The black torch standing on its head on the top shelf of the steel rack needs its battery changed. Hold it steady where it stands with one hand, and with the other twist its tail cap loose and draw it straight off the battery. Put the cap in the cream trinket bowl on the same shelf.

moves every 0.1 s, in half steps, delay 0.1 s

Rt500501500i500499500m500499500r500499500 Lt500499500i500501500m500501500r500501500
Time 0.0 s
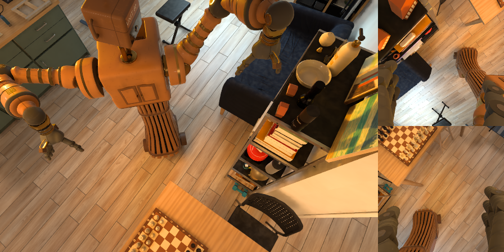C567 R344743324509593464401505486126t500425645i523574647m500574647r477574647e277700403 L559669382500600500402500483126t500576645i523426647m500426647r477426647e527652450

R504502500502502495500t500509500i500491500m500491500r500491500 L504500500497496497500t500491500i500509500m500509500r500509500
R512508497504504486500t500512500i500488500m500488500r500488500 L510498498494490493500t500488500i500512500m500512500r500512500
R516512494506504481500t500511500i500489500m500489500r500489500 L514498497491486492500t500489500i500511500m500511500r500511500
R519514491507504479500t500509499i500490499m500490499r500490499 L515498496490486489500t500491500i500511500m500511500r500511500
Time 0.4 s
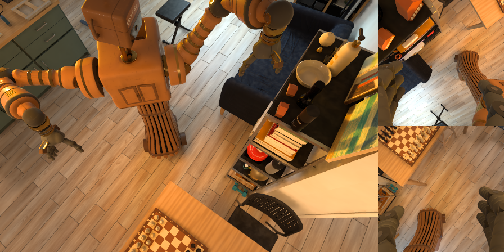C567 R347744323515593466401512488112t500434646i523564647m500564647r477564647e276704402 L561669381504600497403503478113t500567645i523436647m500436647r477436647e527653450

R519514491508506477500t500507499i500489499m500489499r500489499e493586462 L516498494490484489500t500493500i500511500m500511500r500511500
R522512490508506477500t500506500i500491500m500491500r500491500e499630443 L517498496490484489500t500494500i500511500m500511500r500511500
R525512487508506477500t500506500i500495500m500495500r500495500e514636432 L515498496490488489500t500494500i500511500m500511500r500511500
R525514487509506480500t500505500i500499500m500499500r500499500e523608442 L513498495491488490500t500493500i500511500m500511500r500511500
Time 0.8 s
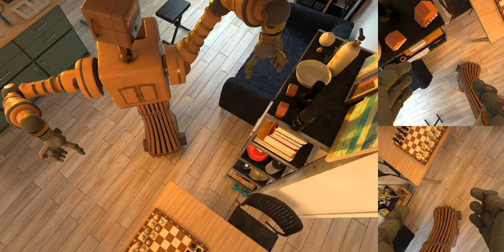C567 R351747322528591470404527493095t500441645i523553646m500553646r477553646e275724393 L564668381511599491406508467095t500559646i523447647m500447647r477447647e527653454

R525514487511506481500t500504501i500495500m500495500r500495500e522576459 L513500495492488492500t500492499i500511500m500511500r500511500
R528512486511506481500t500500499i500499500m500499500r500499500 L514498497492488492500t500491499i500511500m500511500r500511500
R536514483512506477500t500502500i500498500m500498500r500498500 L516498498491488492500t500490500i500505500m500505500r500505500
R542516479516506474500t500515499i500494500m500494500r500494500 L516498498490486489500t500490500i500504500m500504500r500504500
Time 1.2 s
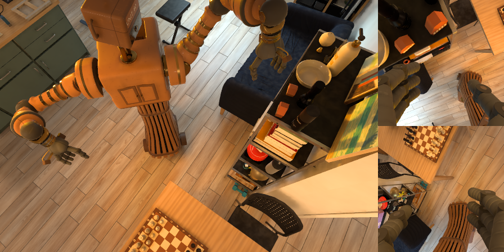C567 R358750318543587476410544501087t500445645i523549647m500549647r477549647e280744383 L568668379520597485411512457072t500551645i523461647m500461647r477461647e527654456

R543516475516508472500t500503500i500501500m500501500r500501500 L516498494490484489500t500490500i500502500m500502500r500502500
R550516470518508473500 L517498492490484489500t500501500i500501500m500501500r500501500
R558516466523508473500 L518498495488484488500t500492499i500507499m500507499r500507499
R566514463525508472500 L520496494488484488500t500495500i500501500m500501500r500501500
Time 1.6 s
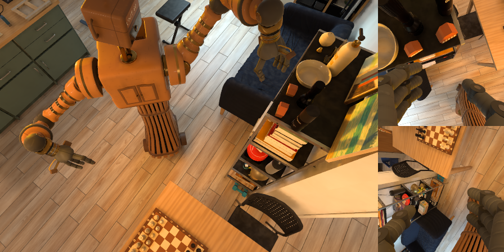C567 R369754312559579485422561514082t500450645i523549647m500549647r477549647e293764372 L571667378530593480418515446063t500543645i523463647m500463647r477463647e528655459

R572514459527510473500 L522498494488482488500t500496500
R580514456532510472500 L522498494487482485500t500497500i500498500m500498500r500498500
R588514453534508471500 L523498493485480485500
R599512449539510471500 L524496491483478484500t500499500
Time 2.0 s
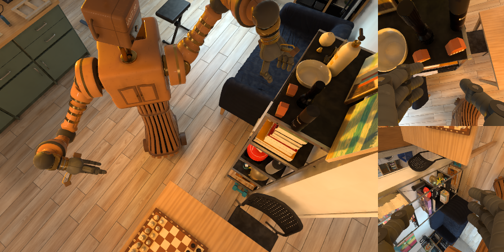C567 R383757304573568496436570531084t500448645i523550647m500550647r477550647e317780359 L576667376541588477426517435057t500539645i523465647m500465647r477465647e528656461

R609512445542510473500 L526496490482476481500
R616512444543508475500 L528496490482476481500
R618512445543508475500 L528496490481476483500
R618510445543510477500 L529496489481476483500
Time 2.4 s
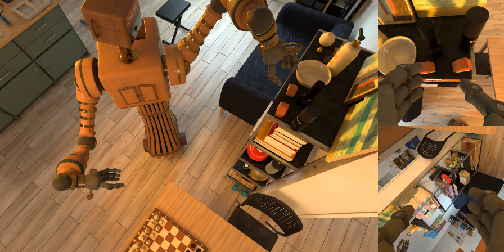C567 R407759293586551511453567557084t500448645i523550647m500550647r477550647e346786350 L582666374556579475441516421056t500538645i523464647m500464647r477464647e529658463

R615510446543510482500 L529494489480476480500
R615510447542510483500 L526494490480476480500
R616510448540512483500 L526496490480478480500
R616512448539512484500 L527496488480478480500
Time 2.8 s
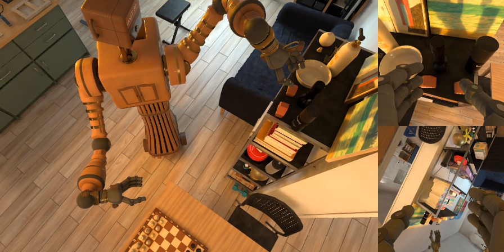C567 R437761280593529521467547582085t500448645i523550647m500550647r477550647e369782345 L590665371573564476461509408056t500538645i523464647m500464647r477464647e531659463

R617512451541514485500 L526496490481478483500
R618510453543516486500 L521496492485482485500
R612510457542516488500 L516498494488488488500
R593506466534514491500 L507498499494494493500
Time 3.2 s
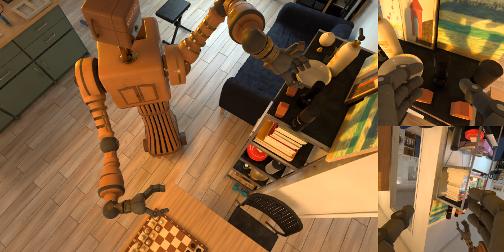C567 R461763271597514520477524594085t500448645i523550647m500550647r477550647e384773341 L595664369582553480475502403056t500538645i523464647m500464647r477464647e533660461

R566504479525512493500
R532500488512510497500
hold
hold
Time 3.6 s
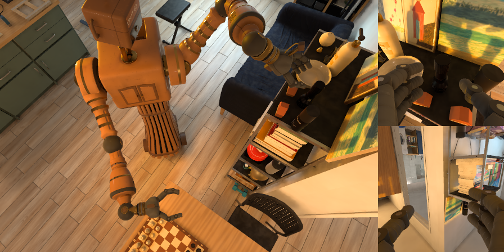C567 R478764267599505515485506599085t500448645i523550647m500550647r477550647e392764339 L596664369584550480477500403056t500538645i523464647m500464647r477464647e534660461

L498498499
hold
hold
R500500500
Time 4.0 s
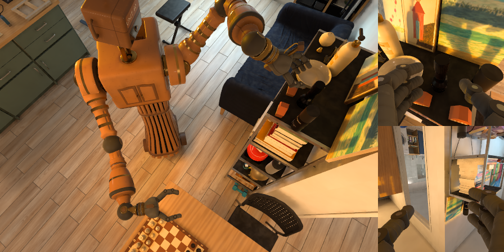C567 R477764266599505514486506599085t500448645i523550647m500550647r477550647e392765340 L596664369584550481477500403056t500538645i523464647m500464647r477464647e534660461

L501500503
hold
hold
hold
L511504496t500495500i500504500m500504500r500504500
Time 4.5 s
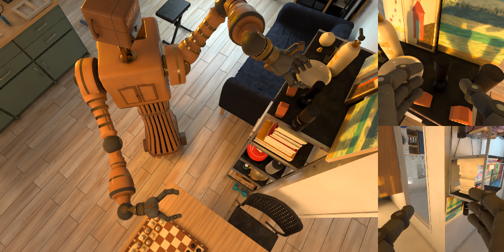C567 R477764266599505514486506599085t500448645i523550647m500550647r477550647e392765339 L596664369584550481477500403056t500538645i523464647m500464647r477464647e534661461

L522510494t500492499
L534516491t500497500i500503500m500503500r500503500
L542522488t500491498i500505499m500505499r500505499
L542522488t500500501i500501500m500501500r500501500
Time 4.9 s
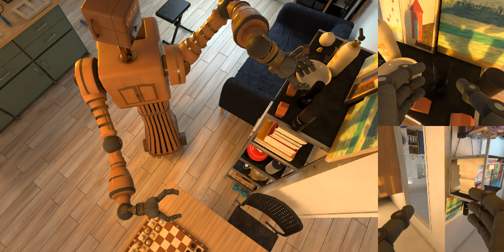C567 R477764266599505514486506599085t500448645i523550647m500550647r477550647e392765339 L602666367584550481477500403048t500533645i523467647m500467647r477467647e537663459

L537520490t500501500
L532518492
L528514495
L523512497
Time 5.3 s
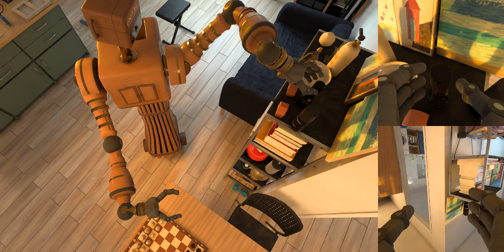C567 R477764266599505514486506599085t500448645i523550647m500550647r477550647e392765339 L609671365584550481477500403046t500533645i523469646m500469646r477469646e542667457

L517510496
L510506498
hold
hold
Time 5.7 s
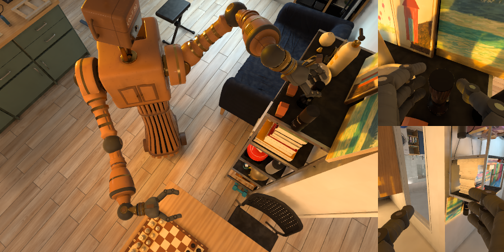C567 R477764266599505514486506599085t500448645i523550647m500550647r477550647e392765339 L613673364584550481477500403047t500533645i523469647m500469647r477469647e545669455

Lt500496500i500504500m500504500r500504500
Lt500495500i500505500m500505500r500505500
L499498502i500505500m500505500r500505500
Lt500495500i500505500m500505500r500505500
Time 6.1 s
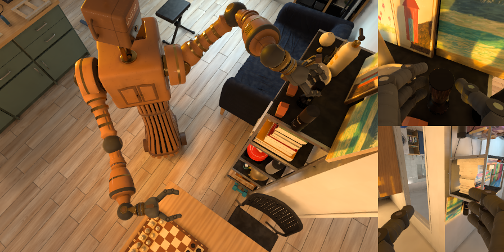C567 R477764266599505514486506599085t500448645i523550647m500550647r477550647e392765339 L613673364584550481477500403043t500531645i523471647m500471647r477471647e545669455

Lt500495500i500505500m500505500r500505500
Lt500495500i500505500m500505500r500505500
Lt500495500i500505500m500501500r500505500
Lt500501500i500505500r500505500
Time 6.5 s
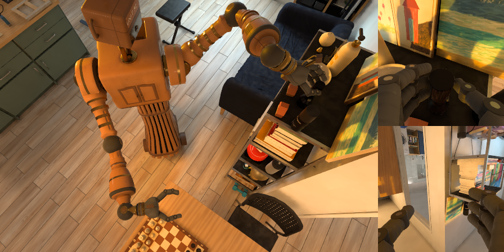C567 R477764266599505514486506599085t500448645i523550647m500550647r477550647e392765339 L613673364584550481477500403034t500527645i523477646m500475647r477477646e545669455

Li500505500r500500499
Li500505500r500499500
Li500505500r500499500
Lt500494498i500502499m500503499r500503499
Lt500485496i500505498m500507498r500508498
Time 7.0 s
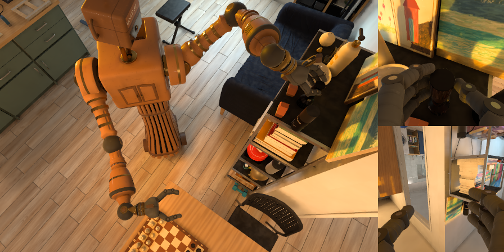C567 R477764266599505514486506599085t500448645i523550647m500550647r477550647e392765339 L613673364584550481477500403035t500528645i523482647m500475647r477477646e545669455

Lt500483495i500506497m500508498r500509498
Lt500482494i500508497m500510498r500509498
Lt500480493i500510497m500512497r500511497
Lt500477491i500510496m500514496r500513496
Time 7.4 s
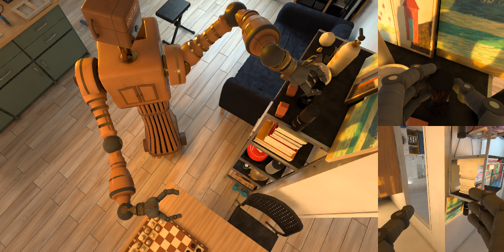C567 R477764266599505514486506599085t500448645i523550647m500550647r477550647e392765339 L613673364584550481477500403031t500525644i523484646m500476647r477479646e545669455

Lt500475489i500510496m500516495r500515495
Lt500472487i500509497m500518494r500517494
Lt500471486m500519493r500518493
hold
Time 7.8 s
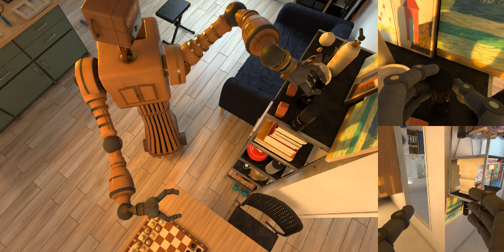C567 R477764266599505514486506599085t500448645i523550647m500550647r477550647e392765339 L613673364585550481477501403030t500524644i523488644m500476647r477479646e545669455

L500494500t500472487
L499482502
L491460505498504499500
L478438515499510497500
L459426528499516497500
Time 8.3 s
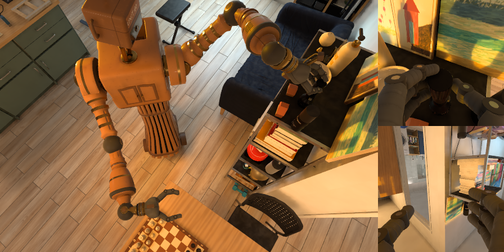C567 R477764266599505514486506599085t500448645i523550647m500550647r477550647e392765339 L613671364584550480477501403030t500523644i523488645m500476647r477479646e542667455

L442424542498526495500
L431436553498534495500
L427460558499538497500
L427488547500540500500i500506497m500521492r500519493
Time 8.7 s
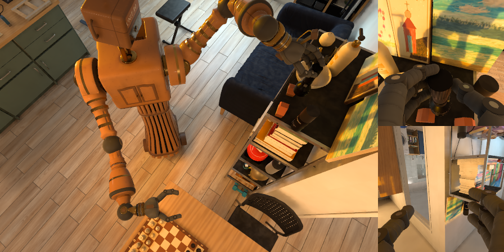C567 R477764266599505514486506599085t500448645i523550647m500550647r477550647e392764339 L601654372581547464459501409030t500523644i523488645m500476647r477479646e537666467

L429516532500540504500
L429540513502542505500
L429556493502542505500
L428566475504542506500
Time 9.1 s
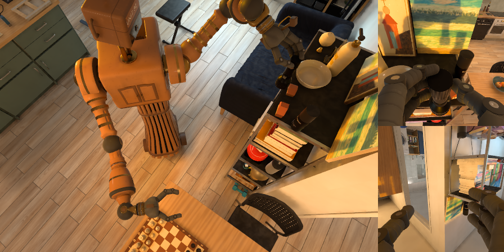C567 R477764267599505514486506599085t500448645i523550647m500550647r477550647e392764339 L585656379565548441433500426030t500523644i523488644m500476647r477479646e543681480

L428568464504542506500
L428564455505542504500
L429558447503540503500i500506499
L432552442502536501500
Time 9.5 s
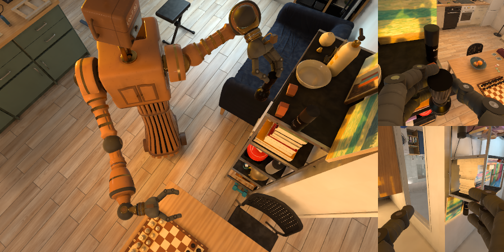C567 R477764266599505514486506599085t500448645i523550647m500550647r477550647e392765339 L568670372542551425413499450030t500523644i523488644m500476647r477479646e557703473

L432546440503536499500
L433540438503536499500e530562397
L439532441500532500500e521558398
L443524445498528499500e511558389
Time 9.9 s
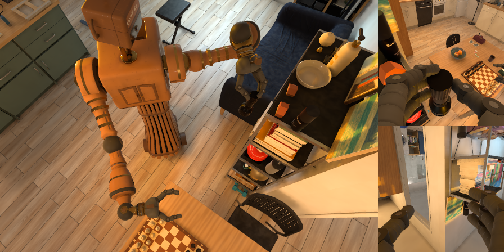C567 R477764266599505514486506599085t500448645i523550647m500550647r477550647e392764340 L555680360523552418404500473030t500523644i523489645m500476647r477479646e567719451

L446520444499528497500e503558383
L445518437498528499500e492556379
L444518432498528499500e481554378
L441518426498530499500e468554373
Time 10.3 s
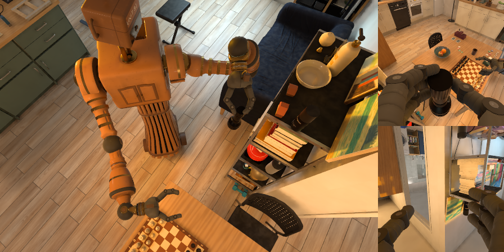C567 R477764266599505514486506599085t500448645i523550647m500550647r477550647e392764340 L542685347504551414400501495030t500523644i523489645m500476647r477479646e568731425

L435520419498532499500e453552368
L434522412497532501500e439552371
L433522408497530501500t500473488i500504498m500522492e426548378
L433526408499530502500
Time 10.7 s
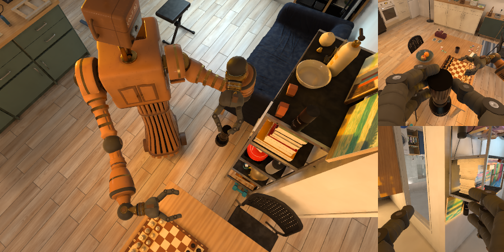C567 R477764266599505514486506599085t500448645i523550647m500550647r477550647e392765340 L529690329484549415402501519030t500523644i523489645m500476647r477479646e558743397

L433530409500530500500
L433532409500528500500
L432534411502526501500
L431538413502524501500
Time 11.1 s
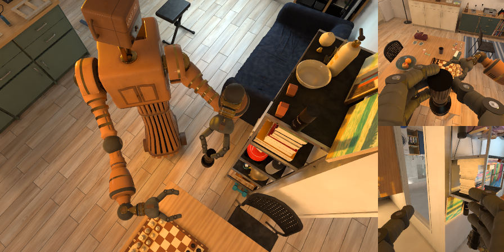C567 R477764266599505514486506599085t500448645i523550647m500550647r477550647e392765340 L512698305462549422410500544030t500523644i523489645m500476647r477479646e539751374

L429542417502522501500
L426544420500522500500
L425544422500522500500
L424544425500520500500
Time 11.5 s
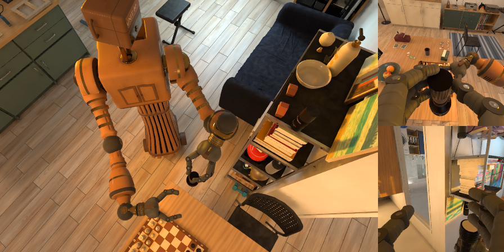C567 R477764266599505514486506599085t500448645i523550647m500550647r477550647e392765340 L498706289450550430418499558030t500523644i523489645m500476647r477479646e520756362

L422542429498520499500
L424542439498516499500
L432546451498512499500
L446552468497508501500i500503499m500522491r500520492
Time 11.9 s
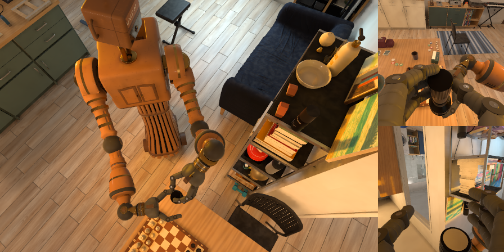C567 R477764266599505514486506599085t500448645i523550647m500550647r477550647e392765340 L480716272439551439429499571030t500523644i523489645m500476647r477479646e503757355

L463558486
L471552496
L472536499
L474520500
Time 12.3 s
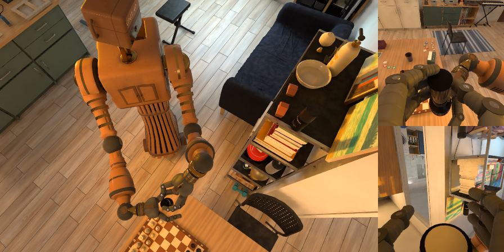C567 R477764266599505514486506599085t500448645i523550647m500550647r477550647e392765339 L469729265436550442433500574030t500523644i523489645m500476646r477479646e495764356

L478510499
L485502500
hold
hold
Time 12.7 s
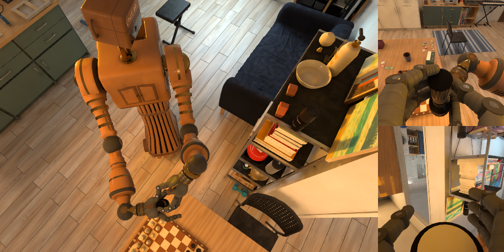C567 R477764266599505514486506599085t500448645i523550647m500550647r477550647e392765339 L463733265436550442433500574030t500523644i523489645m500476646r477479646e491767357

hold
hold
hold
hold
L497496503
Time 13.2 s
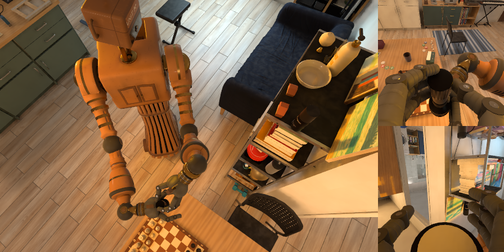C567 R477764266599505514486506599085t500448645i523550647m500550647r477550647e392765339 L463733265436550442433500574030t500523644i523489645m500476646r477479646e491767357

L497496503500500500500
L497496503
Lt500474489i500502500m500523491
hold
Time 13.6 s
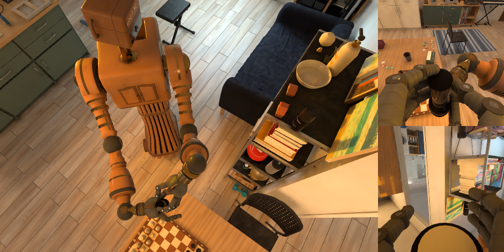C567 R477764266599505514486506599085t500448645i523550647m500550647r477550647e392765340 L463733265436550442432500574030t500523644i523489645m500476646r477479646e490767356

hold
Rt500505503i500496503m500496503r500496503
Rt500531506i500486506m500486506r500486506
Rt500556503i500473509m500470509r500473509
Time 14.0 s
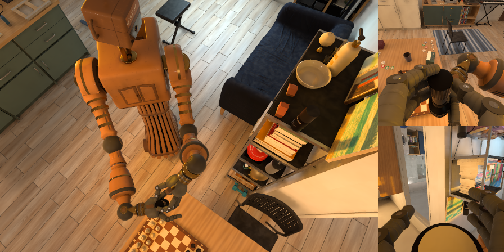C567 R477764266599505514486506599082t500450646i523549648m500549648r477549648e392765340 L463733265436550442432500574030t500523644i523489645m500476646r477479646e490767356

Rt500575490i500463506m500466507r500463506
Rt500568481i500471503r500471503
Rm500480500
Rt500554476m500470500r500478499
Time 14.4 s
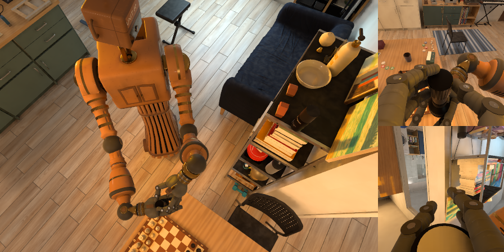C567 R477764266599505514486506599042t500484654i523519656m500544656r477533657e392765340 L463733265436550442433500574030t500523644i523489645m500476646r477479646e490767356

Rt500556477i500470488m500438489r500447487
Rt500543485i500438442m500401436r500409433
Rt500532484i500453387m500418380r500427377
Rt500528481i500507379m500462368r500472367
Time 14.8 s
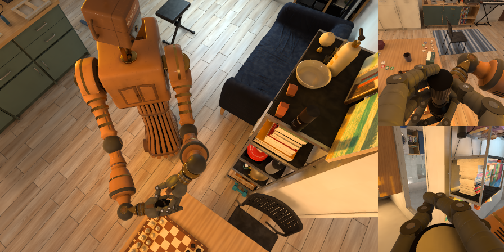C567 R477764266599505514486507599013t500477655i523467628m500507647r477498645e392765340 L463733265436550441432500574030t500523644i523489646m500475646r477478646e490767356

Rt500525484i500534418m500498386r500508388
Rt500530485i500535469m500512412r500518419
Rt500525486i500531478m500518413r500523415
Rm500530412r500535415
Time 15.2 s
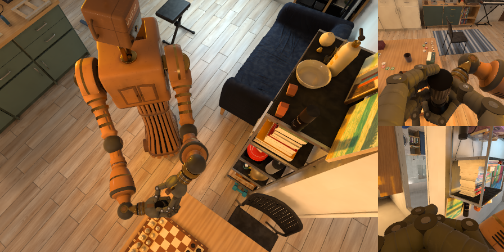C567 R477765266599506513487508599000t500486642i523461544m500479603r477474599e392766340 L463733264436550441433501574030t500523644i523489646m500475646r477478646e490766356

Rt500525488m500530414r500535417 L499498502500500500500
Rt500525490m500531416r500535417
Rt500525491r500540420
Rt500526490m500534418r500538420
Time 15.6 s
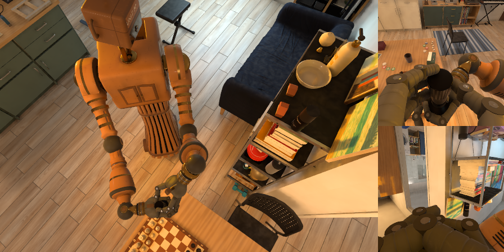C567 R477765266599506513487507599000t500490639i523461543m500479602r477474599e392765340 L462733264437550441433502574030t500523644i523489646m500475646r477478646e490766356

Rt500527490m500534417r500537420 L499498502500500500500
Rt500528489m500532418r500540420
Rt500526490r500539420
Rt500526491m500532417r500538420
Rt500525492m500531415r500536418
Rt500524493m500534418r500539420 Lt500487496i500501500m500513496r500511497
Rt500524492m500534417r500538420 Lt500499500i500501500m500501500r500501500
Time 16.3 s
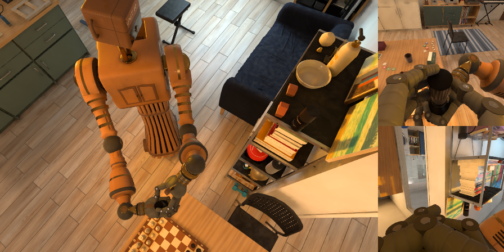C567 R477764266599506513486507599000t500490641i523461543m500479602r477474599e392765340 L462733264437550441433502574030t500523644i523489646m500475646r477478646e490766356

Rm500532418r500537420 Lt500501500i500498500m500499500r500499500
Rt500526489r500539420 Lt500503500i500497500m500497500r500498500
Rt500529489m500532417 Lt500503500i500495500m500497500r500497500
Rt500530488m500531415r500538420 Lt500508500i500487500m500493500r500493500
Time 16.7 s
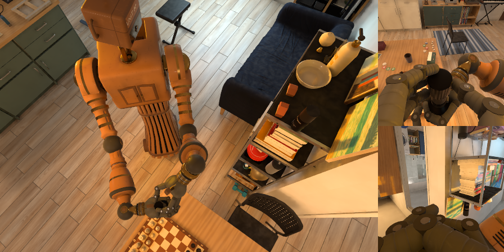C567 R477765266599506513486507599000t500487642i523461543m500479602r477474599e392765340 L462733264437550441433502574035t500525644i523487646m500473647r477476646e490766356

Rt500529490m500534418r500536418 Lt500506500i500481500r500492500
Rt500529488m500533417r500539420 Lm500497499r500495500
Rt500528490m500532418r500538420 Lt500503500i500492500m500501499
Rt500529488r500537420 Lm500502500
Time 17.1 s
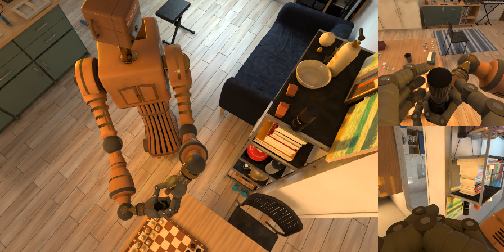C567 R477765266599505514486506599000t500488642i523461543m500479602r477474599e392765340 L462733264437550441433502574046t500531644i523471646m500467647r477469646e490766356

Rt500528490m500531417r500539420 L497500501499502502500t500504500i500497500m500498500r500497500
Rt500529488m500531415 L495502498499506508500
Rt500528490m500534417r500538420 L490504493496510514500m500498500r500498500
Rt500529488m500533417r500536418 L482506486495514517500
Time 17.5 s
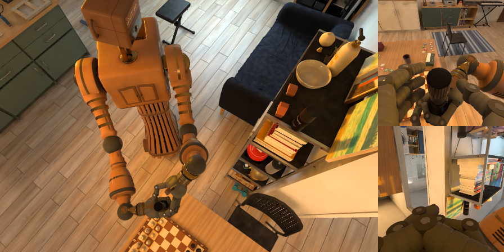C567 R477764266599505514486506599000t500488642i523461543m500479602r477474599e392765340 L462733264435549442433501575048t500533644i523468646m500467646r477468646e490767356

Rt500528490m500532418r500539420 L476504481492516518500
Rt500529488r500538420 L474500480490518518500
Rt500528490m500531417r500537420 L472498484490518518500
Rt500529488m500531415r500539420 L471496485492518518500
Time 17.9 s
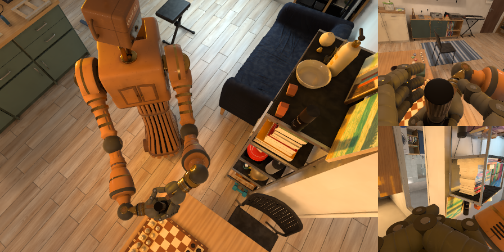C567 R477765266599505514486506599000t500488642i523461543m500479602r477474599e392765340 L457734260422536449444497583051t500535644i523466646m500466646r477466646e491766356

R499498502t500528490m500534417 L471494485491518520500
Rt500529488m500533417r500538420 L471490487491516520500
Rt500528490m500532418r500536418 L470488489492516518500
Rt500529488r500539420 L469486491490518518500
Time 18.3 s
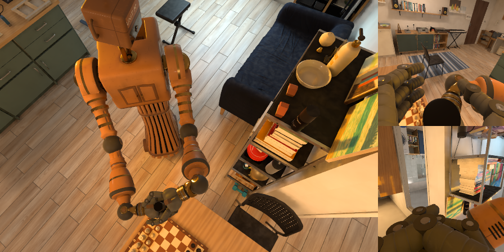C567 R477765266599505514486506599000t500488642i523461543m500479602r477474599e392765340 L450732256412520458456495590051t500535644i523466646m500466646r477466646e490763355

Rt500528490m500531417r500538420 L473484492491516516500
Rt500529488m500531415r500537420 L478488495494512513500
Rt500528490m500534417r500539420 L487490499496506509500
Rt500529488m500533417 L495496502498502504500
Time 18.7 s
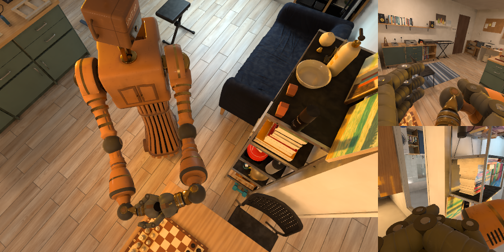C567 R477765266599505514486506599000t500488642i523461543m500479602r477474599e392765339 L444729254405507468468496595051t500535644i523466646m500466646r477466646e489757352

Rt500528490m500532418r500538420 L497498503
Rt500529488r500536418
Rt500528490m500531417r500539420
Rt500529488m500531415r500538421 L497498501t500497502i500501501m500501501r500501501
Rt500528490m500534417r500537420 Lt500482504i500507505m500506504r500506503
Rt500529488m500533417r500539421 Lt500460502i500513508m500516508r500515508
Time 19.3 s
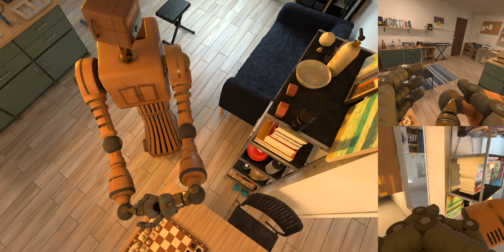C567 R477764266599504514486506599000t500488642i523461543m500479602r477474599e392765339 L444729255405506469469496595051t500535645i523466646m500466647r477466647e489756352

Rt500528490m500532418r500539420 Lt500441492i500520508m500522508r500522508
Rt500529488r500538420 Lt500438481i500518505m500520505r500520505
Rt500528490m500531417r500536418
Rt500529488m500531415r500539420 Lt500472484i500505500m500511499
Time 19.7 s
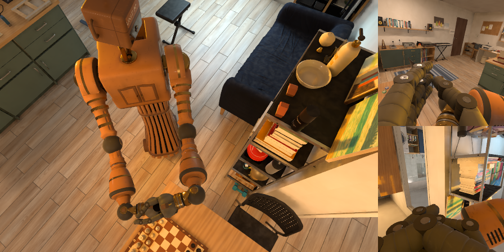C567 R477764266599504514486506599000t500488642i523461543m500479602r477474599e392765339 L444729254405506469469496595000t500496647i523478655m500479656r477479655e489756352

Rt500528490m500534417r500538421 Lt500481487i500513497m500522497r500515496
Rt500529488m500533417r500537420 Lt500490491i500553464m500569463r500551466
Rt500528490m500532418r500539421 Lt500502493i500561403m500579402r500559404
Rt500529488r500539420 Lt500509491i500513372m500541366r500511372
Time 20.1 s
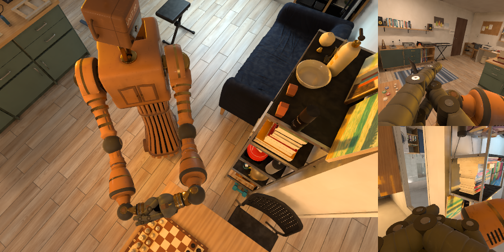C567 R477764266599504514486506599000t500488642i523461543m500479602r477474599e392765339 L444729254405506469469496595000t500483645i523502651m500474657r477506650e489756352

Rt500528490m500531417r500538420 Lt500506487i500472397m500522366r500472395
Rt500529488m500531415r500536418 Lt500502488m500515368
Rt500528490m500534417r500539420 Lt500496490m500507371r500466462
Rt500529488m500533417r500537421 Lt500491492m500501374r500465462
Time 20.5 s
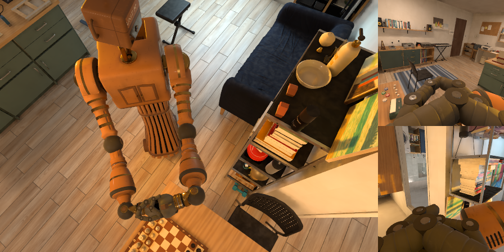C567 R477764266599504513487508599000t500488642i523461543m500479602r477475599e392766340 L443729254405505470469496595000t500506643i523539544m500498650r477536557e488756352

Rt500528490m500532418r500537420 Lt500488493m500497376r500461461
Rt500529488r500539421 Lt500488495m500495377r500458461
Rt500528490m500531417r500539420 L502498501502496496500t500488495m500493378r500454462
R498498499505500502500t500529488m500531415r500537420 L503500497500488496500t500488496m500492378r500453463
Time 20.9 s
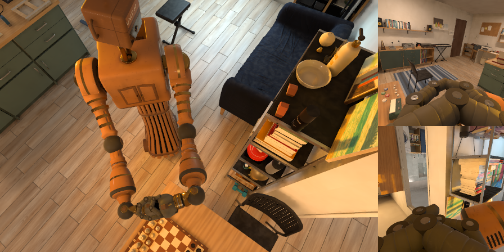C567 R477765266599504512487508599000t500488642i523461543m500479602r477475599e392766340 L443729254405505470469496595000t500516639i523539543m500507645r477535556e488756352

R499498497505502504500t500528490m500534417r500536418 L507500494500480496500t500487496r500453463
R497498497505506504500t500529488m500533417r500539420 L508500491500472496500
R498496495505508504500t500528490m500532418r500537421 L512498488498464495500t500486497m500490379r500453463
R498498495505510504500t500529488m500532417r500537420 L515500487498460495500
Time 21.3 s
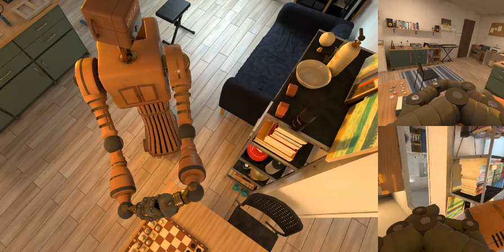C567 R477764266599504511489508599000t500488642i523461543m500479603r477475599e392768341 L444729252409505459459496591000t500518637i523539543m500509643r477535556e487761354

R499498493505512504500t500528490m500531417r500539421 L516500487498458495500t500486497
R499498493505514504500t500529488m500530415r500539420 L516500489498458495500
R498498495505512504500t500528490m500534417r500537420 L515500491499460493500
R498498495505510504500t500529488m500533417r500536418 L517500492499460493500
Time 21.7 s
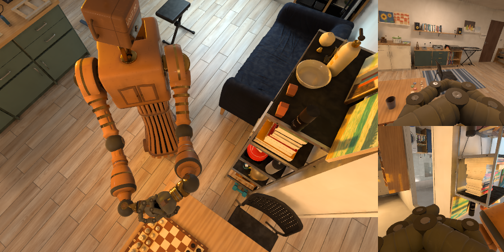C567 R477764265600504504496507600000t500488642i523461543m500479602r477475599e392772344 L447729248422505437437497578000t500518637i523539543m500509643r477535556e483770358

R499498493505510504500t500528490m500532418r500539421 L518500493498462495500
R498498495504510506500t500529488r500537421 L518500495500462496500
R498498495504508506500t500528490m500531417r500537420 L517500496500466496500t500486498m500489379
R500498496505504504500t500529488m500530415r500539421 L513498499500474496500
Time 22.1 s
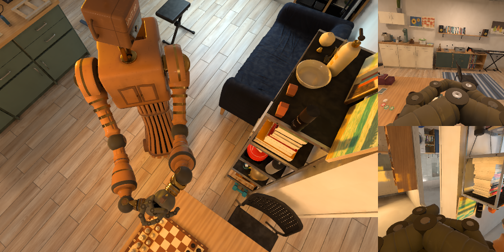C567 R477765264600504496504507600000t500488642i523461543m500479602r477475599e393776347 L451729246442506419419500558000t500518637i523539543m500510643r477534556e477777361

R500498496505502504500t500528490m500534417r500539420 L508500501502482496500
R499498497t500529488m500533417r500537421 L505500502
Rt500528490m500532418r500536418
Rt500529488r500539421
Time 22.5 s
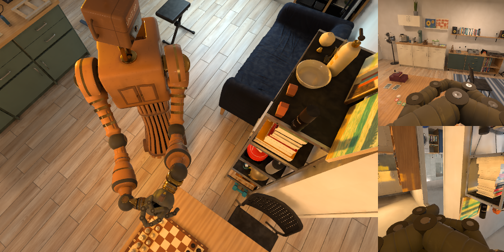C567 R477765263600504492508506600000t500488642i523461543m500479602r477475599e393778348 L453729245452505413412500548000t500518637i523539543m500510643r477534556e473778363

Rt500528490m500531417r500537421
Rt500529488m500530415r500537420 Lt500490499i500476481m500496381r500473465
Rt500528490m500534417r500539421 Lt500493500i500486486m500505387r500485467
Rt500529488m500533417r500539420 Lt500511509i500503517m500527422r500505495
Rt500528490m500532418r500537421 Lt500533513i500495566m500516469r500505543
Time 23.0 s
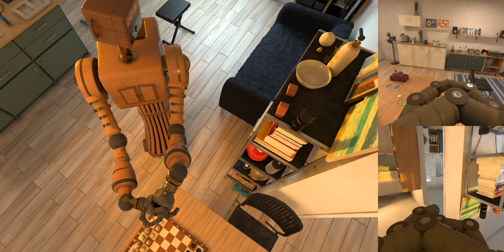C567 R477765263600504492508506600000t500488642i523461543m500479602r477475599e393778348 L453729245452505412412501548000t500520637i523540544m500511642r477536557e473779363

Rt500529488r500536418 Lt500555508i500452601m500472507r500466583
Rt500528490m500531417r500539421 Lt500545500i500385587m500399522r500401585
Rt500529488m500530415r500538421 Lt500529495i500388549m500400529r500389555
Rt500528490m500534417r500537420 Lt500514495m500431503
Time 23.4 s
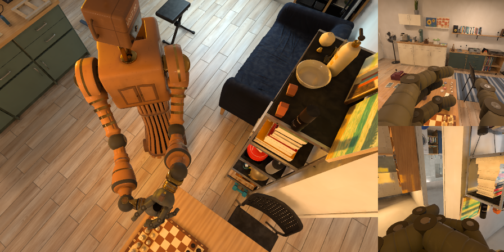C567 R477765263600505493507505600000t500488642i523461543m500479602r477475599e393777347 L454729245453507412412501548082t500570648i523482651m500471653r477494648e473779363

Rt500529488m500533417r500539421 Li500469494m500474494r500464496
Rt500528490m500532418r500539420 Lt500502499i500488496m500492497r500482494
R500498500498500504500t500529488r500537421 L500500504t500491500i500503497m500507498r500499496
R498500499498500505500t500528490m500531417r500536418 L502504510501500498500t500487500i500508498m500510498r500505497
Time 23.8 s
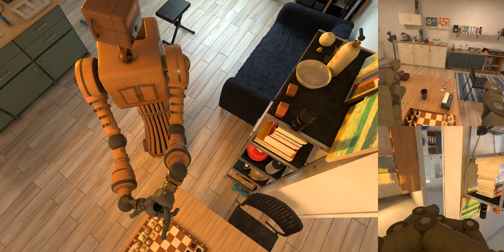C567 R477765263600505493506504600000t500488642i523461543m500479602r477475599e393777347 L454729245453507412412501547126t500579644i523430648m500426648r477435649e473778363

R495502498495500507500t500529488m500530415r500539421 L505508519503502497500i500509499m500509498r500509499
R492504494494500508500t500528490m500534418r500537421 L510510528506502496500t500491499i500510499m500504497r500510499
R489508491492500509500t500529488m500533417r500537420 L513514534507504494500t500492500i500512500m500508499r500511500
R487508490490500513500t500528490m500532418r500539421 L514516537508506492500t500492500i500512500m500509499r500512500
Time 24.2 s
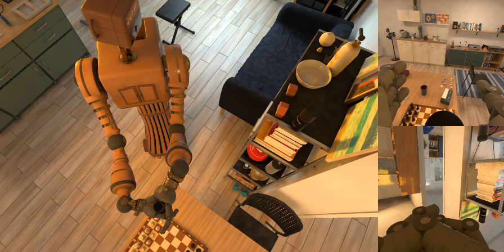C567 R476766262599510493506508599000t500488642i523461543m500479602r477475599e392776346 L455731250452511413413502549108t500564645i523442647m500438647r477443647e473781364

R486510487489500515500t500529488r500539420 L516518539510508491500t500492500i500512500m500511500r500512500
R483510484487500516500t500528490m500531417r500537421 L517514540513508490500t500492500i500512500m500512500r500512500
R479512482486500518500t500529488m500530415r500536418 L517512536512510488500t500492500i500512500m500512500r500512500
R478510481485500520500t500528490m500534418r500539421 L516512529511512485500t500491500i500512500m500512500r500512500
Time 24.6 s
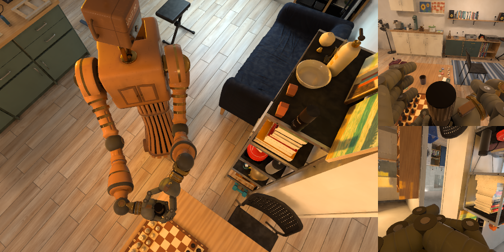C567 R472769258598519492504518598000t500488642i523461543m500479602r477475599e391773344 L459735258448521417416503554087t500556645i523456647m500451647r477457647e478784366

R476512479485500520500t500529488m500533417r500537421 L511510520511514481500t500490500i500505500m500512500r500505500
R476510479483500519500t500528490m500532418r500537420 L506506511508516477500t500490500i500505500m500510500r500505500
R476508479482500521500t500529488r500539421 L503506503505516474500t500490500i500503500m500505500
R475508478483500523500t500528490m500531417r500539420 L501508498504518471500t500490500m500504500
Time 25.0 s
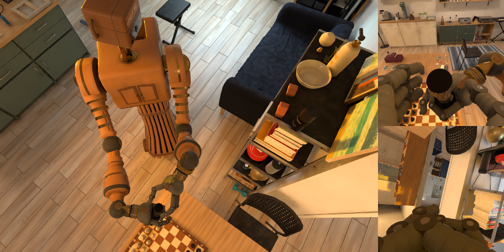C567 R467772253594532489501531595000t500488642i523461543m500479602r477475599e389770341 L461738262444535425423512563064t500546645i523465647m500464647r477465647e483781364

R475504478483500523500t500529488m500530415r500537421 L498508495503522469500t500500499i500501500m500501500
R475504478482500521500t500528490m500534418r500536418 L498506495501524468500t500492499i500506499m500507499r500505499
R476502479483500519500t500529488m500533417r500539420 L497506497498524469500t500496500i500501500m500501500r500501500
R478502480485500520500t500528490m500532418r500537421 L499506497498524471500t500495500r500499500
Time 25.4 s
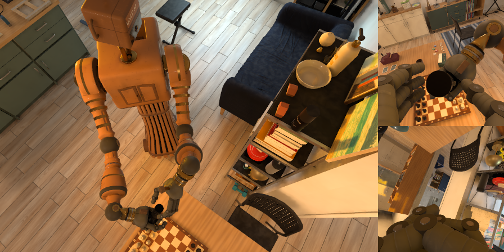C567 R462774249589543485496542591000t500488642i523461543m500479602r477475599e388766339 L460740261442548434437526573056t500541645i523467647m500467647r477468647e485773359

R481500483485500520500t500529488r500537420 L499506497497526472500t500493499i500502500m500502500r500501500
R483498484486500518500t500528490m500531417r500539421 L499506497497526472500t500498500i500499500m500499500r500498500
R483496484488500517500t500529488m500530415r500539420 L499506497496524474500r500499500
R484496487489500515500t500528490m500534418r500537420 L497504497496522479500
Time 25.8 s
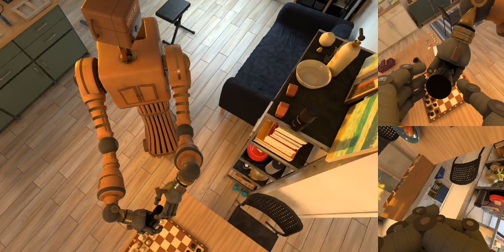C567 R458775244582553479489551585000t500488642i523461543m500479602r477475599e387763337 L460742260442559444460539583047t500534644i523469646m500469646r477468646e485766356

R487496490491500511500t500529488m500533417r500536418 L497504497497520481500
R491496492492500509500t500528490m500532418r500539420 L498502499496516483500
R492496494494502508500t500529488r500537421 L500500500497512488500
R495496498496500505500t500528490m500531417r500537420 L499500502499508493500
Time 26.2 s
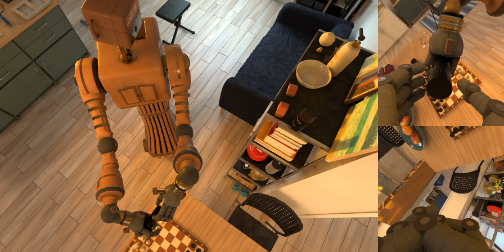C567 R454775241577559474484557581000t500488642i523461543m500479602r477475599e387761336 L460744259443566451481547586050t500535645i523468646m500468646r477467646e485760353

R497498501498500504500t500529488m500530415r500539421 L499500502499504497500
Rt500528490m500534418r500539420
R499498502500500500500t500529488m500533417r500537420
Rt500528490m500532418r500536418
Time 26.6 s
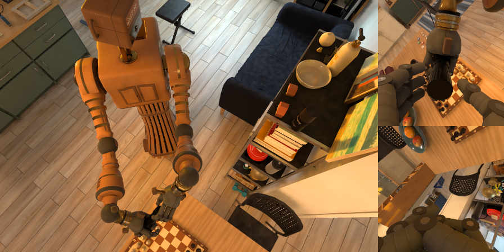C567 R454775240576560473483557580000t500488642i523461543m500479602r477475599e387760336 L460744259443567452484548586050t500535645i523468646m500468646r477467646e485759353

Rt500529488r500539420
Rt500528490m500531417r500537421
Rt500529488m500530415r500537420
Rt500528490m500534418r500539421 L501498503
Rt500529488m500533417r500539420
Rt500528490m500532418r500537420
Rt500529488r500536418
Rt500528490m500531417r500539420
Rt500529488m500530415r500537421 L500500500
Rt500528490m500534418r500537420 L499504497t500491499i500504500m500504500r500504500
Rt500529488m500533417r500539421 L498504495t500496500
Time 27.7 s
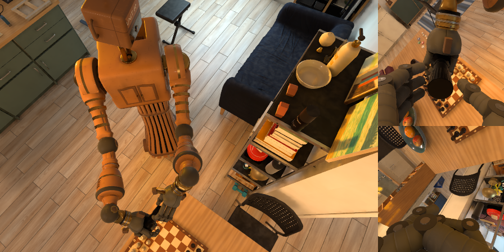C567 R454775240576559473483558580000t500488642i523461543m500479602r477475599e387761336 L460744259443567452484548586050t500535645i523468646m500468646r477467646e485759353

Rt500528490m500532418r500539420 L497502497t500489500i500512500m500512500r500512500
Rt500529488r500537420 Lt500495500i500505500m500505500r500505500
Rt500528490m500531417r500536418 Lt500488497i500506499m500506499r500506499
Rt500529488m500530415r500539420 Lt500478492i500509497m500510497r500509497
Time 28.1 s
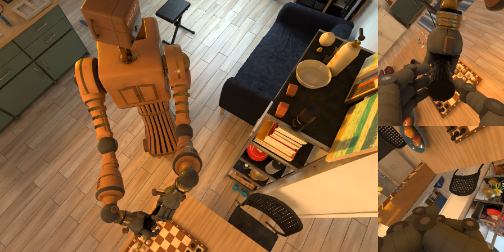C567 R454775240576560473483558580000t500488642i523461543m500479602r477475599e387761336 L460745258443567452484548586036t500528645i523474647m500474647r477474647e485759353

Rt500528490m500534418r500537421 Lt500469486i500514495m500516495r500514495
Rt500529488m500533417r500537420 L500498500504496502500t500472487m500517494
Rt500528490m500532418r500539421 L500498500516480513500t500473487i500510497m500523493r500510497
Rt500529488r500539420 L502496501530462526500t500474488m500527492
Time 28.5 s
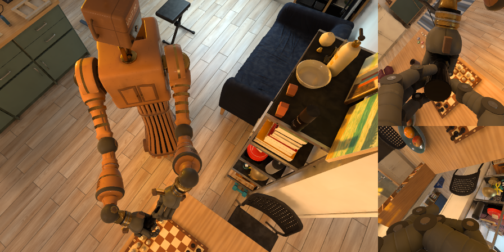C567 R454775240576560474483557581000t500488642i523461543m500479602r477475599e387760336 L459745258444568453483546587030t500520643i523487643m500472647r477486643e484759353

Rt500528490m500531417r500537420 L502496501545448537500r500507498
Rt500529488m500530415r500536418 L502496501553438543500i500505499
Rt500528490m500534418r500539420 L502496501556432546500i500504499
Rt500529488m500533417r500537421 L502496501556432546500
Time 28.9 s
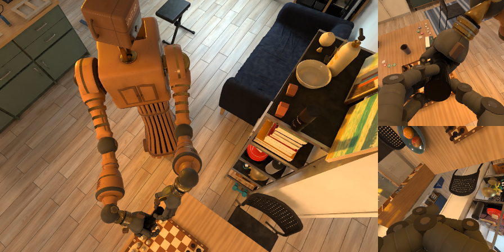C567 R454775240575560474483556581000t500488642i523461543m500479602r477475599e388760336 L459745258443568453444510582030t500520643i523488643m500473647r477487643e484759353

Rt500528490m500532418r500537420 L502498501556432546500
R499496502t500529488r500539421 L504498502556432546500
Rt500528490m500531417r500539420 L504498502557432549500
Rt500529488m500530415r500537420 L504498502557432549500
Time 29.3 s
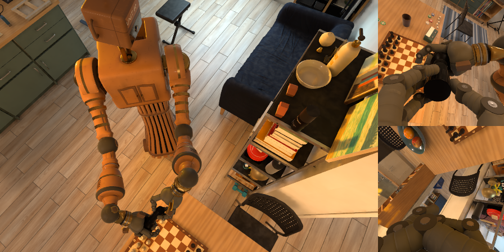C567 R454775240575561474483557581000t500488642i523461543m500479602r477475599e388760336 L459745258444568452418464545030t500520643i523488643m500473647r477487643e484759353

Rt500528490m500534418r500536418 L501500503556434546500
Rt500529488m500533417r500539420 L501500503556434546500
Rt500528490m500532418r500537421 L501500503556434546500
Rt500529488r500537420 L501500503556434546500
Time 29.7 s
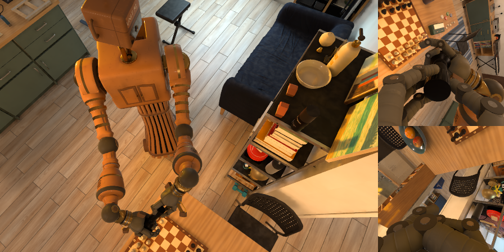C567 R454775240575560473482558580000t500488642i523461543m500479602r477475599e388761336 L460745258444568453437428472030t500520643i523488643m500472647r477487643e485759352

Rt500528490m500531417r500539421 L501498503554432547500
Rt500529488m500530415r500539420 L501498503554432547500
Rt500528490m500534418r500537420 L500498504556434546500
Rt500529488m500533417r500536418 L498498504556434546500i500505498m500527490
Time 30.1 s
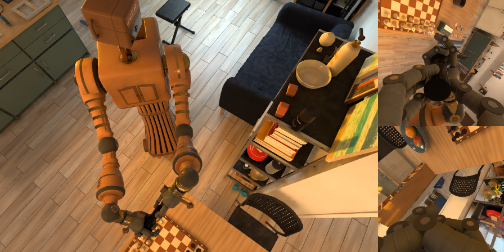C567 R454775240575560473482559579000t500488642i523461543m500479602r477475599e388761336 L460745258444568452490437423030t500520643i523488643m500472647r477488643e485759352

Rt500528490m500532418r500539421 L498498504555434548500
Rt500529488r500537421 L498498504554434547500
Rt500528490m500531417r500537420 L498498504554432546500
Rt500529488m500530415r500539421 L498496504556432546500
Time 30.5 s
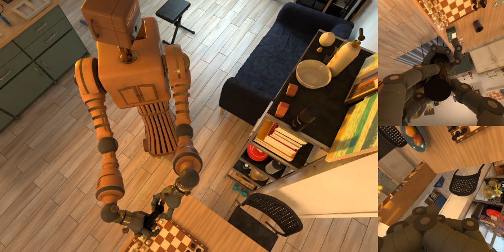C567 R454775240576559473482559579000t500488642i523461543m500479602r477475599e387761336 L460745258444568453548481415030t500520643i523488643m500473647r477488643e485759352

Rt500528490m500534417r500539420 L498496504555434548500
Rt500529488m500533417r500537421 L498496504554434547500
Rt500528490m500532418r500536418 L498496504554432546500
Rt500529488r500539421 L499496502556432546500
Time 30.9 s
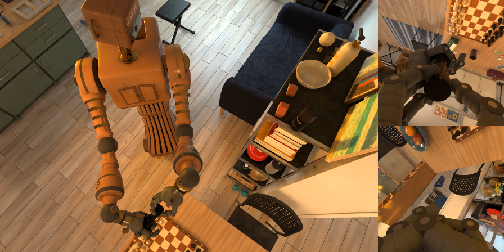C567 R454774240577559474483559579000t500488642i523461543m500479602r477475599e387761336 L460745258443567453581535453030t500520643i523489643m500473647r477488643e485759353

Rt500528490m500531417r500537421 L499496502556434546500
Rt500529488m500530415r500537420 L499496502554434546500
Rt500528490m500534417r500539421 L499496502554432546500
Rt500529488m500533417r500539420 L499496502556432546500
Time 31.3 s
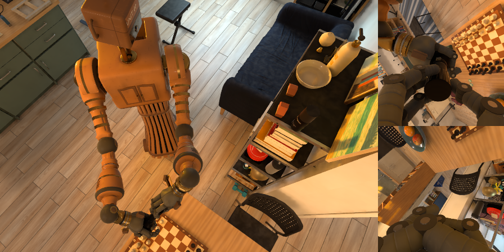C567 R454774240577559474483557580000t500488642i523461543m500479602r477475599e387760336 L460745258443567453570570516030t500520643i523489643m500473647r477488643e485759353

Rt500528490m500532418r500537421 L501496503551440542500
Rt500529488r500536418 L501496503543448536500
Rt500528490m500531417r500539421 L499496502529464524500t500487495i500502499m500514496r500503499
Rt500529488m500530415r500538421 L500498500513484510500t500499500i500501500m500501500r500501500
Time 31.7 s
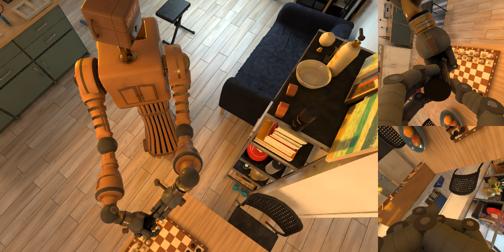C567 R454775240576559474483557581000t500488642i523461543m500479602r477475599e387760336 L460745259443568453532571563030t500520643i523489643m500473647r477488643e485759353

Rt500528490m500534418r500537420 L500498500t500501500i500498500m500499500r500498500
Rt500529488m500533417r500539421 Lt500502500i500497500m500497500r500497500
Rt500528490m500532418r500539420 Lt500503499i500496500m500496500r500496500
Rt500529488r500537421 Lt500506500i500487502m500494500r500489502
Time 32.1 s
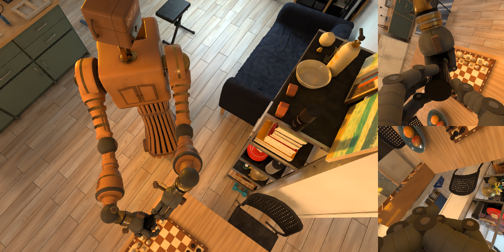C567 R454775240576560474483557581000t500488642i523461543m500479602r477475599e387760336 L460744259444568453519566573035t500523644i523487643m500471647r477486643e485759352

Rt500528490m500531417r500536418 Lt500508501i500486503m500497500r500487503
Rt500529488m500530415r500539421 Lt500508501i500488503m500501500
Rt500528490m500534418r500537421 Lt500504501i500493502m500503500r500493502
Rt500529488m500533417r500537420 Li500496501r500496501
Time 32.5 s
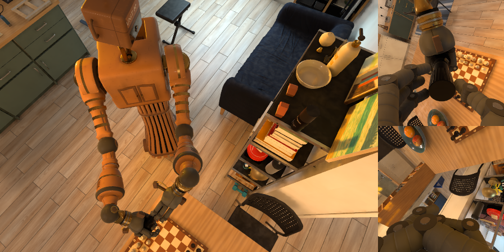C567 R454775240576560474483558580000t500488642i523461543m500479602r477475599e387760336 L460744258444568453519566573046t500530644i523474646m500467647r477474646e485759352

Rt500528490m500532418r500539421
Rt500529488r500539420
Rt500528490m500531417r500537421
Rt500529488m500530415r500536418
Rt500528490m500534418r500539421
Rt500529488m500533417r500537421 L499498502493508495500t500504500i500495500m500496500r500495500
Rt500528490m500532418r500537420 L499498502482520486500
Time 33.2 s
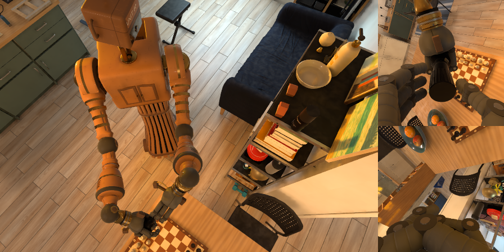C567 R454775240576559473483558580000t500488642i523461543m500479602r477475599e387760336 L460744258444568453520567572045t500532645i523471647m500470647r477471647e485759352

Rt500529488r500539421 L499498502469536476500t500503500
Rt500528490m500531417r500539420 L499498502457552464500
Rt500529488m500530415r500537421 L501498503449562456500
Rt500528490m500534418r500536418 L499498502447564455500
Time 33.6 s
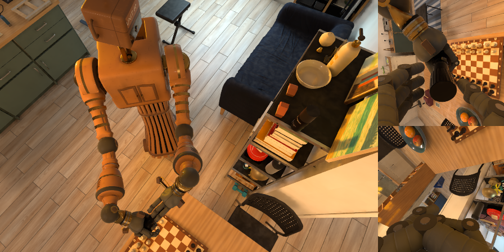C567 R454775240576559473483558580000t500488642i523461543m500479602r477475599e387760336 L460744258444568452548574548051t500535645i523466647m500466647r477466647e485759352

Rt500529488m500533417r500539421 L499500502447564457500
Rt500528490m500532418r500537421 L499498502446564454500
Rt500529488r500537420 L501498503446564454500
Rt500528490m500531417r500539421 L499498502446564454500
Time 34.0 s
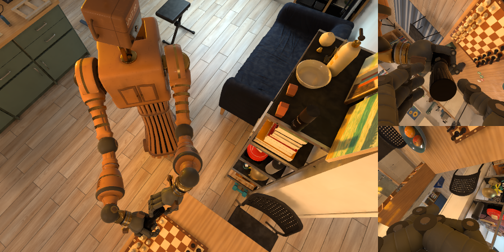C567 R454775240576559473483558580000t500488642i523461543m500479602r477475599e387760336 L460744258444568452581558487051t500535645i523466647m500466647r477466647e485759353

Rt500529488m500530415r500539420 L499498502446564454500
Rt500528490m500534418r500537421 L499498502447564455500
Rt500529488m500533417r500536418 L499498502447564455500
Rt500528490m500532418r500539421 L499498502446564454500
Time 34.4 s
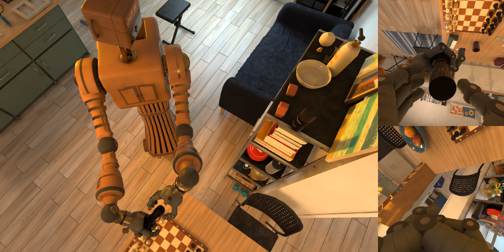C567 R454775240576559473483558580000t500488642i523461543m500479602r477475599e387760336 L460744259444568452573513432051t500535645i523466647m500466647r477466647e485759353

Rt500529488r500537421 L499498502446566454500
Rt500528490m500531417r500537420 L501500503447564455500
Rt500529488m500530415r500539421 L502498501447564455500
Rt500528490m500534418r500539420 L499498502446564454500
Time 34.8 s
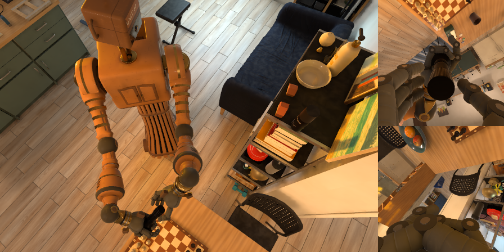C567 R454775240576559473483558580000t500488642i523461543m500479602r477475599e387760336 L460744259444568453521456413051t500535645i523466647m500466647r477466647e485759353

Rt500529488m500533417r500537421 L499498502445564456500
Rt500528490m500532418r500536418 L499500502447564455500
Rt500529488r500539421 L499498502447564455500
Rt500528490m500531417r500537421 L499498502446566454500
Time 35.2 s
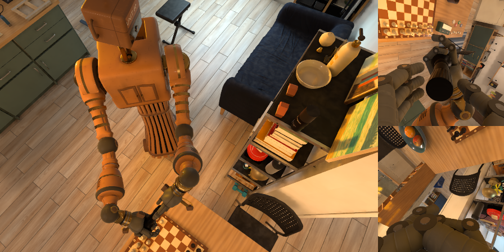C567 R454775240576559473483558580000t500488642i523461543m500479602r477475599e387760336 L460744259444568453462428442051t500535645i523466647m500466647r477466647e485759352

R500498504503500499500t500529488m500530415r500537420 L501498503446564454500
R504498506503498497500t500528490m500534418r500539421 L501494503445564456500
R509498510507496494500t500529488m500533417r500539420 L500492504446566454500
R513498515513494490500t500528490m500532418r500537421 L500488504446566454500
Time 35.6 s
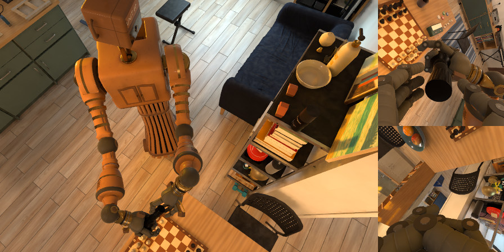C567 R455775241577559475483557581000t500488642i523461543m500479602r477475599e387760336 L460744259444568452423436501051t500535645i523466647m500466647r477466647e485759352

R516498518516494487500t500529488r500536418 L502484505446564454500
R519498521519492486500t500528490m500531417r500539421 L503482508444564454500
R523496527521490483500t500529488m500530415r500537421 L501482507450558459500
R524494530521490481500t500528490m500534418r500537420 L501480507462546468500
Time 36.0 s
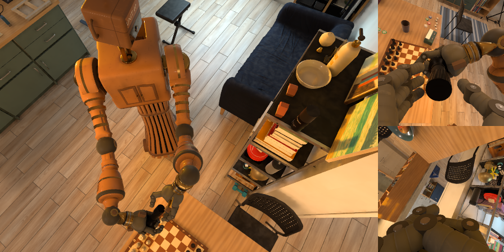C567 R459775245584553487483547586000t500488642i523461543m500479602r477475599e387757335 L461741260444568452422478559051t500535645i523466647m500466647r477466647e485758352

R524494530521490483500t500529488m500533417r500539421 L503480508475530478500t500497500i500502500m500502500r500502500
R523492527521490483500t500528490m500532418r500539420 L503480508488512488500t500487498i500507499m500507499r500507499
R521490527520490485500t500529488r500537421 L501482507t500495500i500503500m500503500r500503500
R517490525517490486500t500528490m500531417r500536418 L501484507498502499500t500484496i500509498m500510498r500509498
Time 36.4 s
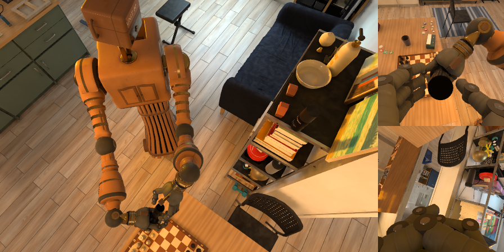C567 R464774252591542501483535592000t500488642i523461543m500479602r477475599e388754334 L461737261445568451433499574043t500530644i523469646m500469646r477469646e486756352

R515490522514494489500t500529488m500530415r500539421 L501486507t500504501i500499500m500499500r500499500
R509492515509496493500t500528490m500534418r500537421 L500490504
R505494509506496496500t500529488m500533417r500537420 L501494503t500503502i500503501m500499501r500503501
Rt500528490m500532418r500539421 Lt500501501i500504501m500499501r500504501
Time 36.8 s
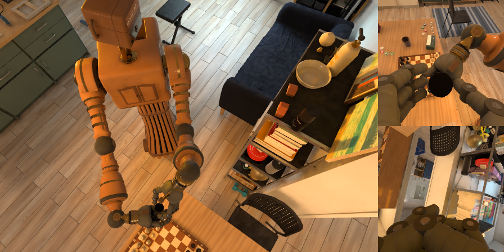C567 R467772255593535509481528594000t500488642i523461543m500479602r477475599e388751333 L462734262445568451434500575041t500529645i523471646m500471646r477471646e486755351

Rt500529488r500539420 Lt500500501
R499498502t500528490m500531417r500537421 Lt500501500i500505500r500505500
Rt500529488m500530415r500536418 Lt500499500i500501500m500501500r500501500
Rt500528490m500534418r500539421 Lt500486496i500506498m500508498r500506498
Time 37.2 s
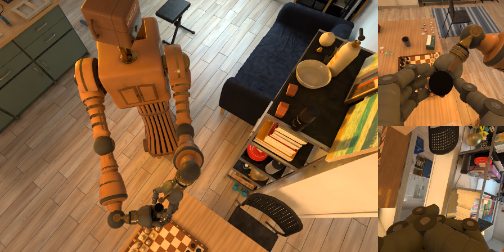C567 R467772256594534510480528594000t500488642i523461543m500479602r477475599e388749332 L462734262445568451434500575042t500529645i523476647m500470647r477476647e486755351

Rt500529488m500533417r500537421 Lt500496500i500503500m500504500r500503500
Rt500528490m500532418r500537420 Lt500495500m500505500
Rt500529488r500539421 L499498502t500494499i500502500m500505499r500502500
Rt500528490m500531417r500539420 Lt500481493i500508497m500511497r500508497
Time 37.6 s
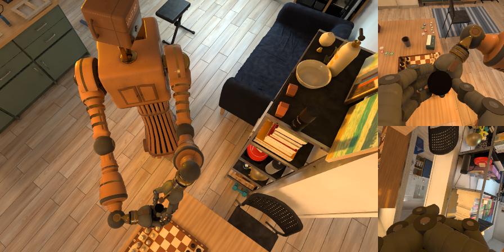C567 R467772256594534510480528594000t500488642i523461543m500479602r477475599e388749332 L462734262445568451434500575034t500525645i523479646m500473647r477479646e486755351

Rt500529488m500530415r500537421 Lt500471487i500514495m500517495r500514495
Rt500528490m500534418r500536418 Lt500476489i500510496m500516495r500510496
Rt500529488m500533417r500539420 Lt500479491i500506498m500520494r500512496
Rt500528490m500532418r500537421 Lt500482493i500499501m500519494r500511496
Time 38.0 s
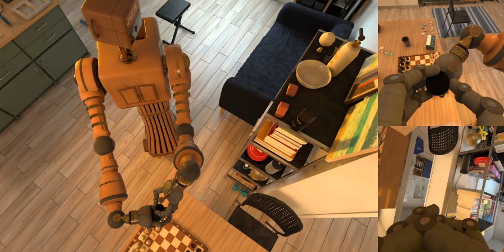C567 R467772256593534510480527594000t500488642i523461543m500479602r477475599e388748332 L462734262445568451434500575030t500519643i523490642m500472647r477482646e486755351

Rt500529488r500537420 Lt500485494i500497502m500519495r500511497
Rt500528490m500531417r500539421 Lt500486495i500496502m500518495r500510497
Rt500529488m500530415r500539420 Lt500487495i500495502m500517495r500509497
Rt500528490m500534418r500537420 L501494503t500489497i500494503m500516496r500508498
Rt500529488m500533417r500536418 L503486503t500490497m500515496r500507498
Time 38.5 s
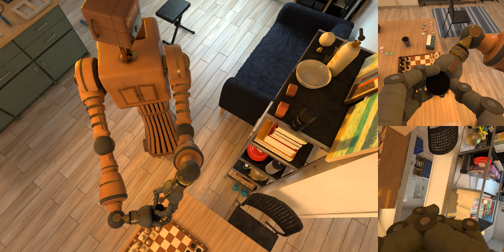C567 R467772256593534510480527594000t500488642i523461543m500479602r477475599e388748332 L462734262445568451434500575030t500520644i523489643m500472647r477482646e486755351

Rt500528490m500532418r500539420 L506474507
Rt500529488r500537421 L509462510t500491497m500511497r500505498
Rt500528490m500531417r500537420 L517458516499498502500t500492497i500496501m500510497
Rt500529488m500530415r500539421 L529460528501496503500t500493498m500509498r500504499
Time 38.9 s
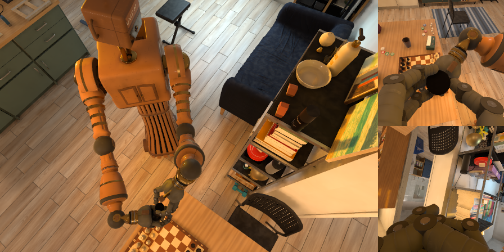C567 R467772256593534510480527594000t500488642i523461543m500479602r477475599e388749332 L463731263445568451434500575031t500521644i523487645m500472647r477482646e487752350

Rt500528490m500534418r500539420 L548464545499492506500t500494498m500512497
Rt500529488m500533417r500537421 L573470562498486510500t500493498i500499501
Rt500528490m500532418r500536418 L589474576497484512500i500501500
Rt500529488r500539421 L595472583495484511500t500492498
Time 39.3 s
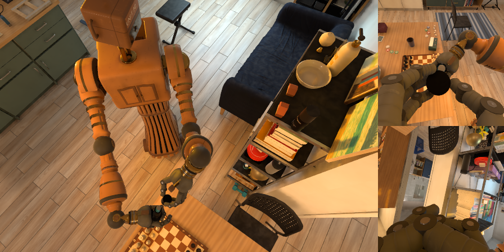C567 R467772256594534510480528594000t500488642i523461543m500479602r477475599e388749332 L473722272445565447429497570031t500521644i523484645m500473647r477482646e496753352

Rt500528490m500531417r500537421 L596466585496484509500r500503499
R500496504t500529488m500530415r500537420 L593462586495484507500m500511497
R502494505503500499500t500528490m500534418r500539421 L589462587496484505500t500493498i500499500r500502499
R504496506504500495500t500529488m500533417r500539420 L588462589496484505500t500494498m500509498
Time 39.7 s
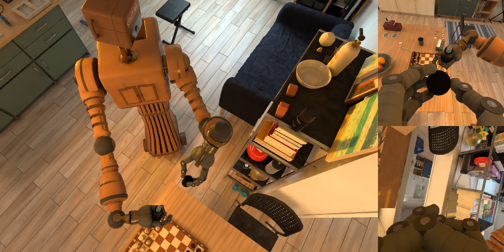C567 R468772256594534510480528594000t500488642i523461543m500479602r477475599e388749333 L494714290449559437420495560031t500522645i523484645m500473647r477483646e519758362

R505494509504502495500t500528490m500532418r500537421 L586462592498484504500r500501500
R507494509506502496500t500529488r500536418 L586464594501482503500
R507492509507500494500t500528490m500531417r500539421 L583464595504482502500m500510498
R505492509505500493500t500529488m500530415r500537421 L582468597505482502500t500493498i500501500m500510497r500502499
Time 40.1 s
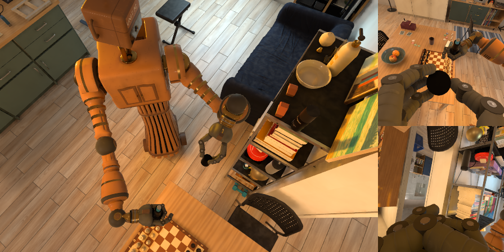C567 R469771257595531510482525595000t500488642i523461543m500479602r477475599e389753334 L514707309457557430413494549032t500522645i523484645m500473647r477482646e543754380

R505494509504500495500t500528490m500534418r500537420 L578470597507480503500
R505492509504500495500t500529488m500533417r500539421 L575472594510478502500
R505492509504500495500t500528490m500532418r500539420 L572474590512476503500
R505494509506500496500t500529488r500537421 L572474586511474505500
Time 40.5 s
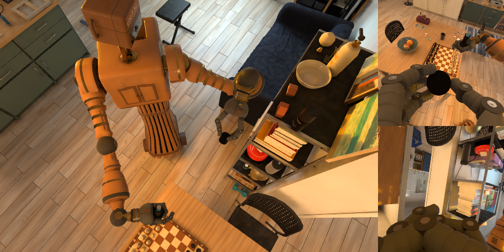C567 R470770259596526511483522596000t500488642i523461543m500479602r477475599e389754334 L531700330467560427407490534031t500522645i523484645m500473647r477483646e562743407

R504494506506500496500t500528490m500531417r500536418 L569474582514474504500
R504494506504500495500t500529488m500530415r500539421 L565474576514474504500
R504496506504500495500t500528490m500534418r500537421 L560476568512474503500
R504496506503500497500t500529488m500533417r500537420 L558478562512474503500e494434609
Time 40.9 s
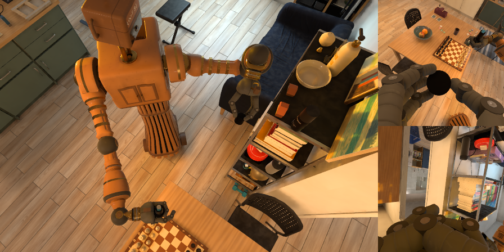C567 R472768260597522512483518597000t500488642i523461543m500479602r477475599e389756335 L547695348480566427402485514031t500522645i523484645m500473647r477483646e569729434

R503494503503500497500t500528490m500532418r500539421 L554478556510474502500e485428605
R502494505503500497500t500529488r500539420 L551476553511474500500e478432586
R503494508503502497500t500528490m500531417r500537421 L550474550511476500500e477438568
R504494506504502495500t500529488m500530415r500536418 L561470551512470498500e467428566
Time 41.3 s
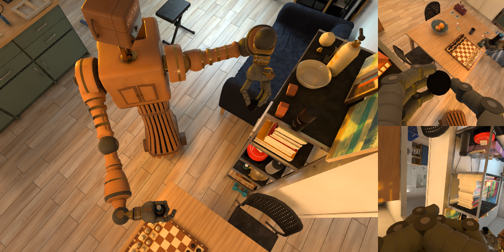C567 R473768261597519513484516597000t500488642i523461543m500479602r477475599e390757336 L559690361493572430402483492031t500522645i523484645m500473647r477483646e566715456

R506496507504500495500t500528490m500534418r500539421 L575464554514464497500e455416568
R506492507504500495500t500529488m500533417r500537421 L584458556515462496500e448410554
R507492509505500493500t500528490m500532418r500537420 L589458556516460494500
R507494509507500494500t500529488r500539421 L592462549514460493500
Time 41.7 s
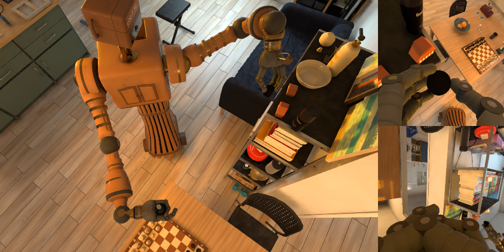C567 R474767263598515513485513598000t500488642i523461543m500479602r477475599e390760337 L576683373510578438407486466031t500522645i523484645m500473647r477483645e557697469

R508494508506500496500t500528490m500531417r500539420 L597470542514462493500
R508494508504500495500t500529488m500530415r500537421 L603482538514462493500
R508494508504500495500t500528490m500534418r500536418 L606492537513464495500
R506496507506500496500t500529488m500533417r500539421 L608506538512466498500
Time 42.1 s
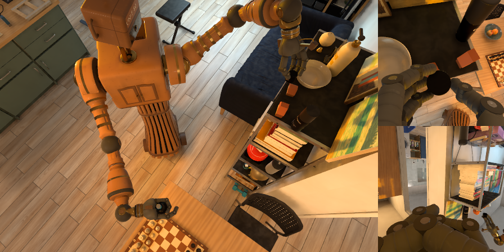C567 R475765264599510513486510598000t500488642i523461543m500479602r477475599e391763338 L594676382528583451418494443031t500522645i523484645m500473647r477483645e550682469

R506494507506500496500t500528490m500532418r500537421 L602520540509466500500
R504494506503500497500t500529488r500537420 L584526537506472501500
R502496505502500496500t500528490m500531417r500539421 L563526530504480502500
R501496503t500529488m500530415r500539420 L536518518502488501500
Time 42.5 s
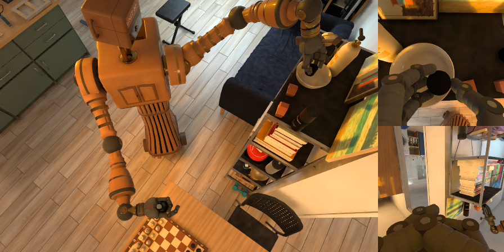C567 R477765266599506514486506599000t500488642i523461543m500479602r477475599e392764339 L619679391539586467437500423031t500522645i523484645m500473647r477483645e551680462

Rt500528490m500534418r500537421
Rt500529488m500533417r500536418
Rt500528490m500532418r500539421
Rt500529488r500537421
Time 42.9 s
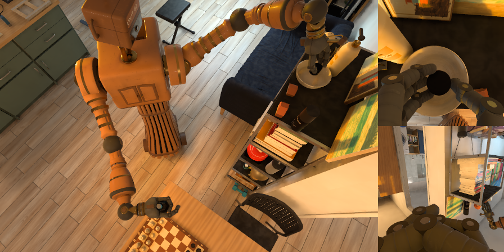C567 R477764266599504514486506599000t500488642i523461543m500479602r477475599e392764339 L624681393540587470441500419031t500522645i523484645m500473647r477483645e552681461

R499498502t500528490m500531417r500537420
Rt500529488m500530415r500539421 L502500501
Rt500528490m500534418r500539420
Rt500529488m500533417r500537421
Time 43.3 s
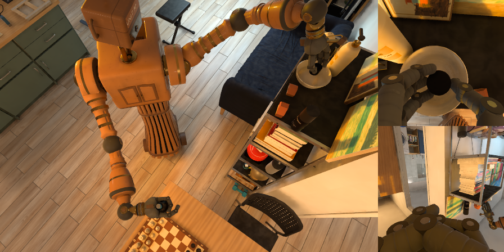C567 R477764266599504514486506599000t500488642i523461543m500479602r477475599e392765340 L624682393540587470441500419031t500522645i523484645m500473647r477483645e552681461

Rt500528490m500532418r500536418
Rt500529488r500539421
Rt500528490m500531417r500537421 L499500502
Rt500529488m500530415r500537420 L501506503
Rt500528490m500534418r500539421 L505514502
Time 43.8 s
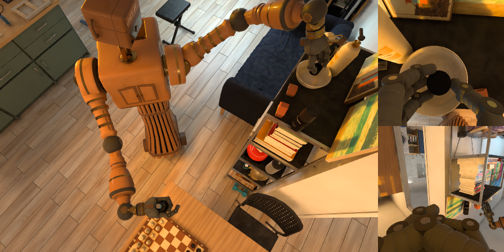C567 R477764266599504514486506599000t500488642i523461543m500479602r477475599e392765340 L624682393540586470441500419031t500522645i523484645m500473647r477483645e552681461

Rt500529488m500533417r500539420 L507524503
Rt500528490m500532418r500537421 L511534505
Rt500529488r500536418 L512538503
Rt500528490m500531417r500539421 L510534502
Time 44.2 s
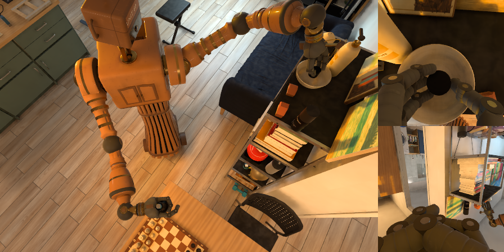C567 R477764266599504514486506599000t500488642i523461543m500479602r477475599e392765340 L625687394540586470441500420031t500522645i523484645m500473647r477483645e555687462

Rt500529488m500530415r500537421 L505528502
Rt500528490m500534418r500537420 L501520503
Rt500529488m500533417r500539421 L497514501
Rt500528490m500532418r500539420 L497510501
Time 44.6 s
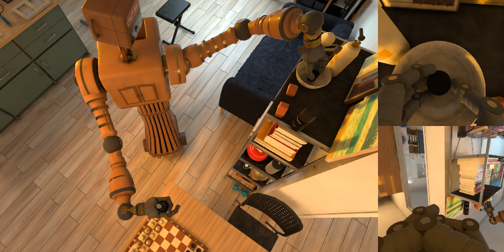C567 R477764266599505514486506599000t500488642i523461543m500479602r477475599e392765339 L627694394540586470441500420031t500522645i523484645m500473647r477483645e559696462

Rt500529488r500537421 L499506502t500496499m500506499r500501500
Rt500528490m500531417r500536418 Lt500499500m500501500r500501500
Rt500529488m500530415r500539421 Lt500501500i500498500m500498500r500498500
Rt500528490m500534418r500537421 Lt500503500i500497500m500497500r500497500
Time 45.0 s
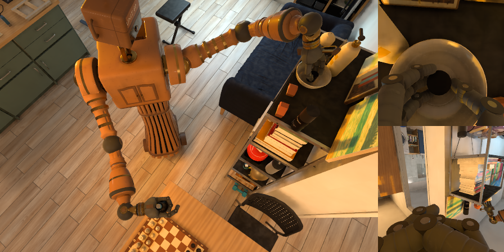C567 R477764266599504514486506599000t500488642i523461543m500479602r477475599e392765340 L627695394541586470441500420033t500523645i523484645m500473647r477483646e560699462

Rt500529488m500533417r500537420 Lt500504500i500495500m500496500r500495500
Rt500528490m500532418r500539421 Lt500508500i500489501m500493500r500491501
Rt500529488r500539420 Li500489501m500496500r500491501
Rt500528490m500531417r500537421 Lm500500499
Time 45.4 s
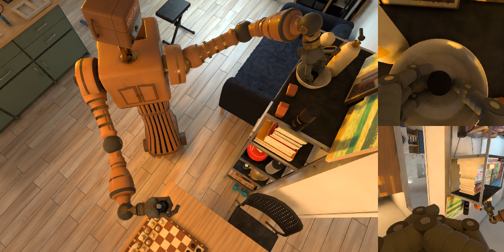C567 R477764266599504514486506599000t500488642i523461543m500479602r477475599e392765340 L627695394540587470441500419041t500527645i523479646m500469647r477478646e560699462

Rt500529488m500530415r500536418 Lm500503500
Rt500528490m500534418r500539421 Li500498500r500498500
Rt500529488m500533417r500537421 Lm500502500r500498500
Rt500528490m500532418r500537420 Li500499500
Rt500529488r500539421
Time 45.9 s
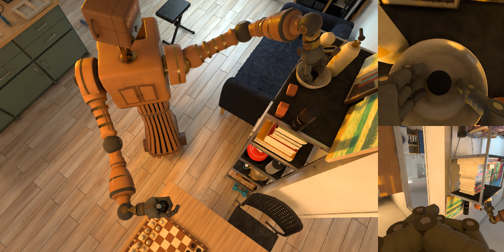C567 R477764266599504514486506599000t500488642i523461543m500479602r477475599e392765340 L627695394540587470441500419045t500532645i523471646m500469647r477471646e560699462

Rt500528490m500531417r500539420
Rt500529488m500530415r500537421
Rt500528490m500534418r500536418
Rt500529488m500533417r500539421
Rt500528490m500532418r500537421
Rt500529488r500537420
Rt500528490m500531417r500539421
Rt500529488m500530415r500539420
Rt500528490m500534418r500537421
Rt500529488m500533417r500536418 L499498502
Rt500528490m500532418r500539421 L498486504
Rt500529488r500537421 L498472504
Rt500528490m500531417r500537420 L495456502
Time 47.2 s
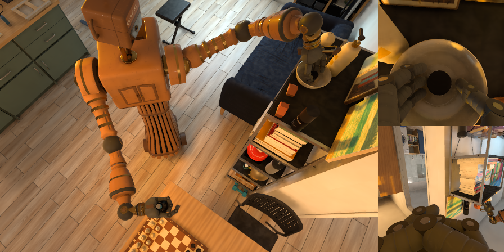C567 R477764266599504514486506599000t500488642i523461543m500479602r477475599e392765340 L627695394540587470441500420045t500532645i523470646m500470647r477470646e560697462

Rt500529488m500530415r500539421 L488444497500502500500t500503500i500497500m500497500r500497500
Rt500528490m500534418r500539420 L468444484500508500500
Rt500529488m500533417r500537421 L443452471498516499500i500497500
Rt500528490m500532418r500536418 L423462462496522498500m500499500
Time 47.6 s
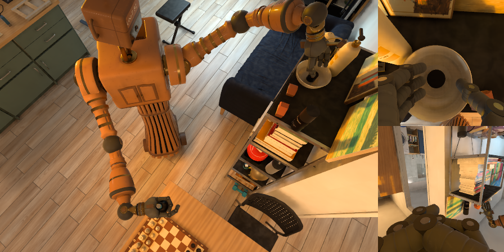C567 R477764266599504514486506599000t500488642i523461543m500479602r477475599e392765340 L625685393540587470440500420046t500533645i523469646m500469647r477469646e553683461

Rt500529488r500539421 L407472457494528499500
Rt500528490m500531417r500537421 L398484458491530500500
Rt500529488m500530415r500537420 L394490458489532500500
Rt500528490m500534418r500539421 L395500456487534501500
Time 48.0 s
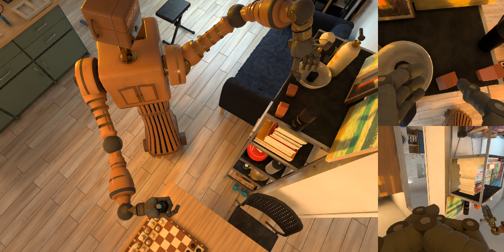C567 R477764266599504514486506599000t500488642i523461543m500479602r477475599e392765339 L604677383534585460425498434050t500534645i523467646m500467646r477467646e549679465

Rt500529488m500533417r500539420 L396512454483536504500
Rt500528490m500532418r500537421 L399522452482538505500
Rt500529488r500536418 L404530449482538505500
Rt500528490m500531417r500539421 L408538447481538505500
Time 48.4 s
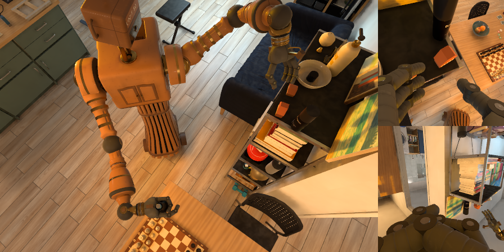C567 R477764266599504514486506599000t500488642i523461543m500479602r477475599e392765339 L583678373522581445412493453050t500534645i523467646m500467646r477467646e551685470

Rt500529488m500530415r500537421 L410542441481540505500
Rt500528490m500534418r500537420 L414544436481542503500
Rt500529488m500533417r500539421 L418546434482540501500
Rt500528490m500532418r500539420 L422544433484536502500
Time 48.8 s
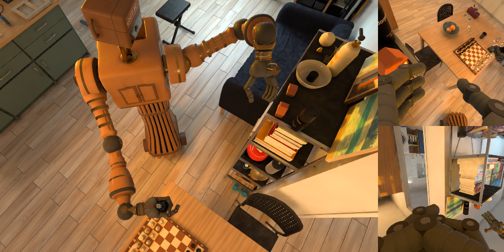C567 R477764266599504514486506599000t500488642i523461543m500479602r477475599e392765340 L561688359499571430402486486050t500534645i523467646m500467646r477467646e561703464

Rt500529488r500537421 L427542431484534502500e533598405
Rt500528490m500531417r500536418 L427540431483534499500e523592403
Rt500529488m500530415r500539421 L426542429483532499500e512584403
Rt500528490m500534418r500537421 L427542427485530500500e500592391
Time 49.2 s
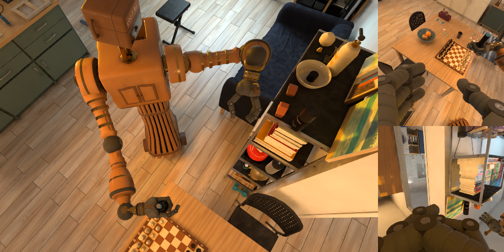C567 R477764266599505514486506599000t500488642i523461543m500479602r477475599e392765340 L544697343480562424402486515050t500534645i523467646m500467646r477467646e568723445

Rt500529488m500533417r500537420 L428540425485528500500
Rt500528490m500532418r500539421 L429540423485526500500
Rt500529488r500539420 L428542420485524500500
Rt500528490m500531417r500537421 L425542422487522501500
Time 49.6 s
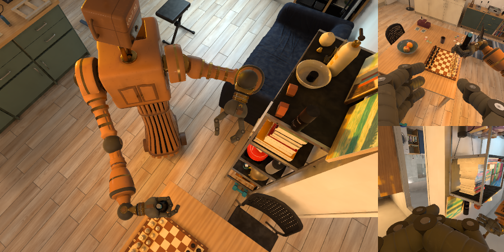C567 R477764266599505514486506599000t500488642i523461543m500479602r477475599e392765340 L528707326463553424408489537050t500534645i523467646m500467646r477467646e565744420

Rt500529488m500530415r500536418 L422544423488520503500
Rt500528490m500534418r500539421 L420546419488520503500
Rt500529488m500533417r500537421 L418548418490518502500
Rt500528490m500532418r500537420 L415550419492516503500
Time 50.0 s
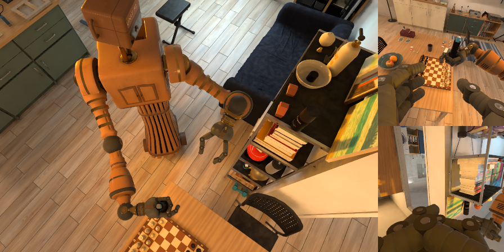C567 R477764266599505514486506599000t500488642i523461543m500479602r477475599e392765340 L511717308450545426416492553050t500534645i523467646m500467646r477467646e549764394

Rt500529488r500539421 L413550420493516501500
Rt500528490m500531417r500539420 L410548421494518499500
Rt500529488m500530415r500537421 L407544422494518499500
Rt500528490m500534418r500536418 L409542423492516499500
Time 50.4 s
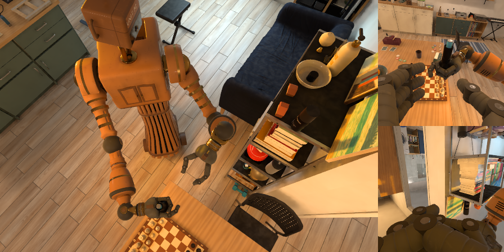C567 R477765266599504514486506599000t500488642i523461543m500479602r477475599e392765340 L491728290439541432424494564050t500534645i523467646m500467646r477467646e524776376

Rt500529488m500533417r500539421 L422534433492514499500
Rt500528490m500532418r500537421 L440524448493512497500
Rt500529488r500537420 L467512470495506498500
Rt500528490m500531417r500539421
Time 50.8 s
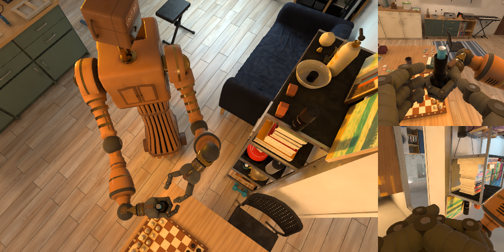C567 R477764266599504514486506599000t500488642i523461543m500479602r477475599e392765340 L474736275432538437432499573050t500534645i523467646m500467646r477467646e503778367

Rt500529488m500530415r500539420
Rt500528490m500534418r500537421
Rt500529488m500533417r500536418 L499498502
Rt500528490m500532418r500539421
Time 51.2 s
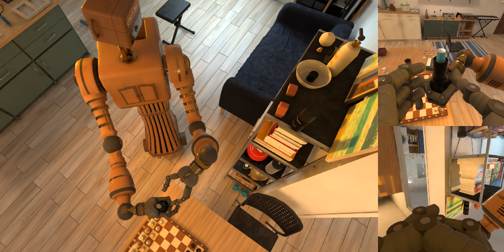C567 R477764266599504514486506599000t500488642i523461543m500479602r477475599e392765339 L473736274432538437432500574050t500534645i523467646m500467646r477467646e502778366

Rt500529488r500537421
Rt500528490m500531417r500537420 L500498500
Rt500529488m500530415r500539421 L499496502
Rt500528490m500534418r500539420
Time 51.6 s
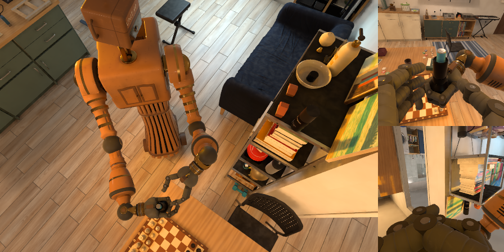C567 R477764266599504514486506599000t500488642i523461543m500479602r477475599e392765340 L472736273432538437432500573050t500534645i523467646m500467646r477467646e502778366

Rt500529488m500533417r500537421 L499498502
Rt500528490m500532418r500536418
Rt500529488r500539421 L496500498t500498500m500501500r500501500
Rt500528490m500531417r500537421 L491504492501502498500t500492499i500503500m500504500r500504500
Rt500529488m500530415r500537420 L484508487503502497500t500498499i500501500m500501500r500501500
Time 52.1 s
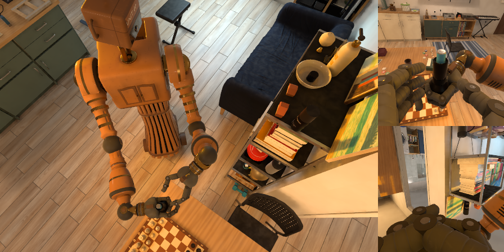C567 R477764266599504514486506599000t500488642i523461543m500479602r477475599e392765340 L472736273432538437432500573049t500534645i523467646m500467646r477467646e501778366

Rt500528490m500534418r500539421 L476512479505500498500t500499500i500501500m500501500r500501500
Rt500529488m500533417r500539420 L470514474505498498500t500502500
Rt500528490m500532418r500537421 L468514473506500496500
Rt500529488r500536418 L472514475504500495500
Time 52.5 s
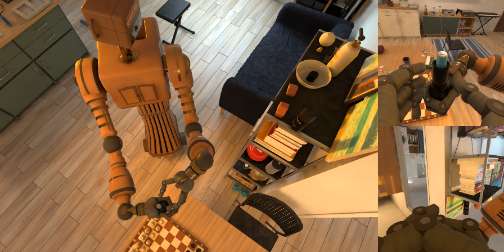C567 R477764266599504514486506599000t500488642i523461543m500479602r477475599e392765340 L468739269432540439433499574045t500531645i523469646m500469647r477469646e496776363

Rt500528490m500531417r500539421 L478510481503500497500
Rt500529488m500530415r500537421 L485506489
Rt500528490m500534418r500537420 L493502495501498498500
Rt500529488m500533417r500539421
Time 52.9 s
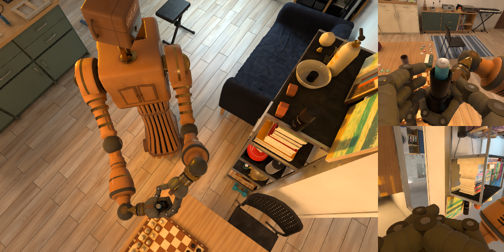C567 R477764266599504514486506599000t500488642i523461543m500479602r477475599e392765340 L462742264433544441433498574046t500532645i523469646m500469647r477469646e491774361

Rt500528490m500532418r500539420 L499498502500500500500
Rt500529488r500537421 Lt500496500i500504500m500505500r500505500
Rt500528490m500531417r500536418
Rt500529488m500530415r500539421 Lt500496500i500504500m500505500r500505500
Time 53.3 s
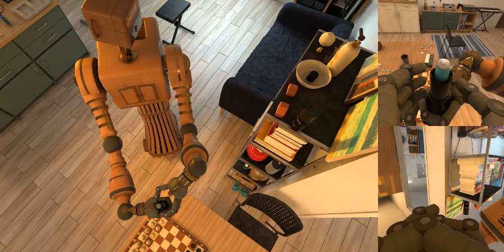C567 R477764266599504514486506599000t500488642i523461543m500479602r477475599e392765340 L462742264433545440433498574043t500531645i523470646m500471647r477471646e490774361

Rt500528490m500534418r500537421 Lt500496500i500504500m500505500r500505500
Rt500529488m500533417r500537420 Lt500496500i500504500m500505500r500505500
Rt500528490m500532418r500539421 Lt500496500i500504500m500505500r500505500
Rt500529488r500539420 Lt500496500i500504500m500505500r500505500
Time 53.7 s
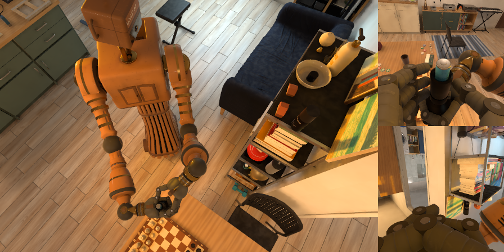C567 R477764266599504514486506599000t500488642i523461543m500479602r477475599e392765340 L462742263433545440432498574034t500527645i523474646m500476647r477476646e490774361

Rt500528490m500531417r500537421 Lt500496500i500504500m500499500r500499500
Rt500529488m500530415r500536418 Lt500499501i500504501m500499500r500499500
Rt500528490m500534418r500539421 Lt500501500i500504500
Rt500529488m500533417r500537421 Li500505500
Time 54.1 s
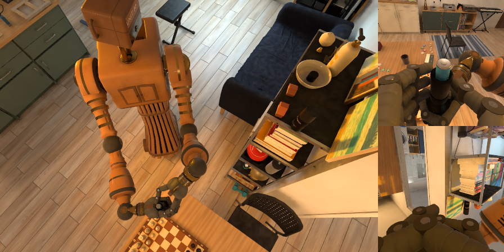C567 R477764266599504514486506599000t500488642i523461543m500479602r477475599e392765340 L462742263433545440433498574030t500524645i523479646m500476647r477476647e490774361

Rt500528490m500532418r500537420 Lt500499500i500501500m500501500r500501500
Rt500529488r500539421 Lt500489496i500505498m500506498r500506498
Rt500528490m500531417r500539420 Lt500478492i500510496m500512496r500512496
Rt500529488m500530415r500537421 Li500511496
Rt500528490m500534418r500536418 Lt500478491i500512496m500512496r500512496
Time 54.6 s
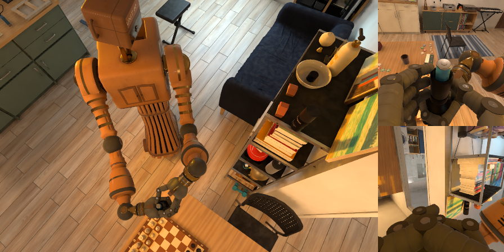C567 R477764266599505513486506599000t500488642i523461543m500479602r477475599e392765340 L462742263433545440432498574026t500522644i523481646m500478646r477478646e490774361

Rt500529488m500533417r500539421
Rt500528490m500532418r500537421 Lt500478491i500512496
Rt500529488r500537420 Lt500477490m500513496r500513496
Rt500528490m500531417r500539421 Li500513495
Rt500529488m500530415r500539420
Rt500528490m500534418r500537421 L503498503t500476489i500514495m500514496
Rt500529488m500533417r500536418 Lt500475489r500514496
Rt500528490m500532418r500539420 Lt500473488i500515495m500515496r500515496
Rt500529488r500537421 Lt500471486i500517494m500517495r500516495
Rt500528490m500531417r500537420
Rt500511497i500523481m500511420r500516422 Lm500517494
Rt500507499i500510490m500497430r500501432
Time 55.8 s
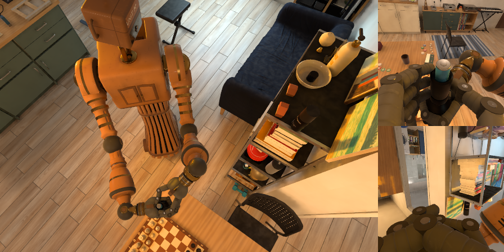C567 R477764266599505513486506599000t500488642i523461543m500479602r477475599e392765340 L462742264433545440432498574026t500521644i523481646m500478646r477478646e490774361

Rt500490506i500496526m500480460r500484462
Rt500467508i500511575m500489510r500492512
Rt500457504i500561603m500536545r500537548
Rt500465499i500616581m500588543r500602544
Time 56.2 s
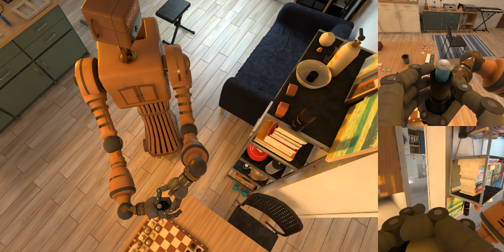C567 R477765266599505513487507599000t500459649i523455586m500476612r477471609e392766340 L462742263434545440432498573025t500521644i523481646m500478646r477478646e490774361

Rt500475496m500584528
Rt500481494m500567503r500575501
Rt500484494i500527494m500525496r500528493
Rt500487495i500511496m500517495 L499496502
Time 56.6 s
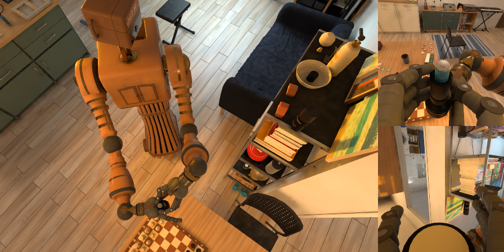C567 R477764266599505513486506599111t500430647i523563650m500558651r477565650e392765340 L462742264434545440432498574025t500521644i523482646m500478646r477478646e491774361

R495500502t500492496i500506498m500508497 L507484503
R483502504t500495498 L517468505
R472502505t500499499 L534452517500496500500
R464502508t500502501 L550444535500492500500i500513495m500518494r500516495
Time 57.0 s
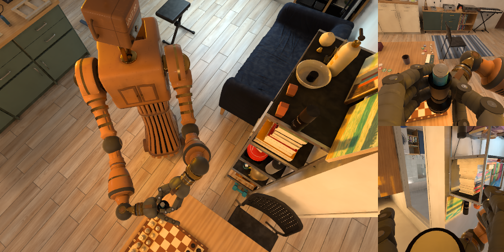C567 R474765266599505514486506599126t500417642i523574647m500573647r477574646e391766340 L465738264434545440432498573024t500519643i523486645m500478646r477479646e492772360

R457502508t500507503 L566444555498488499500t500475488i500506498m500520493r500517494
R450504509t500506503 L576450570498484499500t500476488i500502500m500525491r500518494
R448504508t500505502 L583452575497480501500
R448504508 L585454576497478501500
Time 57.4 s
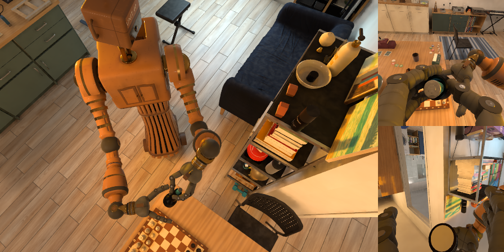C567 R464766267599505513486506599126t500422644i523574647m500574647r477574646e386773342 L481726277441544433425499566023t500516642i523492643m500476647r477480646e505771362

R448504508 L584452578498478499500
R449504506 L582452577498478499500
R451504507 L579450578498476499500
R456504507 L578450582497476501500
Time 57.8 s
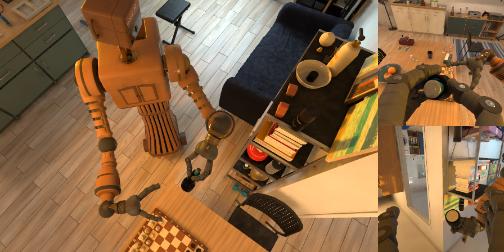C567 R453767269599505514486506599126t500424645i523574647m500574647r477574646e379778344 L499716293454543423414500551023t500516642i523492644m500476647r477480646e526769372

R465502505 L575448583500476500500i500501500m500526490r500518493
R474500504 L572448584500474500500
R486502503 L571446583500474500500
R495500502 L570448585501472498500
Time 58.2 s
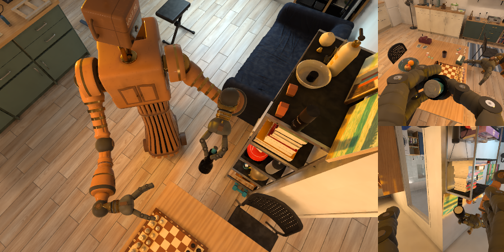C567 R446768269599505514486506599126t500424645i523574647m500574647r477574646e374781344 L516705311470543415406500533023t500516642i523491644m500476647r477480646e548760389

R499498502 L569448587501470498500
L567448586502470501500
L565448585502468501500
L564448583500466500500
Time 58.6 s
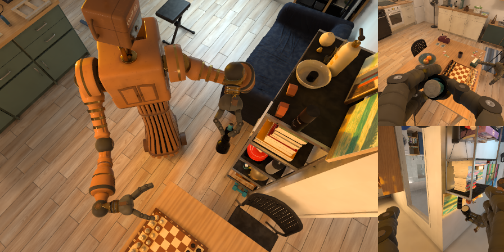C567 R446768269599505514486506599126t500424645i523574647m500574647r477574646e374781344 L532694330490544411401500511023t500516642i523491644m500476647r477480646e565742415

L565450581500466500500
L566448579502464501500
L566446579500462500500e487432599
L566448574500462500500e475430607
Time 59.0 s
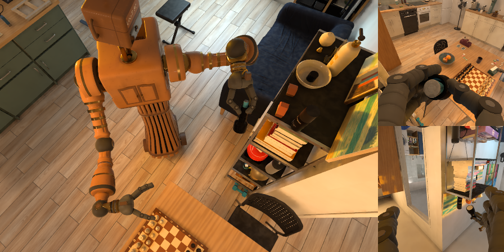C567 R446768270599505514486506599126t500424645i523574647m500574647r477574646e374781344 L547683348514544412401500484023t500516642i523491644m500476647r477480646e568723444

R499500502 L566448574500460500500e463424610
R499498502 L568446575498458499500t500477489i500501500m500527489r500519493e454424600
R502496501 L571446572498456499500
L575446563498456499500
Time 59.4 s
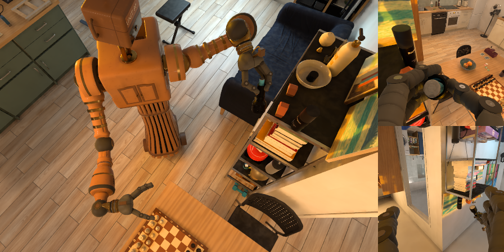C567 R445768270599505514486506599126t500424645i523574647m500574647r477574646e374781345 L562672364541544420411500454023t500516642i523491644m500476647r477480646e561707467

L575452552500456500500
L576458542501456498500
L578464527501456498500
L582474512501454498500
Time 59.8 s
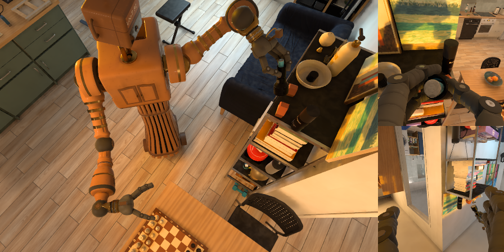C567 R446768269599505514486506599126t500424645i523574647m500574647r477574646e374781344 L580662375565544438431500428023t500517643i523491644m500476647r477480646e549691479

R500500500 L586490492501454498500i500499500
R498502499 L587510470500456500500
L587530455500460500500
R501500498 L583548449498464499500
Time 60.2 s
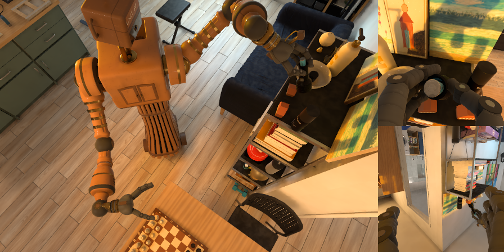C567 R446768270599505514486506599126t500424645i523574647m500574647r477574646e374781345 L599661373582545463459500409023t500517643i523490645m500476647r477480646e543676472

L568556455499472497500
L546560470499482497500
L523552486498490499500
L509538500
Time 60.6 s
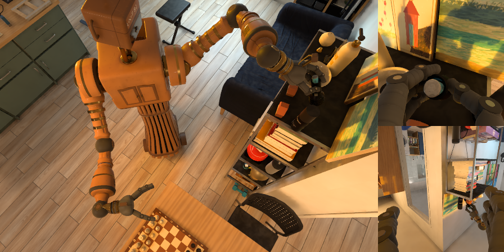C567 R446768269599505514486506599126t500424645i523574647m500574647r477574646e374781344 L613674364587544479477500403023t500517643i523490645m500476647r477480646e547673459

L500520504500498500500
L496506500
L494500493
hold
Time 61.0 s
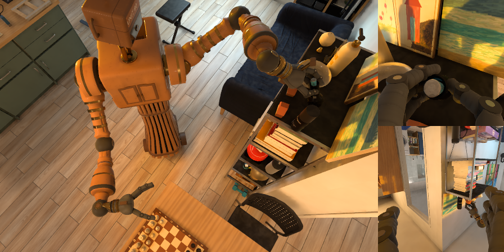C567 R446768270599505514486506599126t500424645i523574647m500574647r477574646e374781344 L614678365588544480478500402023t500517643i523490645m500476647r477480646e550676458

Lt500477490m500528488
L500498504501502503500
L501496507504504506500
L500492509508504512500
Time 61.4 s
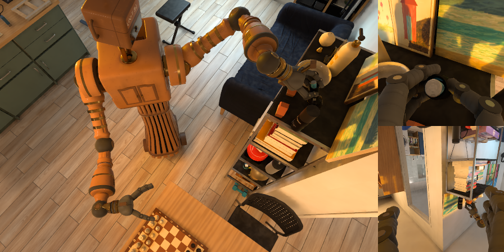C567 R446768269599505514486506599126t500424645i523574647m500574647r477574646e374781344 L613678363587545480477501403023t500517643i523490645m500476647r477481646e550676457

L500494504512504518500
R498500499 L500496496513504521500
R499502497 L502498495515506522500
L503500497514506523500
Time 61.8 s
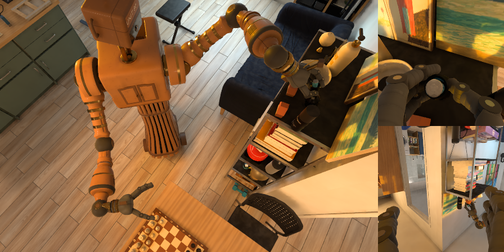C567 R446768270599505514486506599126t500424645i523574647m500574647r477574646e374781345 L614678364579559482473506404023t500517643i523490645m500477647r477481646e546670454

L504500500512506523500i500508496m500526488r500517493
L504502500513506521500
L503502499515506522500
L500504496514506519500t500475488i500501499
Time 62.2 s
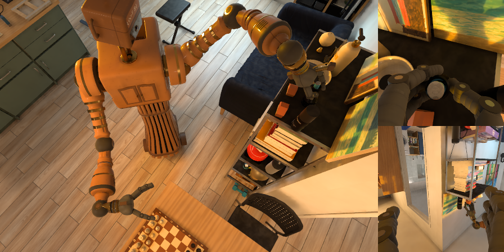C567 R446768270599505514486506599126t500424645i523574647m500574647r477574646e374781344 L615679364566573485468510406023t500518644i523495642m500477646r477481646e542664447

L499504493509504515500
L500504496505502509500i500499501
L499506502
L499506506
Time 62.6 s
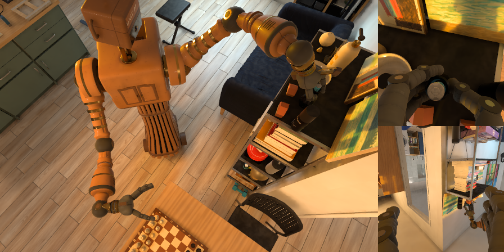C567 R446768269599505514486506599126t500424645i523574647m500574647r477574646e374781344 L615681362558580488464513408023t500518644i523494642m500477646r477482645e541662440

hold
L499504502
hold
hold
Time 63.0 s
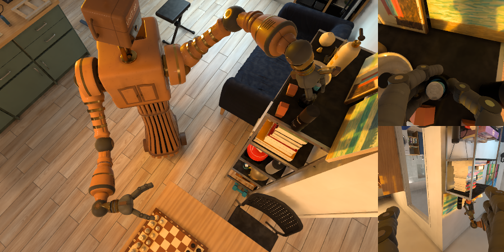C567 R446768270599505514486506599126t500424645i523574647m500574647r477574646e374781344 L615681363559580488464513408023t500518644i523494643m500477646r477482645e541663440

L500498500500500500500
hold
hold
hold
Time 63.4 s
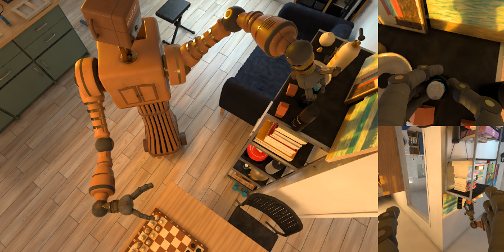C567 R446768269599505514486506599126t500424645i523574647m500574647r477574646e374781344 L615681363559580488464513408023t500518644i523494643m500477646r477482645e541662440

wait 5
Lt500480491m500521492r500513496
Lt500492497m500508498r500505499
Lt500501500i500499500m500499500r500499500
Lt500502500i500498500m500498500r500498500
Lt500503500i500496500m500497500r500497500
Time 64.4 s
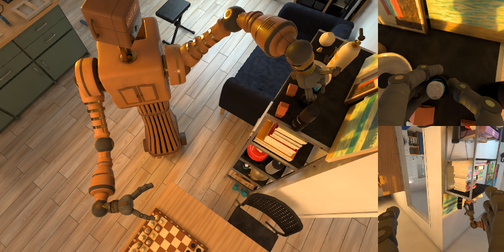C567 R446768269599505514486506599126t500424645i523574647m500574647r477574646e374781344 L615681363559580488464513408024t500518644i523494643m500476646r477481646e541662440

Lt500504500i500495500m500497500r500497500
Lt500513500i500482502m500489500r500488500
Lt500516501i500471503m500487500r500483500
Li500468502m500491500r500487500
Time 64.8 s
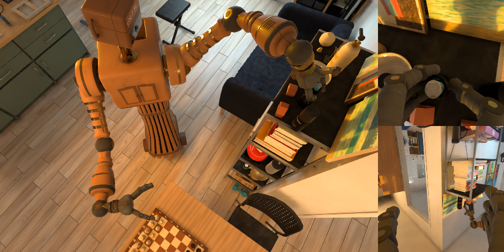C567 R446768269599505514486506599126t500424645i523574647m500574647r477574646e374781344 L615681363559580488464513408035t500523644i523487644m500471647r477476646e541662440

Li500479501m500498500r500494501
Li500495500r500499500
Li500504500
L499498502t500502500r500501500
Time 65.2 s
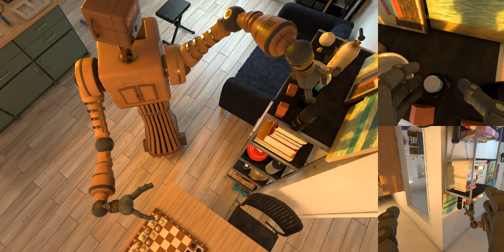C567 R446768269599505514486506599126t500424645i523574647m500574647r477574646e374781344 L615681363559580488464513408055t500536645i523459646m500463647r477463647e541662440

L489490506498502499500
L476480511493504497500t500501500
L461462520488504493500
L451450527483506488500
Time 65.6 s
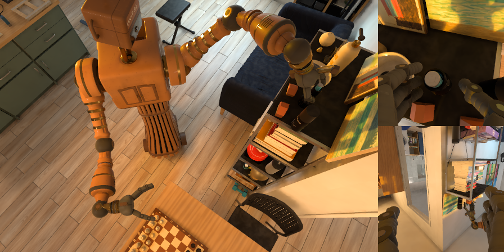C567 R446768269599505514486506599126t500424645i523574647m500574647r477574646e374781345 L613679363560579486463511408056t500537645i523463646m500464647r477464647e540662444

R497496503 L446444524481506488500
R498500499 L448448519483506488500
L458458512487506490500
L470470509490504493500
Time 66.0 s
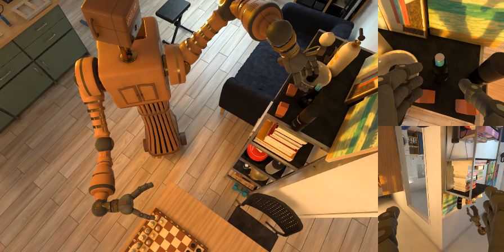C567 R446768270599505514486506599126t500424645i523574647m500574647r477574646e374781345 L601667369566570473460503409056t500537645i523463646m500464647r477464647e537662457

L483482508
hold
L502498505
hold
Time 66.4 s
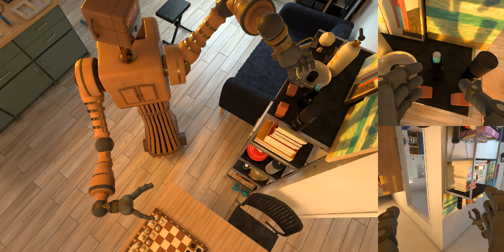C567 R446768269599505514486506599126t500424645i523574647m500574647r477574646e374781344 L597663369567567469458500409056t500537645i523463646m500464647r477464647e535661461

hold
R500498500
L498500499
hold
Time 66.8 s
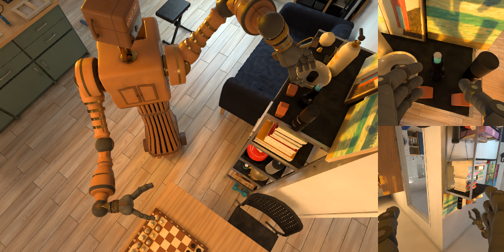C567 R446768269599505514486506599126t500424645i523574647m500574647r477574646e374781345 L597663370567567469458500409056t500537645i523463646m500464647r477464647e535662461

hold
hold
hold
R499498502
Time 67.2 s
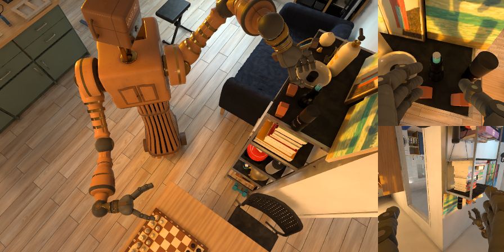C567 R446768269599505514486506599126t500424645i523574647m500574647r477574646e374781345 L597663369567567469458500409056t500537645i523463646m500464647r477464647e535662461

L498498504
hold
hold
hold
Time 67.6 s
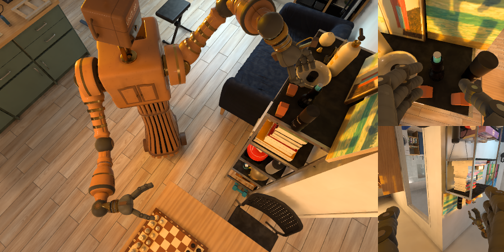C567 R446768269599505514486506599126t500424645i523574647m500574647r477574646e374781345 L597663370567567469458500409056t500537645i523463646m500464647r477464647e535662461

hold
hold
hold
hold
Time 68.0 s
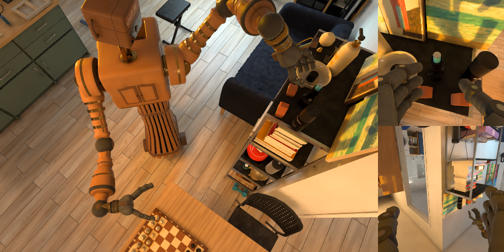C567 R446768269599505514486506599126t500424645i523574647m500574647r477574646e374781344 L597663370567567469458500409056t500537645i523463646m500464647r477464647e535662461

hold
hold
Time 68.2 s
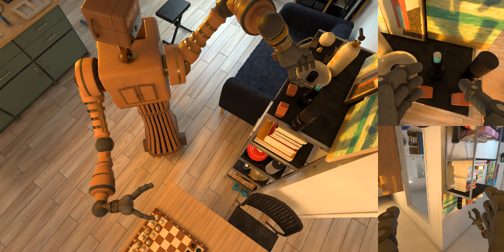C567 R446768269599505514486506599126t500424645i523574647m500574647r477574646e374781344 L597663370567567469458500409056t500537645i523463646m500464647r477464647e535662461

hold
hold
hold
hold
hold
hold
hold
hold
hold
hold
hold
hold
hold
hold
hold
L499498502
hold
R497500501 L498500499
hold
R499500497
hold
hold
hold
hold
hold
hold
hold
hold
L500498504
hold
hold
hold
hold
hold
hold
hold
hold
R499498502
L499498502
L500500500
hold
hold
hold
hold
L498498504
L500498500
hold
L498500499
hold
hold
hold
hold
hold
hold
hold
hold
hold
hold
hold
hold
hold
hold
L500498504
L500498500
hold
hold
R500500500 L498500499
hold
hold
R503498503
L501500503
R500500500
hold
hold
hold
L499498502
hold
hold
hold
hold
hold
hold
hold
hold
hold
hold
hold
R499498502 L498498504
hold
hold
R503500499
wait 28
L498498499
L498500495
hold
hold
hold
hold
R503498503
hold
hold
R500500500
done
